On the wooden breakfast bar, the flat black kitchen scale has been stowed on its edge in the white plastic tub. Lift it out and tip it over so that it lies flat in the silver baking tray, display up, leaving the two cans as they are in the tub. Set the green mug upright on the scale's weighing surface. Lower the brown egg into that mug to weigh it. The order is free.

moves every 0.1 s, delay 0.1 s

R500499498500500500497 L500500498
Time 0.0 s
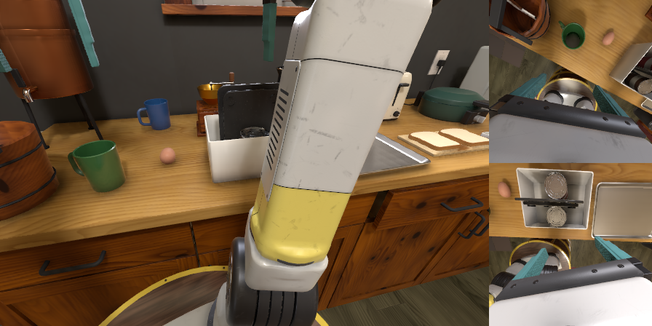C532 R526512381500600500588500547110e523483302 L420512348500600500588500547110e426484269

R499500500500498500500 L501502501
R496501502500494500500 L502506505500501500497
R494503505501489500496 L504514512500502500500
R492504508501484500497 L506522519500504500500
R490504508501482500500 L507528525500505500496
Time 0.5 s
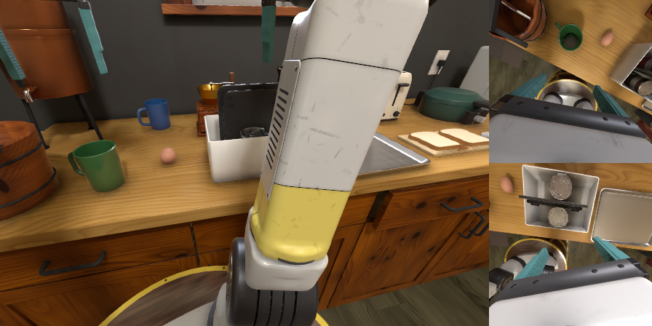C532 R524513383500600501582499557104e523483303 L421517352500600500589500545107e426484271

R489504509501481500497 L508532530501505500497
R490504509501481500500 L510535531501505500500
R490504508501482500497 L510535531501506500497
R490504508501482500500 L509534531501506500500
R490504508501481499497 L509534531501505500497
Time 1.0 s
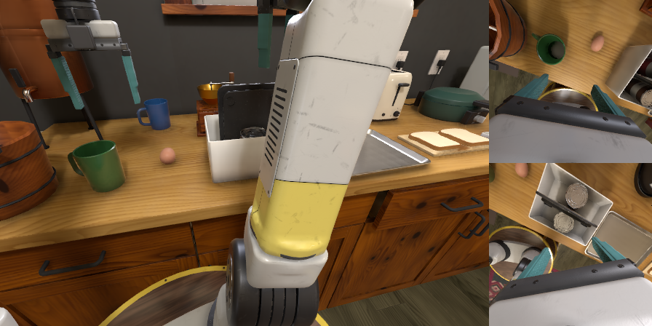C532 R517516389500600502553498584098e522484307 L426538371500600500594500534101e427486284

R490504509501481499500 L509535532500505500500
R490504508500482500497 L509535531500505500497
R490504508500482500500 L509535531501505500500
R490505508501481500497 L509535530501506500497
R490506509501481500500 L508536529501506500500
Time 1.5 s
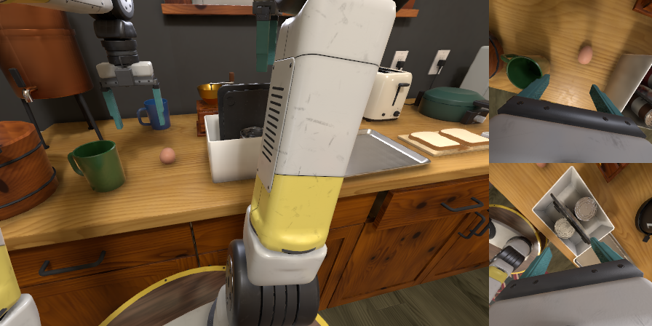C532 R512519395500600503520497598089e521484312 L431558389500600499597500524092e428492301

R489507509501482500497 L508537528501505500497
R489509508501482500500 L507536525501504500500
R489512508501482500497 L506533521501504500497
R491512507501484500500 L504526515
R493511505501488500497 L502517509500501500497
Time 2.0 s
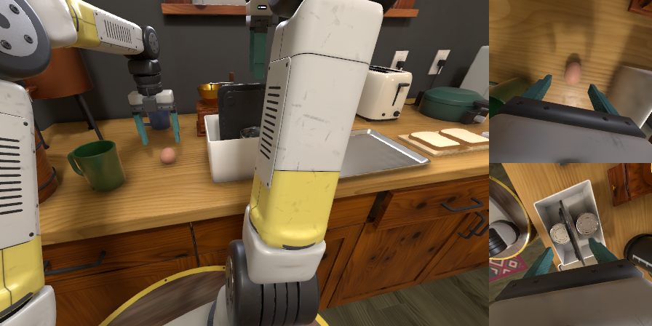C532 R506525401499600504486496599083e520485315 L435577402500600500599501516086e429500315

R496506501500493500500 L501508504500501500500
R498502499500498500497 L501502500501501499497
hold
R500499498500500500497 L499499498500500500497
hold
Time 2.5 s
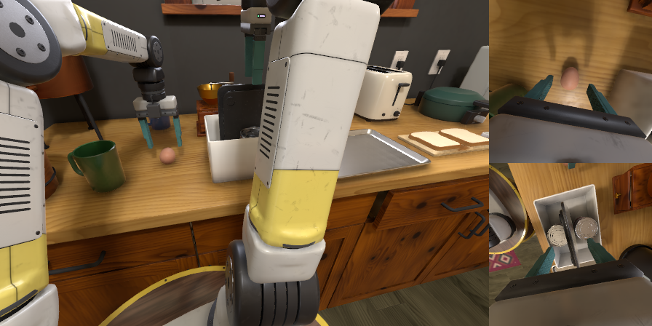C532 R505527401499600504479496598074e520485315 L436579404500600500599500515077e429501316

R500499498500500500497
hold
R500499498501500500497
R499498497 L499498497
R499498496500500500497 L499498497501500500497
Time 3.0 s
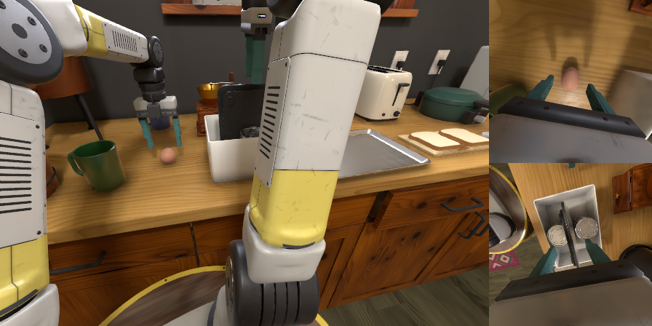C532 R505527401499600504479496598068e520485315 L435579404500600500599500515077e429501316

hold
R500499498500500500497
hold
hold
hold
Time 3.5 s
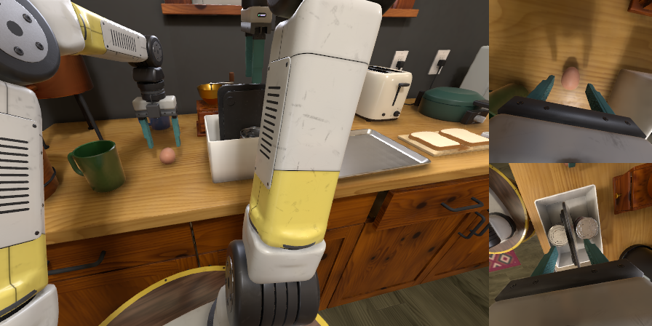C532 R505527401499600504479496598062e520485315 L435579403500600500599500515074e429500315

R499504498 L500504499
R499511499 L500510499500499500500
R500520500500500500497 L499519500
R500528500500499500497 L499523501
R500530500 L499520500
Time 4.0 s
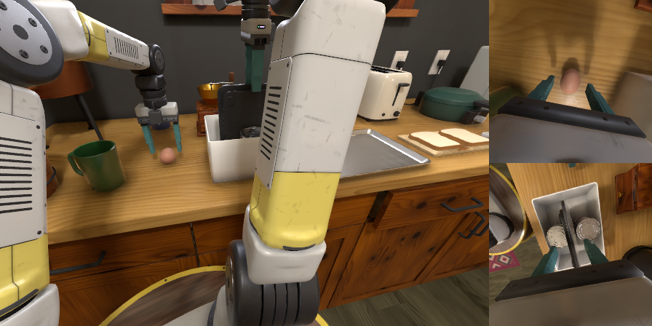C532 R505536401499600504479496598062e521484313 L435587404500600500599500516074e429502317

R500528499 L500512499
R499523499 L500506498
R499519499
R499514499
R499510499
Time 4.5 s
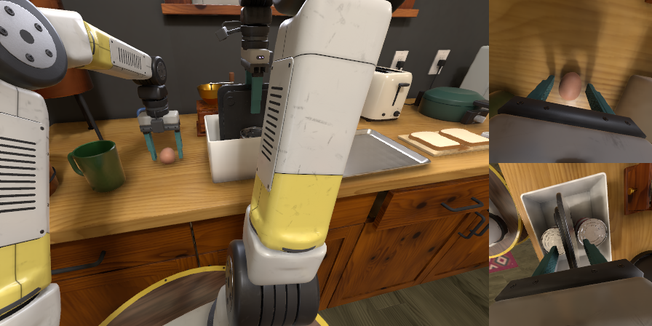C532 R505548402499600504478496598059e521484312 L435590404500600500599500516074e429502318

R500505499
R500501498
hold
hold
hold
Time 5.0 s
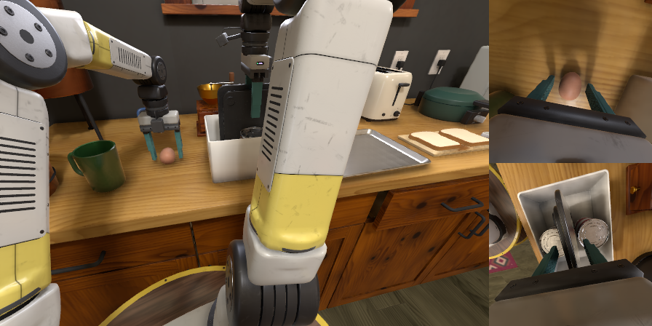C532 R505550402499600504478496598059e521484312 L435590404500600500599500516074e429502318

hold
R499499500
hold
hold
hold
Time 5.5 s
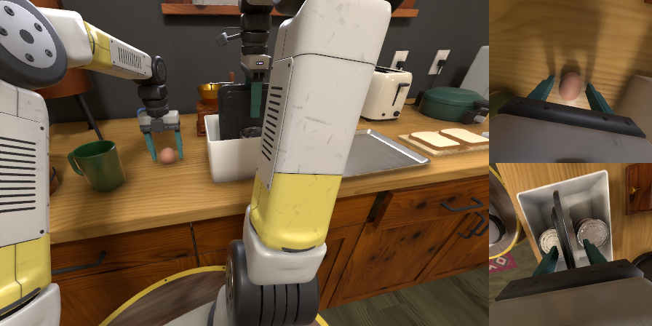C532 R505550402499600504478496598059e521484312 L435590404500600500599500516074e429502318

R500499498500500500460
R500499498500500500460
R500500499500500500460
hold
R499499498501500500460
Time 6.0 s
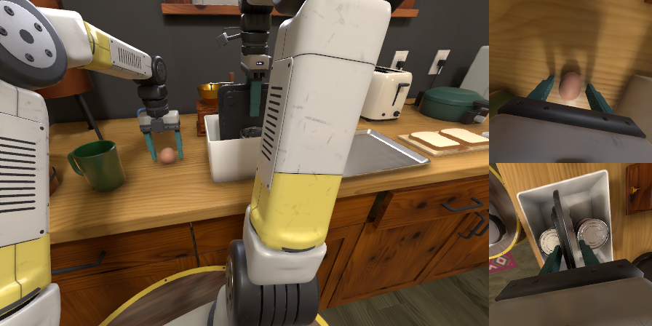C532 R505550402499600504478496598020e521484312 L435590404500600500599500516074e429502318

R499499498501500500479
hold
R500499497
hold
hold
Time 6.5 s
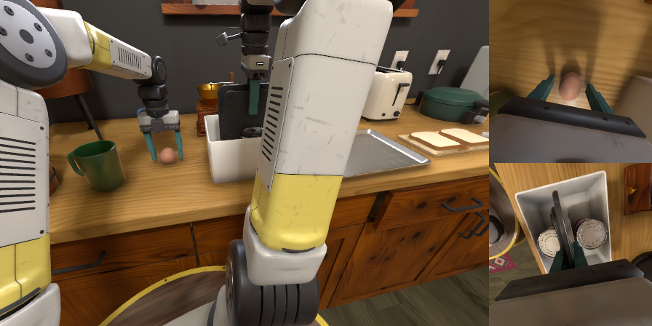C532 R505550402499600505478495598016e521484312 L435590404500600500599500516074e429502318

hold
hold
R500493497 L499499499500500500497
R500485496 L499499499500500500496
R500471496
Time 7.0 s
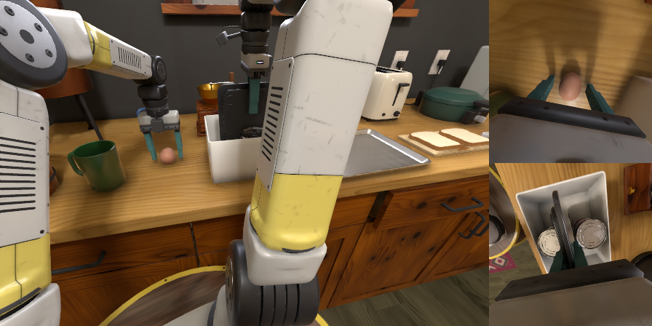C532 R505547402499600505478495598016e521484311 L435590404500600500599500516074e429502318

R500459495 L500499498
R500453495
R500452495 L500499498500500500497
R500451496
R501451496 L500499499500500500497
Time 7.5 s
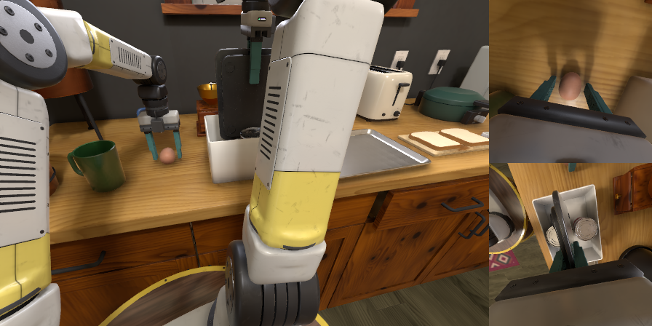C532 R505523401499600504478496598016e520485316 L435590404500600500599500516067e429502318

R506452497500503500500
R513458500502507500500 L499500498500500500497
R523475504503512500500 L499500498
R532490505504516500500 L499499498500500500497
R536497506505517500500 L500499499
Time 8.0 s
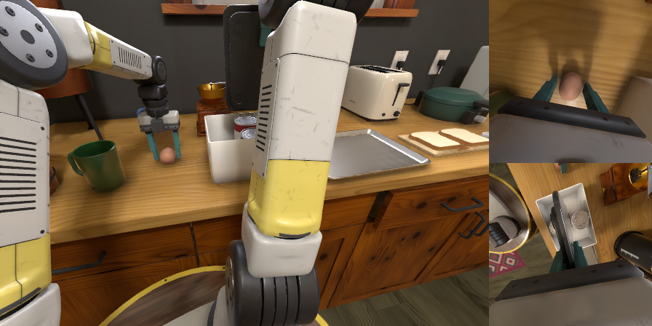C532 R516507402499600507495493600016e519487323 L435590404500600500599500516058e429502318

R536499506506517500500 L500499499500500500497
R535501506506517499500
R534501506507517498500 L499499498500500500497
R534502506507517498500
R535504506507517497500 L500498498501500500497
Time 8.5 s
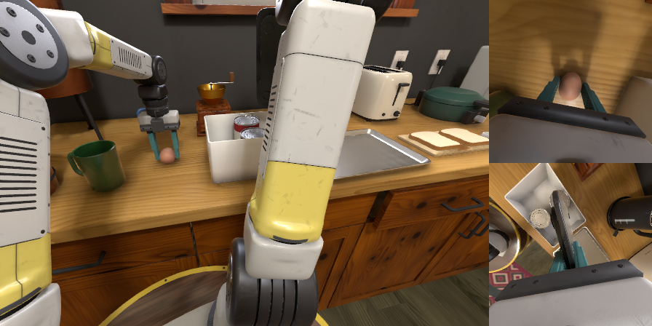C532 R535508407505598519528481594016e522486319 L435590404500600500599500516052e429502318

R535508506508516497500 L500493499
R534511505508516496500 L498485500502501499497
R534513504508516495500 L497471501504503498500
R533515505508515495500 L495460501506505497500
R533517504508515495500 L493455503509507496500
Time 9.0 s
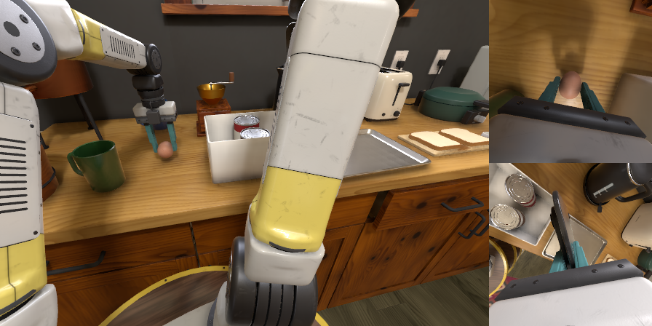C532 R555516411520594529552465578016e524485311 L434578405502600506599497512049e427499313

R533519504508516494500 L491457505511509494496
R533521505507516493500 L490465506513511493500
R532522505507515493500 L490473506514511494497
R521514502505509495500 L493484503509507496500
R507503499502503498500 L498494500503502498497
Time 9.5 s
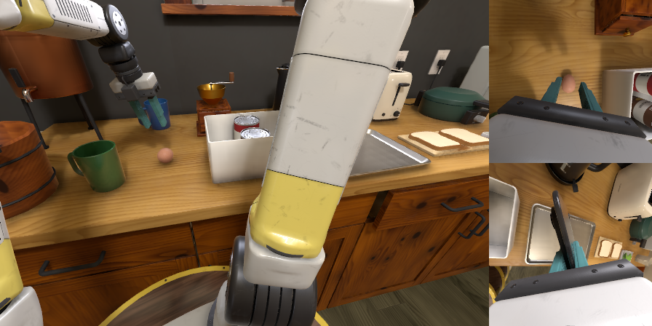C532 R572527414538587533566450556016e524484308 L430562408515596525599486493042e421494303

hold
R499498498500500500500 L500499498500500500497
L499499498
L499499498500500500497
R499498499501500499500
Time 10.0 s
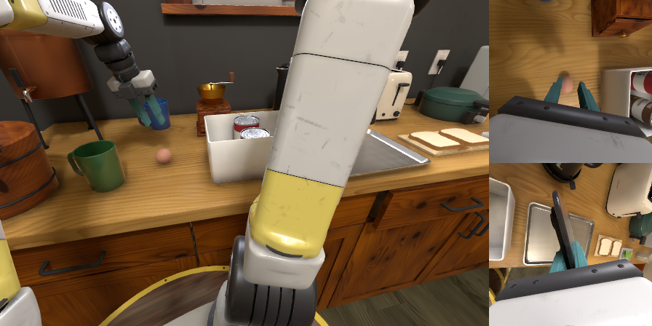C532 R572527414538587532566450556016e524484308 L430561409516596525599486492033e421494303

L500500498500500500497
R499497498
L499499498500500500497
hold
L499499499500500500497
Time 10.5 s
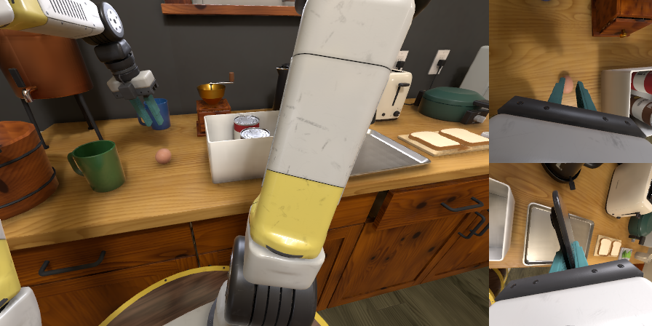C532 R572527414538586532566450556016e524484308 L429561408516596525599486492027e421494303

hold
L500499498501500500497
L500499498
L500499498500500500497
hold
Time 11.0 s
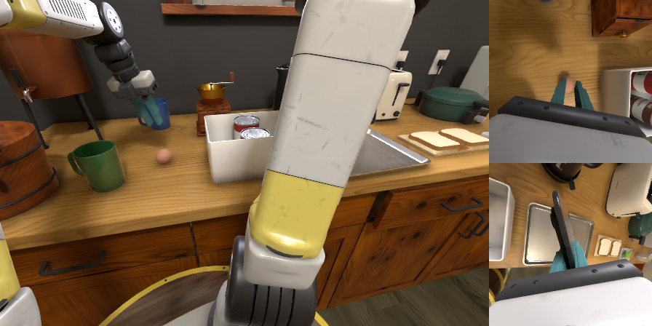C532 R572527414538586532566450556016e524484308 L430561408515595525599486492018e421494303

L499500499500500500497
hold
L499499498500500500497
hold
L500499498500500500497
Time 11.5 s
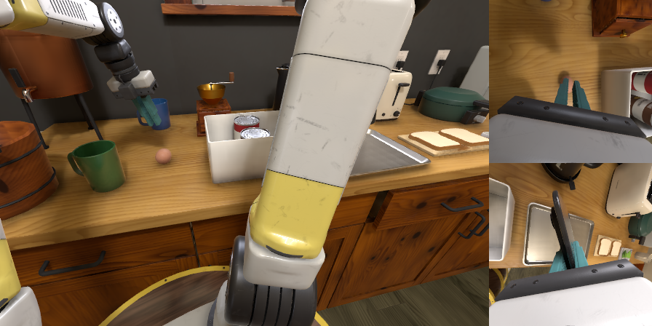C532 R572527414538586532566450556016e524484308 L429561409515596525599486492012e421494303

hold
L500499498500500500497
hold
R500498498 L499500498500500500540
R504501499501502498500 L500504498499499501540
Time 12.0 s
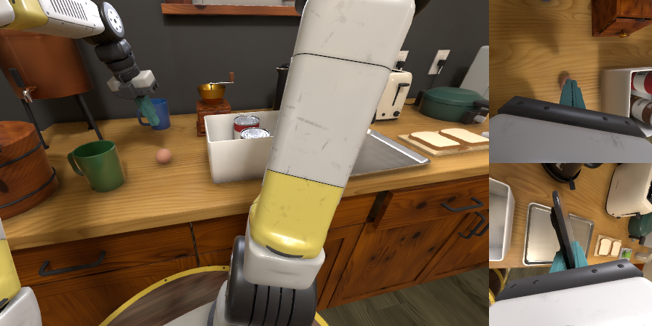C532 R572527414538586532566450556016e524484308 L430561408515596525599486492000e421494303

R509506500502504497500 L501509497497497502540
R516513502504507495500 L502516494493494503540
R524520503506511493500 L502523492489492505540
R529525503506513492500 L504527492488492506540
R531527503505514491500 L503527492488491506522
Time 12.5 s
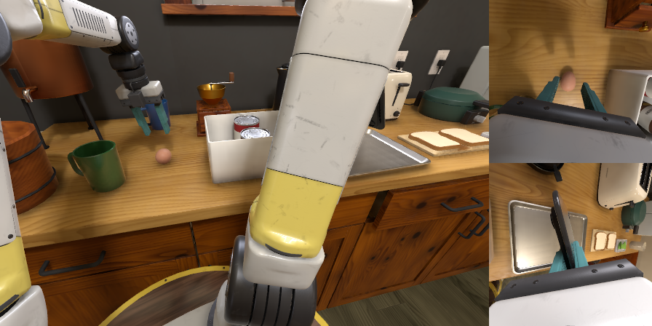C532 R583537417552579531568439541016e525484310 L431572406506599511600493505073e425498310

R531528502505514490500 L502521493490492505500
R530530502505514490500 L501514495493495504500
R527530500504513491500 L501507496
R523530500503511492500 L500502497499499500500
R516527499502508494500
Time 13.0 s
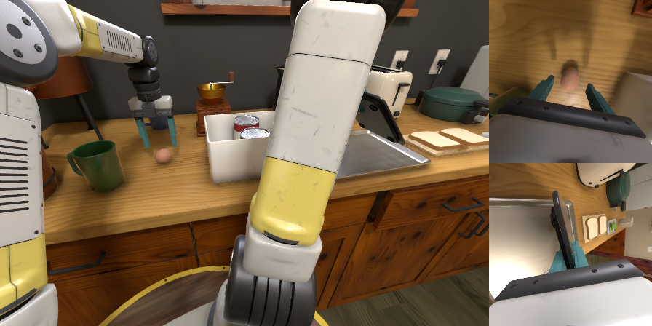C532 R598555418571567521564426519016e526487321 L432579404500600500599500514074e428501316

R509524499501504496500 L499499499500500500500
R504518498501502498500
R501512498
R499506498
hold
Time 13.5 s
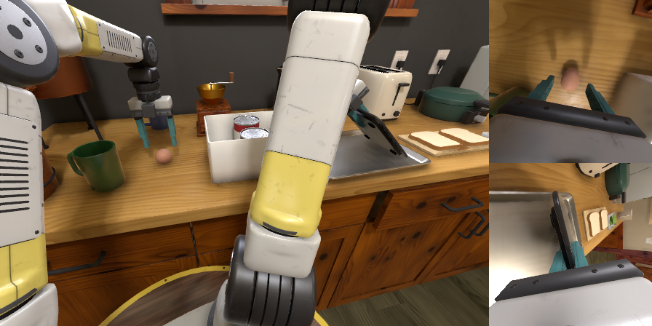C532 R601564418574565519563424516016e526489326 L432579404500600500599500514074e428501316

hold
hold
hold
hold
R500497498
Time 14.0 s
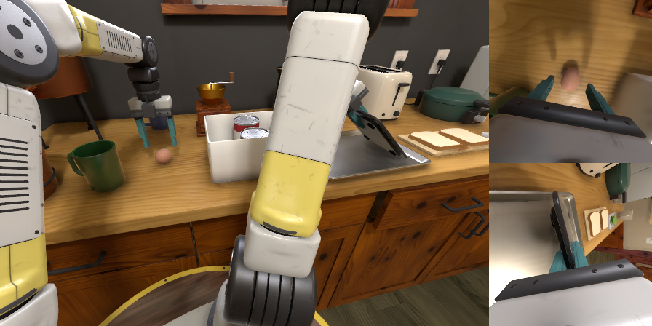C532 R601565419574565519563424516016e526489326 L432579404500600500599500514074e428501316

R500496499500500498500
hold
hold
R500498498
L500500498
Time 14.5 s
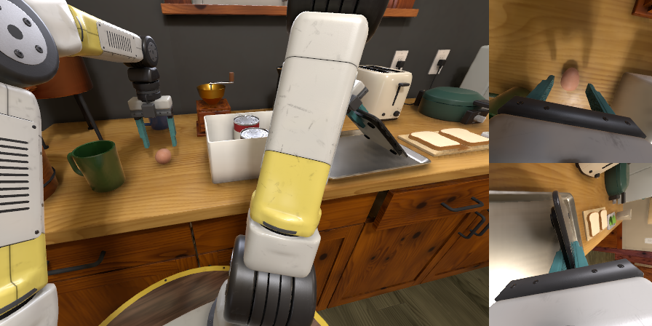C532 R601564419574564519562423516016e526489327 L432579404500600500599500514074e428501316

L500503498
L500508498500501500500
L500516498500502500500
L500522498500502500500
L499519498
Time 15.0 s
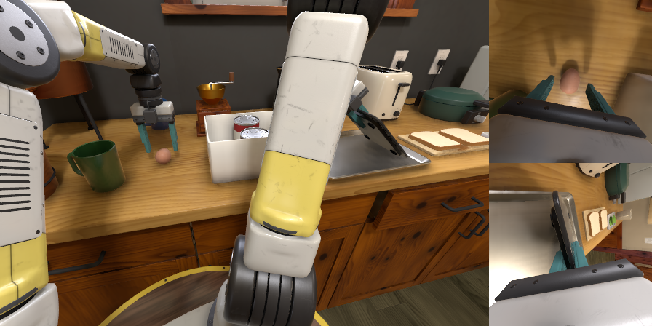C532 R601564419574564519562423516016e526489327 L432586404500600500599500512074e427502317

L499513498
L500507498
hold
hold
hold
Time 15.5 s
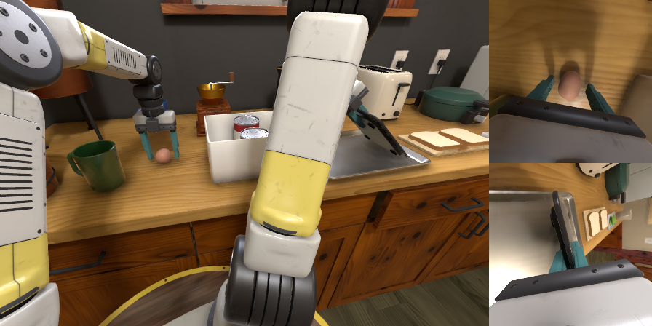C532 R601564419574564519562423516016e526489327 L432590404500600500599500512074e427502318

L499499499501501500497
hold
L499499498500500500500
L500499498500500500497
hold
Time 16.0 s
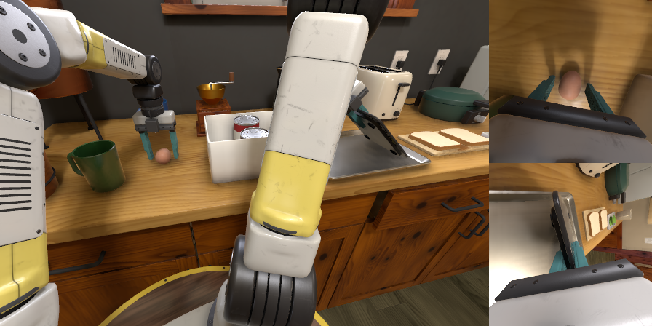C532 R601564419574564519562423516016e526489327 L432590404500600500599500511068e427502317

L500499499500500500497
hold
L499499498500500500497
L499499498
L499499499500500500497
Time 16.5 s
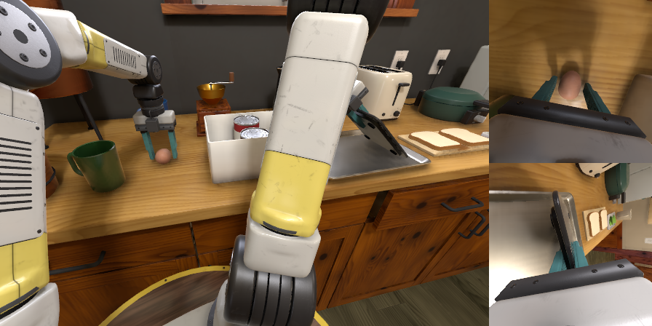C532 R601564419574564519562423516016e526489327 L432590404500600500599500511062e427502317

hold
L500500498500500500497
hold
L500499498500500500497
hold
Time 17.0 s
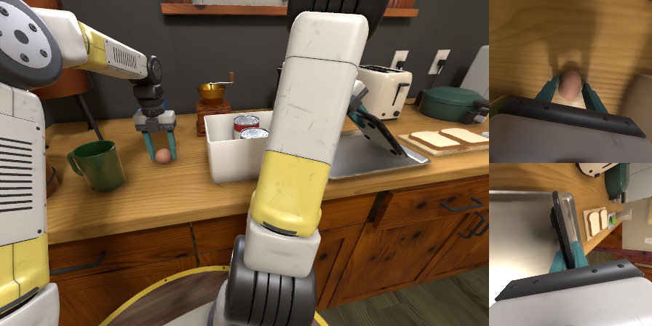C532 R601564419574564519562423516016e526489327 L432590404500600500599500511053e427502318

L499499499501500499497
hold
L500499498500500500497
hold
L500499499500500500497
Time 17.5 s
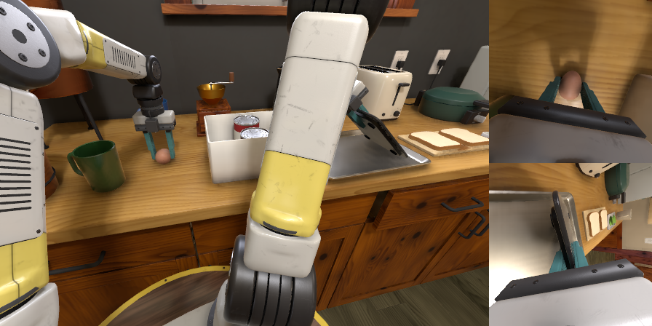C532 R601564419574564519562423516016e526489327 L432590404500600500599500511048e427502317

hold
hold
hold
hold
R500498498500500500540
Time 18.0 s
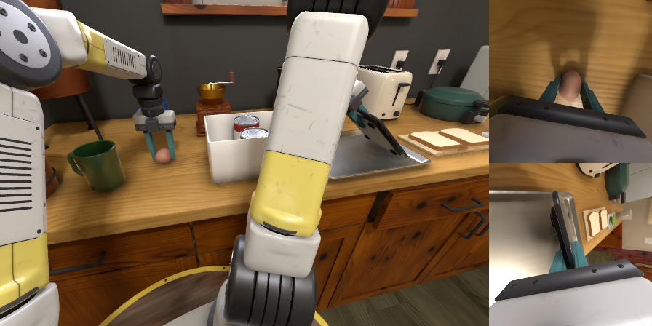C532 R601564419574564519562423516016e526489327 L432590404500600500599500511047e427502318

R500498498500500500540
R499498498500500500540
R499498499501500499540
R499499499501500499540
R499499498500500500532
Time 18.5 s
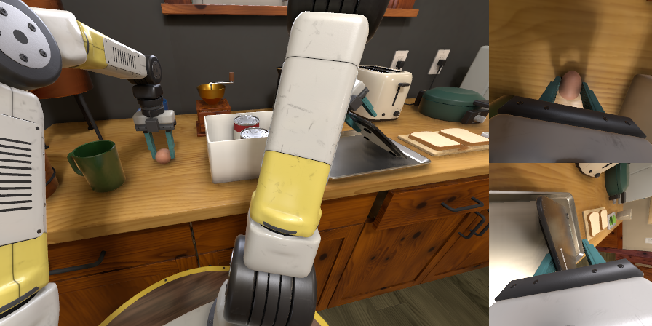C532 R601564419574564519562423516056e526489327 L432590404500600500599500511047e427502318

hold
hold
hold
hold
R499501498500500501500 L499497498
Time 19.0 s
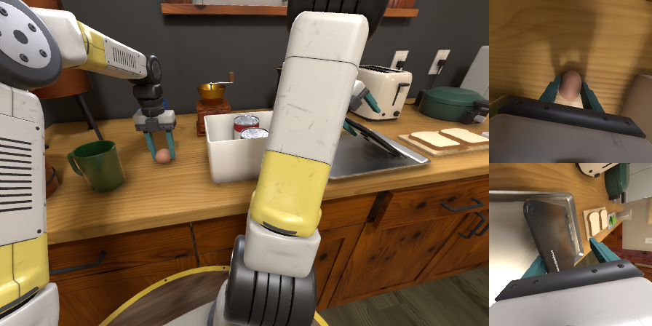C532 R601564419574564519562423516087e526489327 L432590404500600500599500511047e427502318

R497507498499500503500 L499491499501500500500
R495516497498500506500 L498481500502501499500
R492524496498500510500 L497468500504503498500
R490528495497500511500 L495458502507505497500
R490527495497500511500 L494455504510508495500
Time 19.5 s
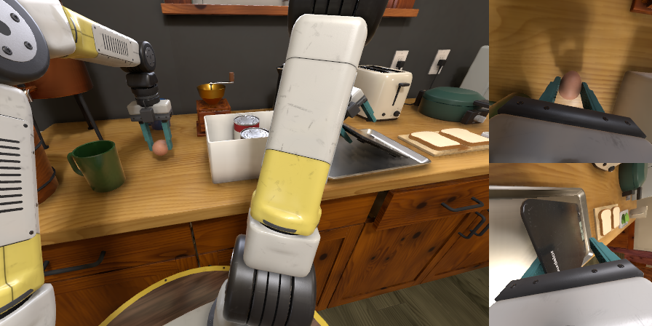C532 R598575417566574516571432518087e527490329 L431577405503600506600497506047e426499312

R489523496498500510500 L492459505511509494500
R488516495498500508500 L491467506513510493500
R487511495499500506500 L491474506514511493500
R486505495 L491477505514511493500
R485500495 L492477505514511493500
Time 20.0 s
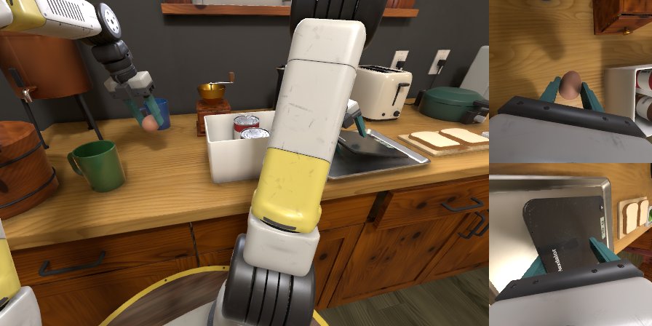C532 R592584416556582514579442520087e528490330 L426559409519594528598485484047e418494301

R484498495 L492477505513510493500
R484498494 L492477505513510493500
R484498494 L493477505514511493500
R484495495 L493477505514511493500
R486487495 L493477504514511493500
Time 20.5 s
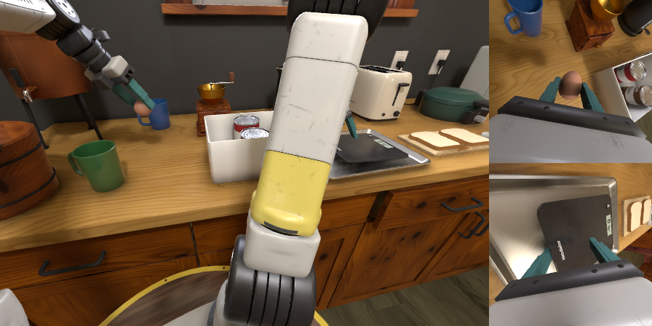C532 R583583414556582514579442520087e526489327 L423547413538581545590480460047e411493295

R488475496500499501500 L492477504514510493500
R489461497500497502500 L492476504514510493500
R488453497500495504500 L493477504514511492500
R483450496500492506500 L493477503514511492500
R478451496500490508500 L492477503514511493500
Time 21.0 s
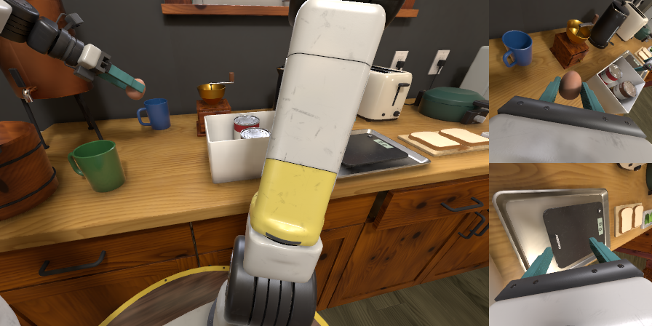C532 R576562413550585519581447526086e525485315 L419535416558561554577482438047e402496293

R474453495501488510500 L493476503514511493500
R468458494501487510500 L493476503513510493500
R460464492501487510500 L492475502513510493500
R453473490500487510503 L492475502514511493500
R449482489500487510500 L492475502514511493500
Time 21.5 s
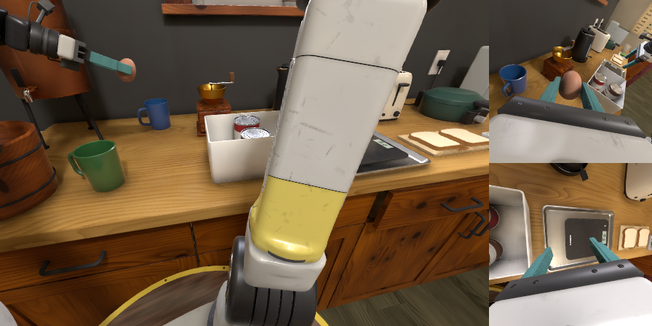C532 R556541409528592529580462545086e524483302 L414521418575539553560492421047e391505299

R446490488501487510505 L492476502512510493500
R445497487501488510500 L494481501510507494500
R445500487500489510500 L497488500507505496500
R445501487500489510500
R444502487500488509504 L501498499
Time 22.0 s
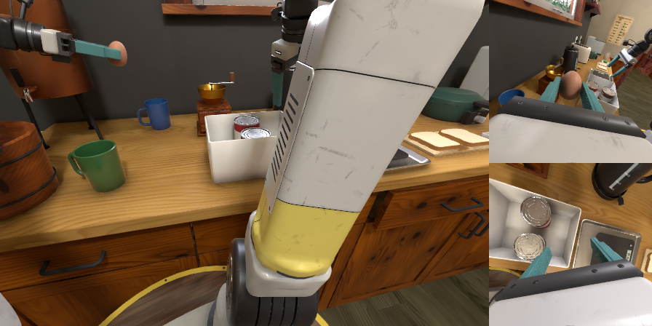C532 R529538404506594534574474561091e524483294 L411513419584524548550500413047e386512305

R445502486500488509500
R445501487501488510500 L501499499
R445501487501488510500
R445501487500488510504
R445501486500488510500
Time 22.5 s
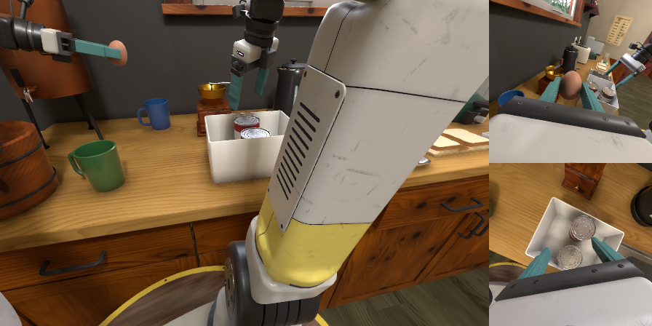C532 R495540396479592532560486578099e526484287 L412513419584524548550500413047e386513305

R445501486501488510500
R445500486501488510500e498499503
R445500486501488509505
R446501486500489509500
R445500486500489510500
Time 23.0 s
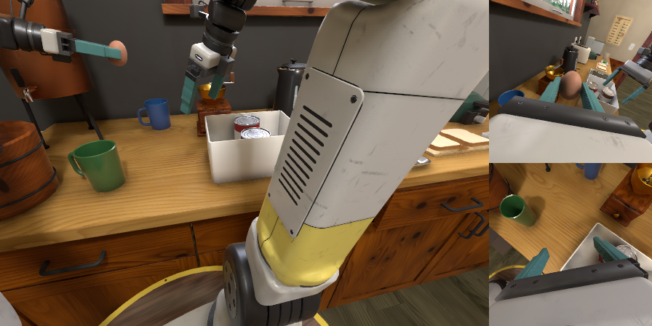C532 R464540389457587526543494590104e526484289 L412513419584524548550500413047e386513305

R446500486501488510500
R446501486501488509503
R446501486501489509500
R446504486500489509500
R448509486500490509500
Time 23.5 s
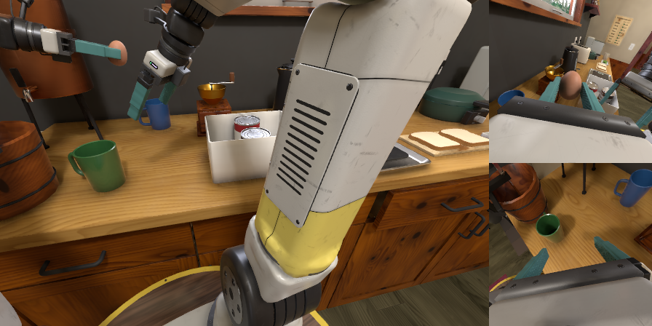C532 R433541381439578515523499597107e524483297 L412513419584524548550500413047e386512305

R450515486501490508500
R452521487501491507500
R456525488501493507500
R461527489500494506500
R469526492500495504500
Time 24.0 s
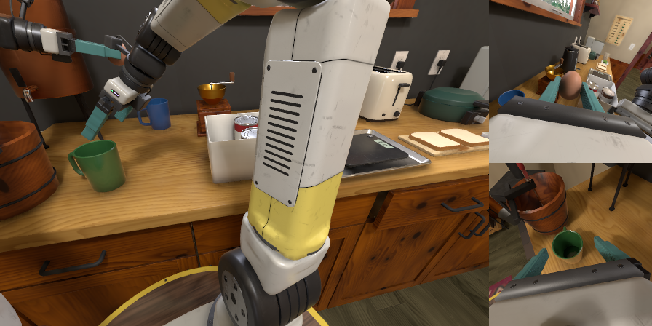C532 R407553374428569505507500600107e517483310 L412513419584524548550500413047e386512305

R480519495501496503500
R489510497
R496504498
R500501498500500501500
hold
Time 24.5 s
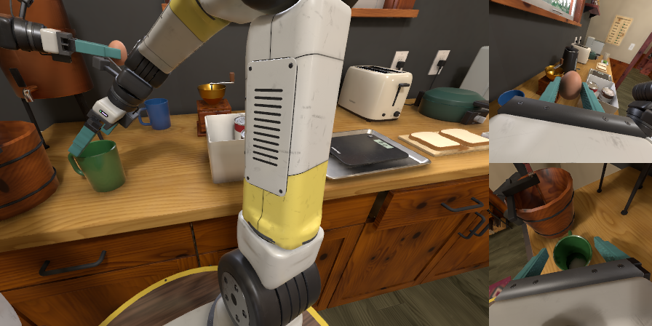C532 R401559373426567503504500600107e513484314 L412513419584524548550500413047e386512305

hold
hold
hold
R502500500 L502500500
L503500500
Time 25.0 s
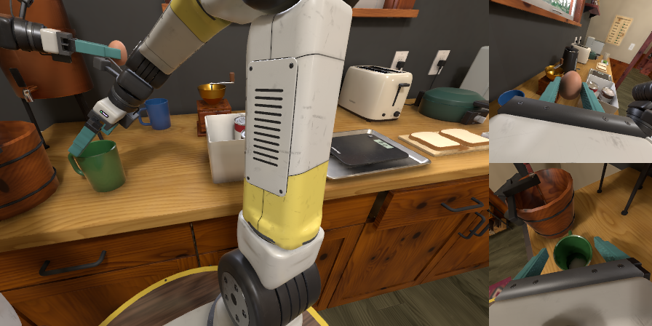C532 R401559373426567503504500600107e513484314 L412513419584524548550500413047e386513305

hold
hold
hold
R501505499
R500512499
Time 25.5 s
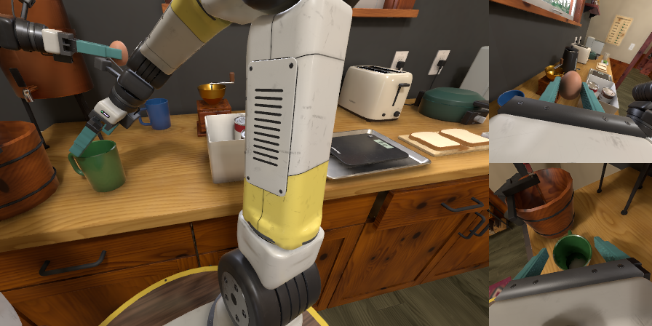C532 R401560373426567503504500600107e513484315 L412513419584524548550500413047e386512305

R499523499
R498531499
R498533500
R498530500
R499525499
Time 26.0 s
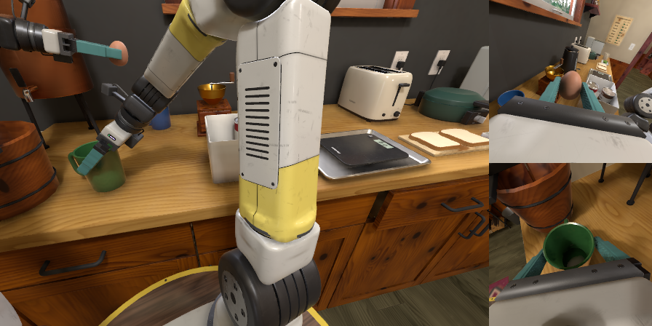C532 R400574373426567503504500600107e510485320 L412513419584524548550500413047e386512305

R500520498
R500516499
R500513499
hold
R501501499
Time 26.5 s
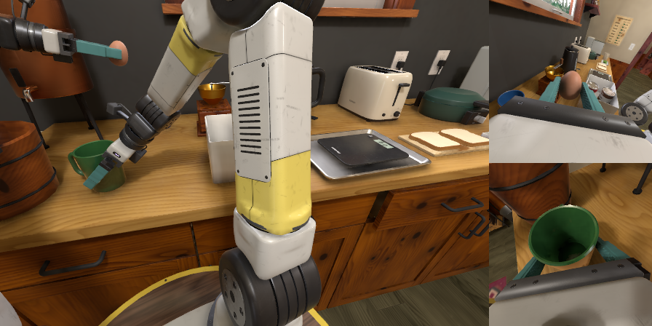C532 R399584373426567503504500600107e507487326 L412513419584524548550500413047e386512305

hold
hold
R501500499500500500460
R501500499500500500460
R501499499500500500460
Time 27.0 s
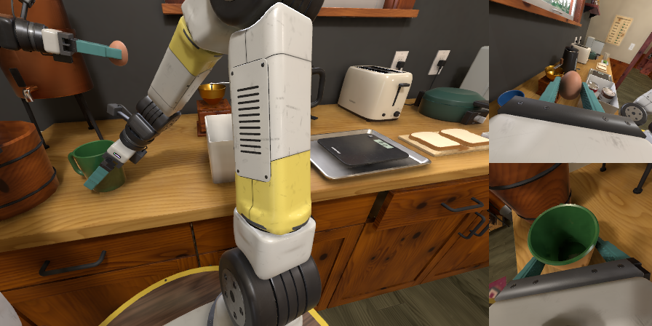C532 R399584373426567503504500600107e507487327 L412513419584524548550500413047e386512305

hold
hold
R501499499500500500460
R501499499500500500490
R500499499500500500490
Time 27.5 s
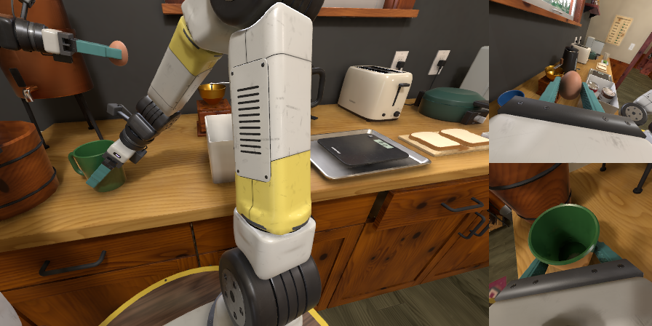C532 R399584373426567503504500600090e507487326 L412513419584524548550500413047e386512305

R500499499500500500490
hold
hold
hold
hold
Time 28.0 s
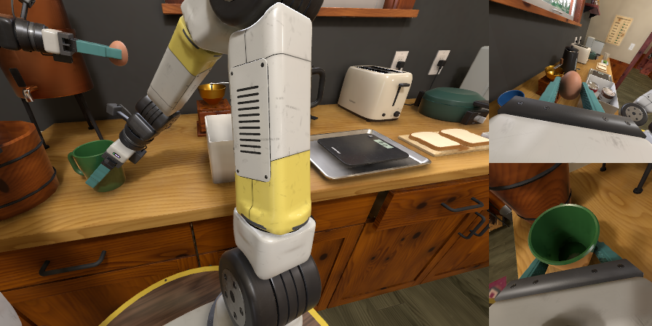C532 R399584373426567503504500600090e507487327 L412513419584524548550500413047e386512305

R502493500
R504484501500499498500
R507471502501498496500
R511460505502498494500
R517457510503496490500
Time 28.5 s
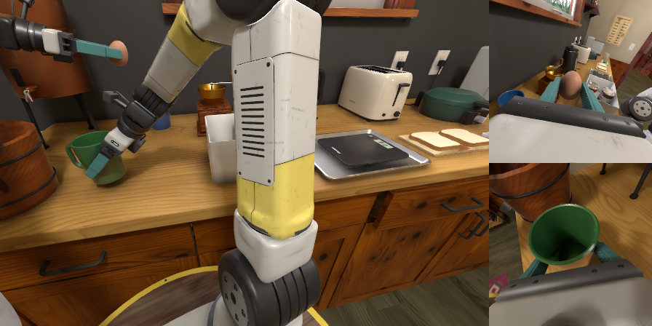C532 R401576374429570502502499600090e508486323 L412513419584524548550500413047e386512305

R523461514504495487500
R527471516504495484500
R529479517504494483500
R529482517504493483500
R528483517504494483500
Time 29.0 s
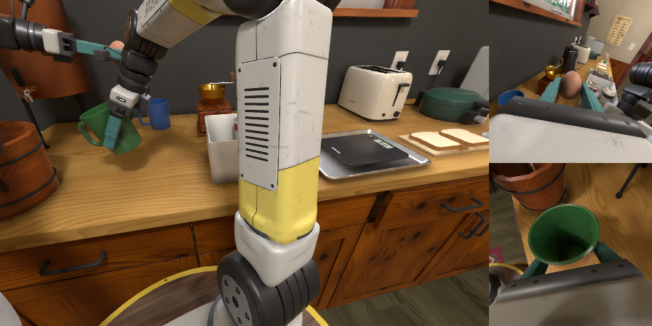C532 R415559382451587502491493599090e510485319 L412513419584524548550500413047e386512305

R528483516504494483500
R528483516504493483500
R528483516505493483500
R527483516505493483500
R527483516504493483500
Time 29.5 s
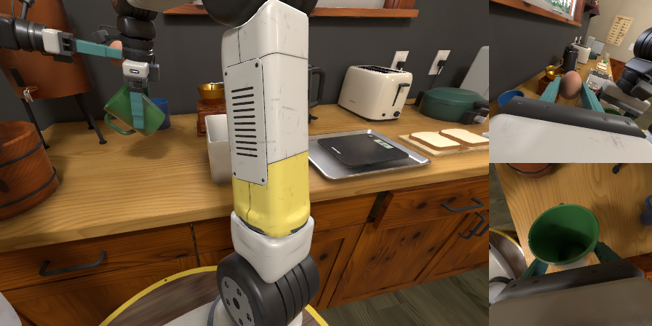C532 R432549393485599506475490596090e503487325 L412513419584524548550500413047e386512305

R528483516504493482500 L502499498
R528482516504493482500 L505500495
R527482516504493483500 L509502490
R528482517504493483500 L517504483
R528481517504493482500 L524507476
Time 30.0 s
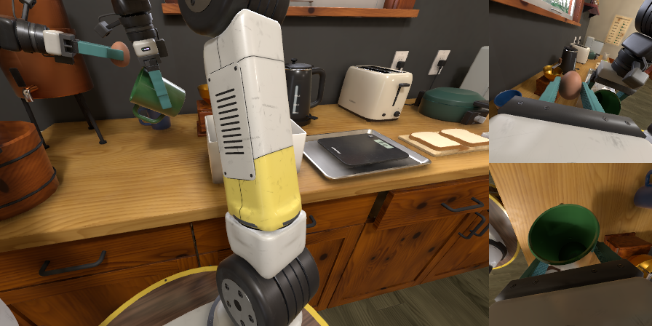C532 R445540402514598513462493592090e497489329 L415514417584524548550500413047e387510302

R528481517504493482500 L530509470
R527481517504494484500 L532510468
R522485513503495487500 L531509470
R515489509502496491500 L527508474
R507494504 L520506481
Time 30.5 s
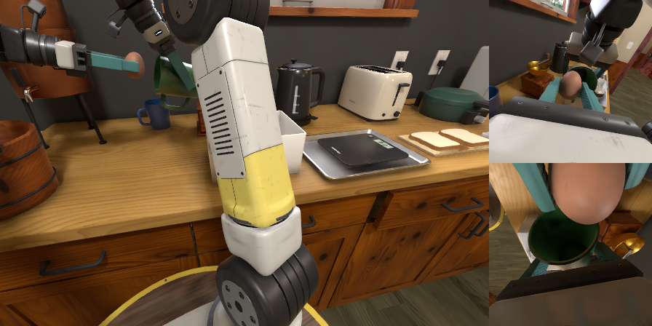C532 R459531411540589523451500587090e491491333 L432520400584524549550500413047e396496281

R503498500 L512503488
L505501494
hold
hold
hold
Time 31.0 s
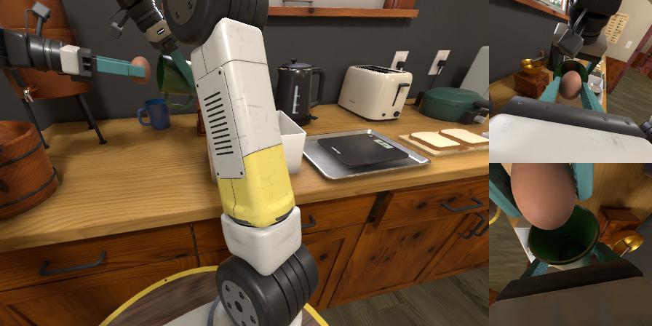C532 R460531412541588523450500587090e491491333 L435521397584524548550500413047e398494279

hold
hold
hold
R500499498
hold
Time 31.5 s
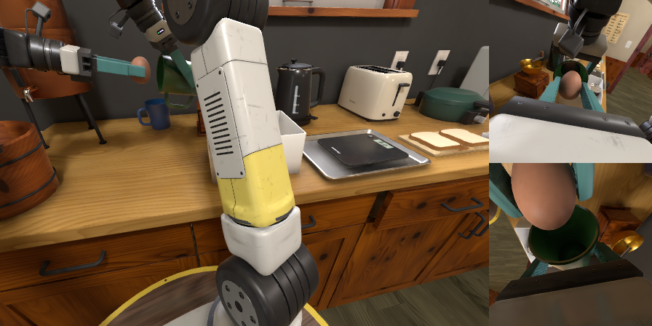C532 R460531412540588523450500587090e491491333 L435521397584524548550500413047e398494279

hold
hold
L506502501
L510505503
L514506505
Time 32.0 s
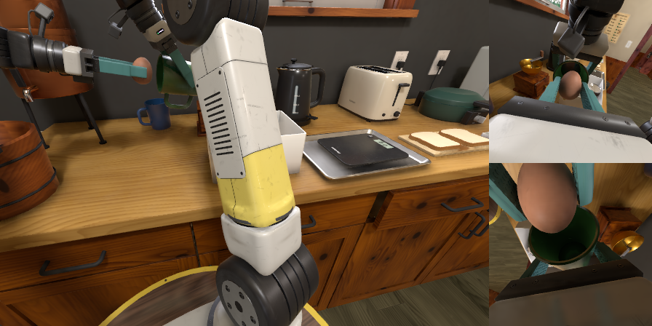C532 R460531411540588523450500587090e492491333 L437522398584524548550500413047e398494280

L515506506
L514505505
L512503505
L511502505
L511502505
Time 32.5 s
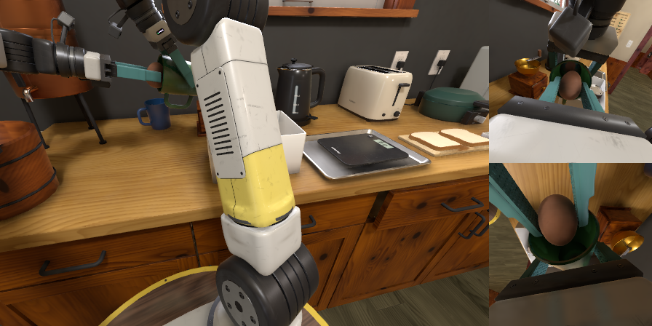C532 R460531411540588523450500587090e491491333 L443525402584524548550500413047e398495282

L511502504
L510502504
L510502504
L509501504
L505500502
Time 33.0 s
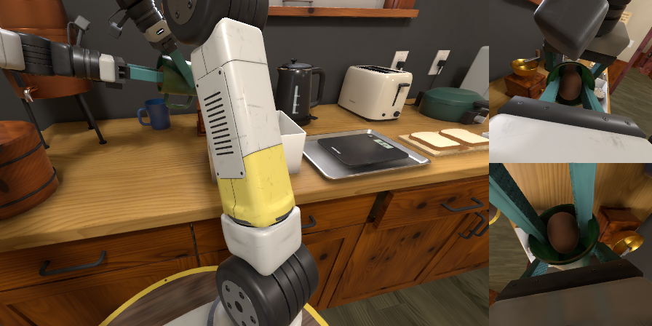C532 R460531411540588523450500587090e491491333 L449526405584524548550500413047e398495285

hold
hold
hold
hold
L501500498500500500505
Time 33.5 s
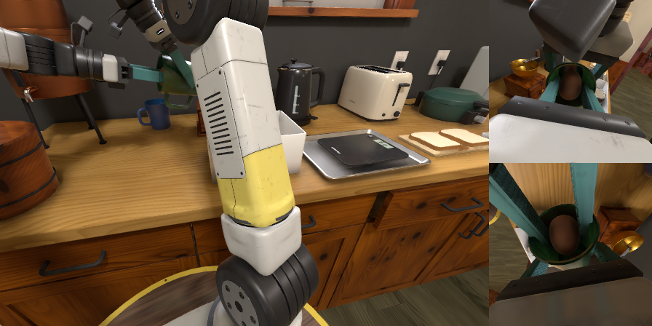C532 R460531411540588523450500587090e491491333 L449526405584524548550500413047e398495285

hold
hold
hold
hold
hold
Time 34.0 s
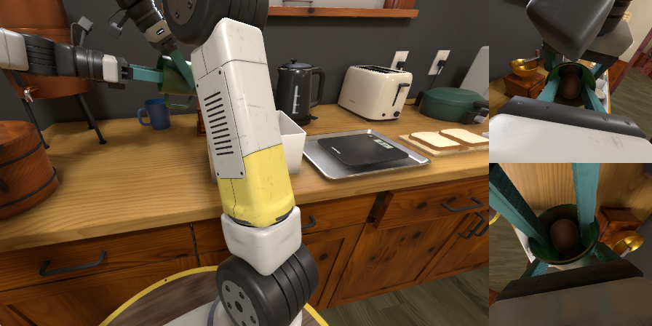C532 R460531411540588523450500587090e491491333 L449526405584524548550500413052e398495285

hold
hold
hold
hold
L496498497
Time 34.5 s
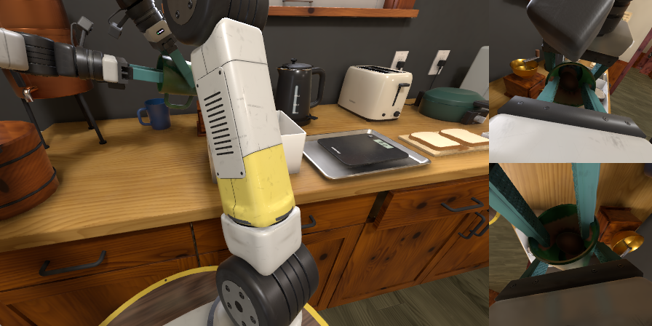C532 R460531411540588523450500587090e491491333 L449526405584524548550500413052e398495285

R501498499500500499500 L491496494
L485495490
R501499499 L480494487
R506499498501501502500 L474492483
R514500498501503504500 L469490480500500500517
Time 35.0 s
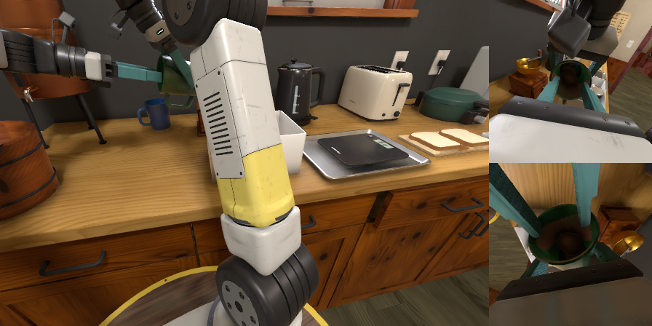C532 R460531412541588523450500587090e491492334 L441524401584524548550500413052e398495282

R526501499501506507500 L466487478
R537501500502508510500 L465485478500501500540
R544501501503510512500 L467485480
R547502500503511513500 L472487483500500500540
R547502500503512513500 L481490487
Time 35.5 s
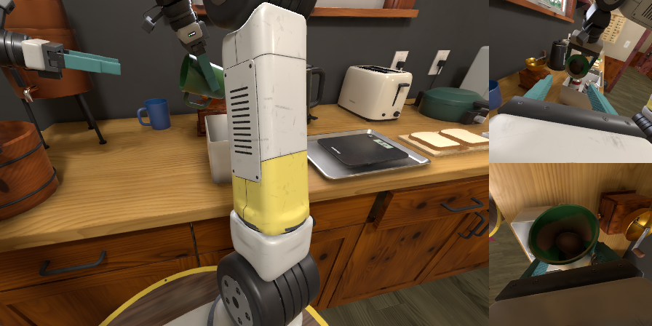C532 R480533412527594521466488593090e508486324 L421517389584524548550500413100e397493274

R547502501503512513500 L489493492
R546502501502511513500 L495497496
R545501501503511514500
R544501501503512514500
R544501500503512513500
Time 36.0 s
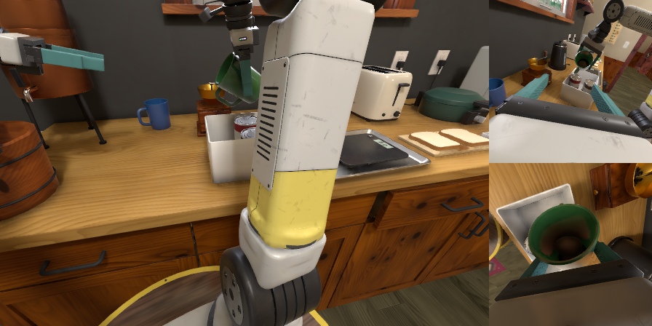C532 R503534413508597522490479597090e518484315 L417515387584524548550500413100e397493274

R543501501503511513500
R543500501503511513500
R543500501503512513500
R543501501503512513500
R543501502503512513500
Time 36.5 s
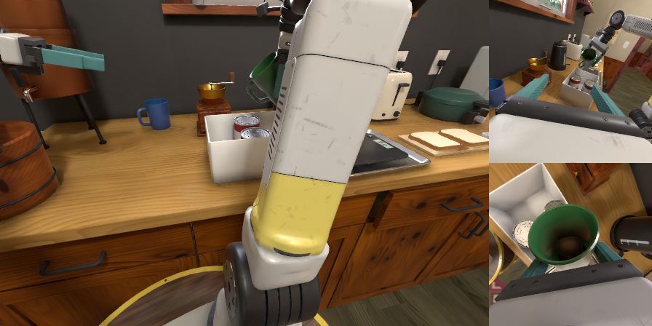C532 R529536415487595528521475595090e525484309 L418515387584524548550500413100e397494274

R543500502503511513500
R544500501503511513500
R545501501503512513500
R545500502503512513500
R545500502503512513500
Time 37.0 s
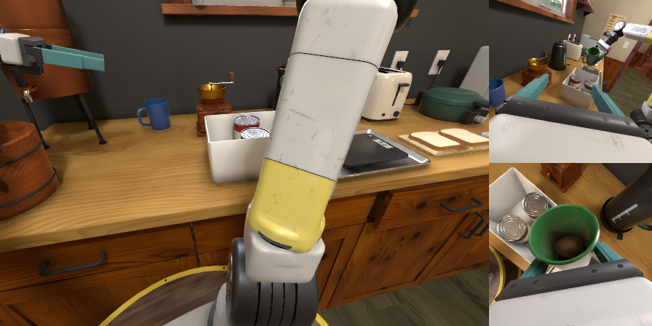C532 R554537416470588538547479586090e528486316 L418515387584524548550500413100e396494274

R546500502503512513500
R547501502503511513500
R548503502503511513500
R548507502503511513500
R544517502503510511500 L500499498
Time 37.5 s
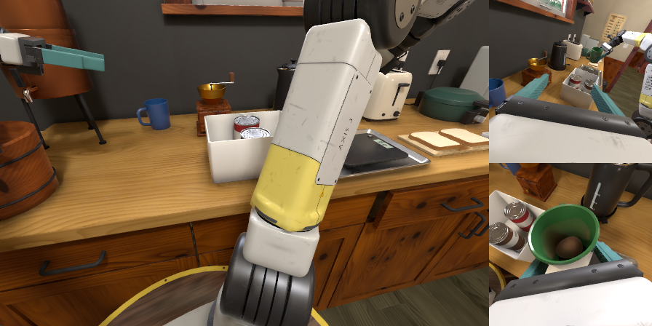C532 R580539418459576550568490572090e538494332 L418515387584524548550500413100e396493274

R537528501503509509500
R528537501502507507500
R520542500501505506500
R514546500501504504500
R511546499501503503500
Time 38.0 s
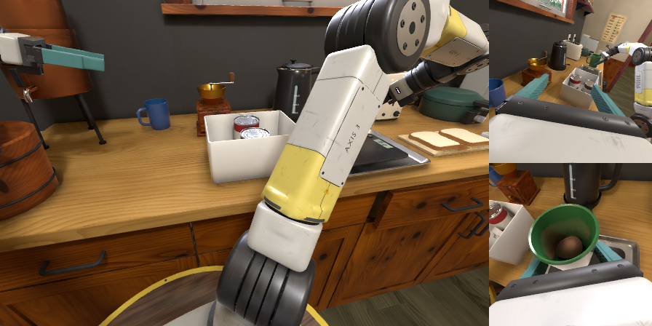C532 R595561420455569557577498563090e548502341 L418515387584524548550500413100e396494274

R509540498501502502500
R507532498500502502500
R503522498e504509510
R500512499
R499504498
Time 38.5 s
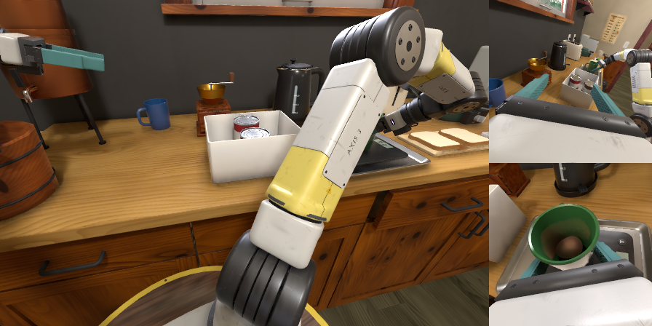C532 R597578420455568558579500561090e551507345 L417515387584524548550500413100e396494274

hold
hold
hold
R499498499
hold
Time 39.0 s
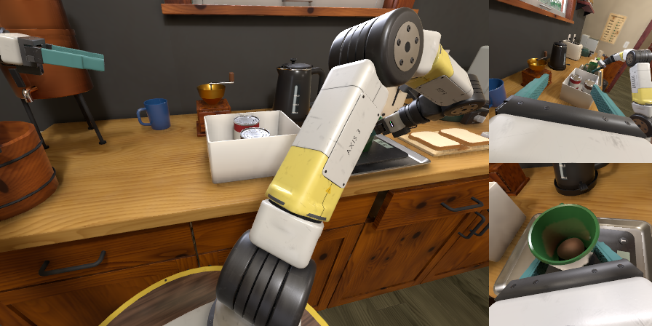C532 R598578420455568558579500561090e551507345 L417515387584524548550500413100e396493274

R499497499 L498499498
R498497498501500501500
hold
hold
hold
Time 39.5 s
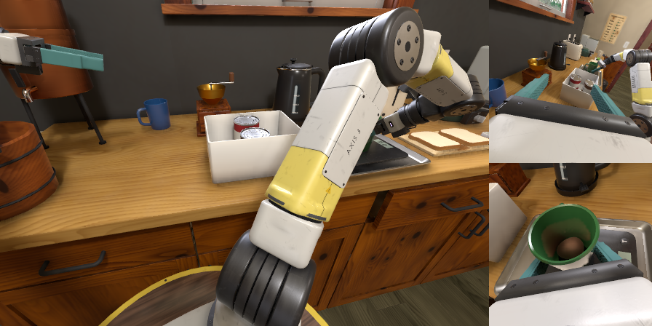C532 R597578420454567559579500561090e551507345 L417515387584524548550500413100e396494274

R500499499
R500500499
hold
hold
R499500498500500500519
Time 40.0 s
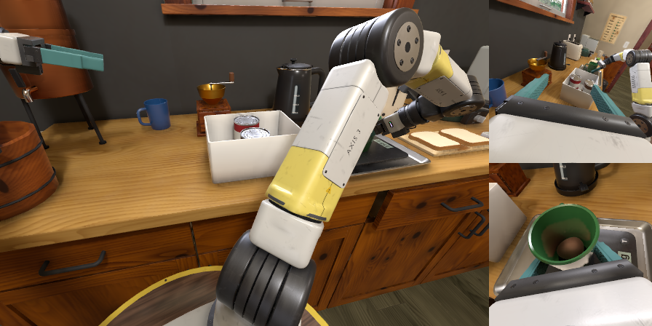C532 R597578420454567559579500561090e552507345 L417515387584524548550500413100e396494274

hold
hold
hold
hold
hold
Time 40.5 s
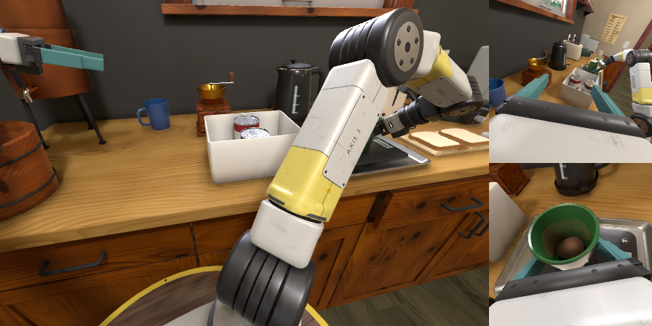C532 R597578420454567559579500561109e552507345 L417515387584524548550500413100e396494274

R500496498
R500491498
R501482497
R503472495
R504463492
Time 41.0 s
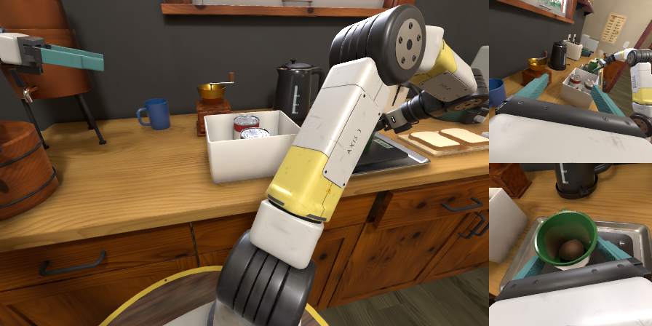C532 R598571419455567559579500561109e551506343 L417515387584524548550500413100e396494274

R505457491
R507454489
R509455486
R509458485
R509463486
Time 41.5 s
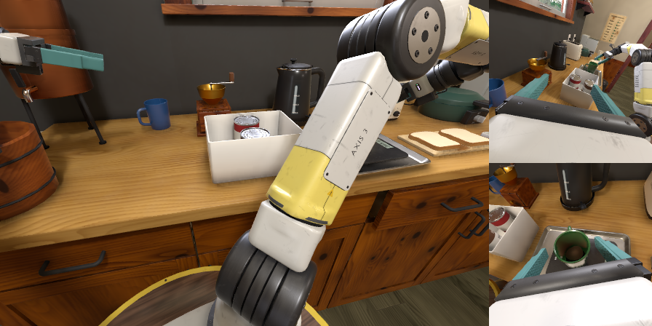C532 R602550414455567558579500561109e552503339 L417515387584524548550500413100e396494274

R507471489
R504481493
R502489496
hold
hold
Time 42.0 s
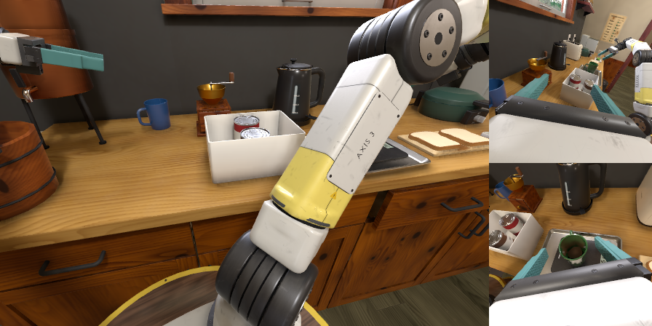C532 R605538410455567559579500561109e555504337 L417515387584524548550500413100e396494274

hold
hold
hold
R500499497
hold
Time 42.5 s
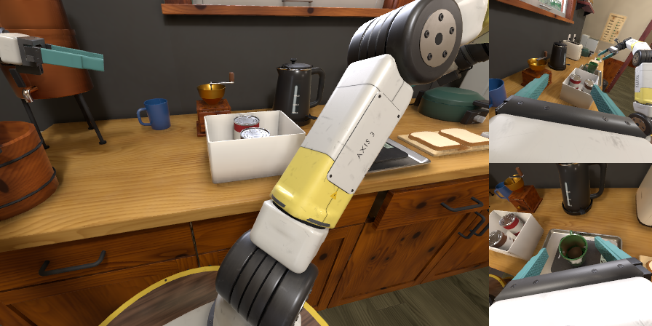C532 R605539410455567559579500561109e556504337 L417515387584524548550500413100e396494274

hold
hold
hold
hold
hold
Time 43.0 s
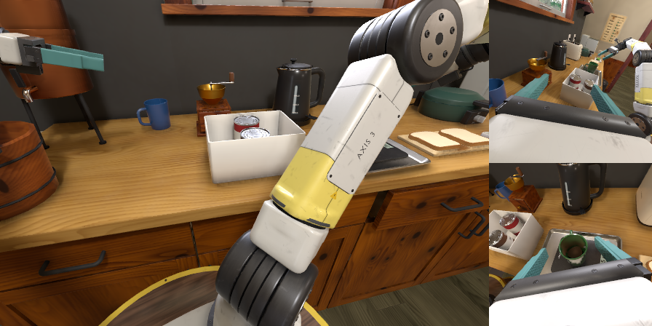C532 R605539410455567559579500561109e556504337 L417515387584524548550500413100e396494274

hold
hold
hold
hold
hold
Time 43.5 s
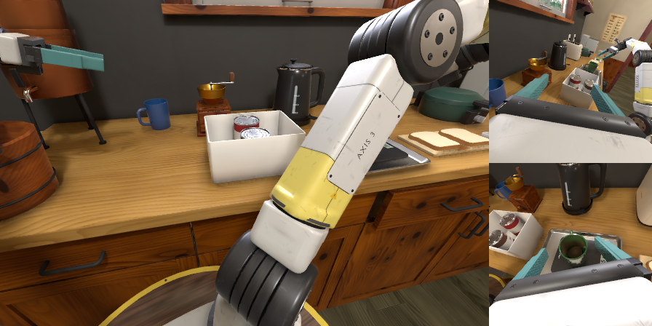C532 R605539410455567559579500561109e556504337 L417515387584524548550500413100e396494274

hold
hold
hold
hold
hold
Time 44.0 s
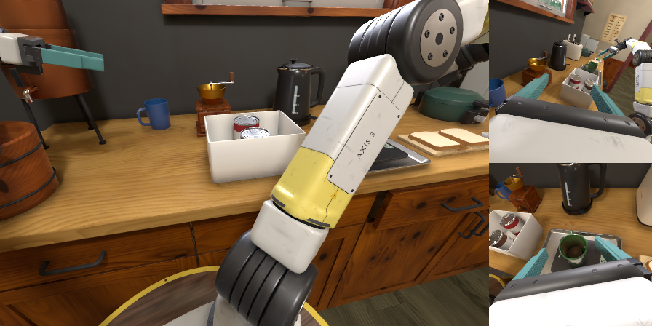C532 R605539410455567559579500561109e556504337 L417515387584524548550500413100e396494274

done
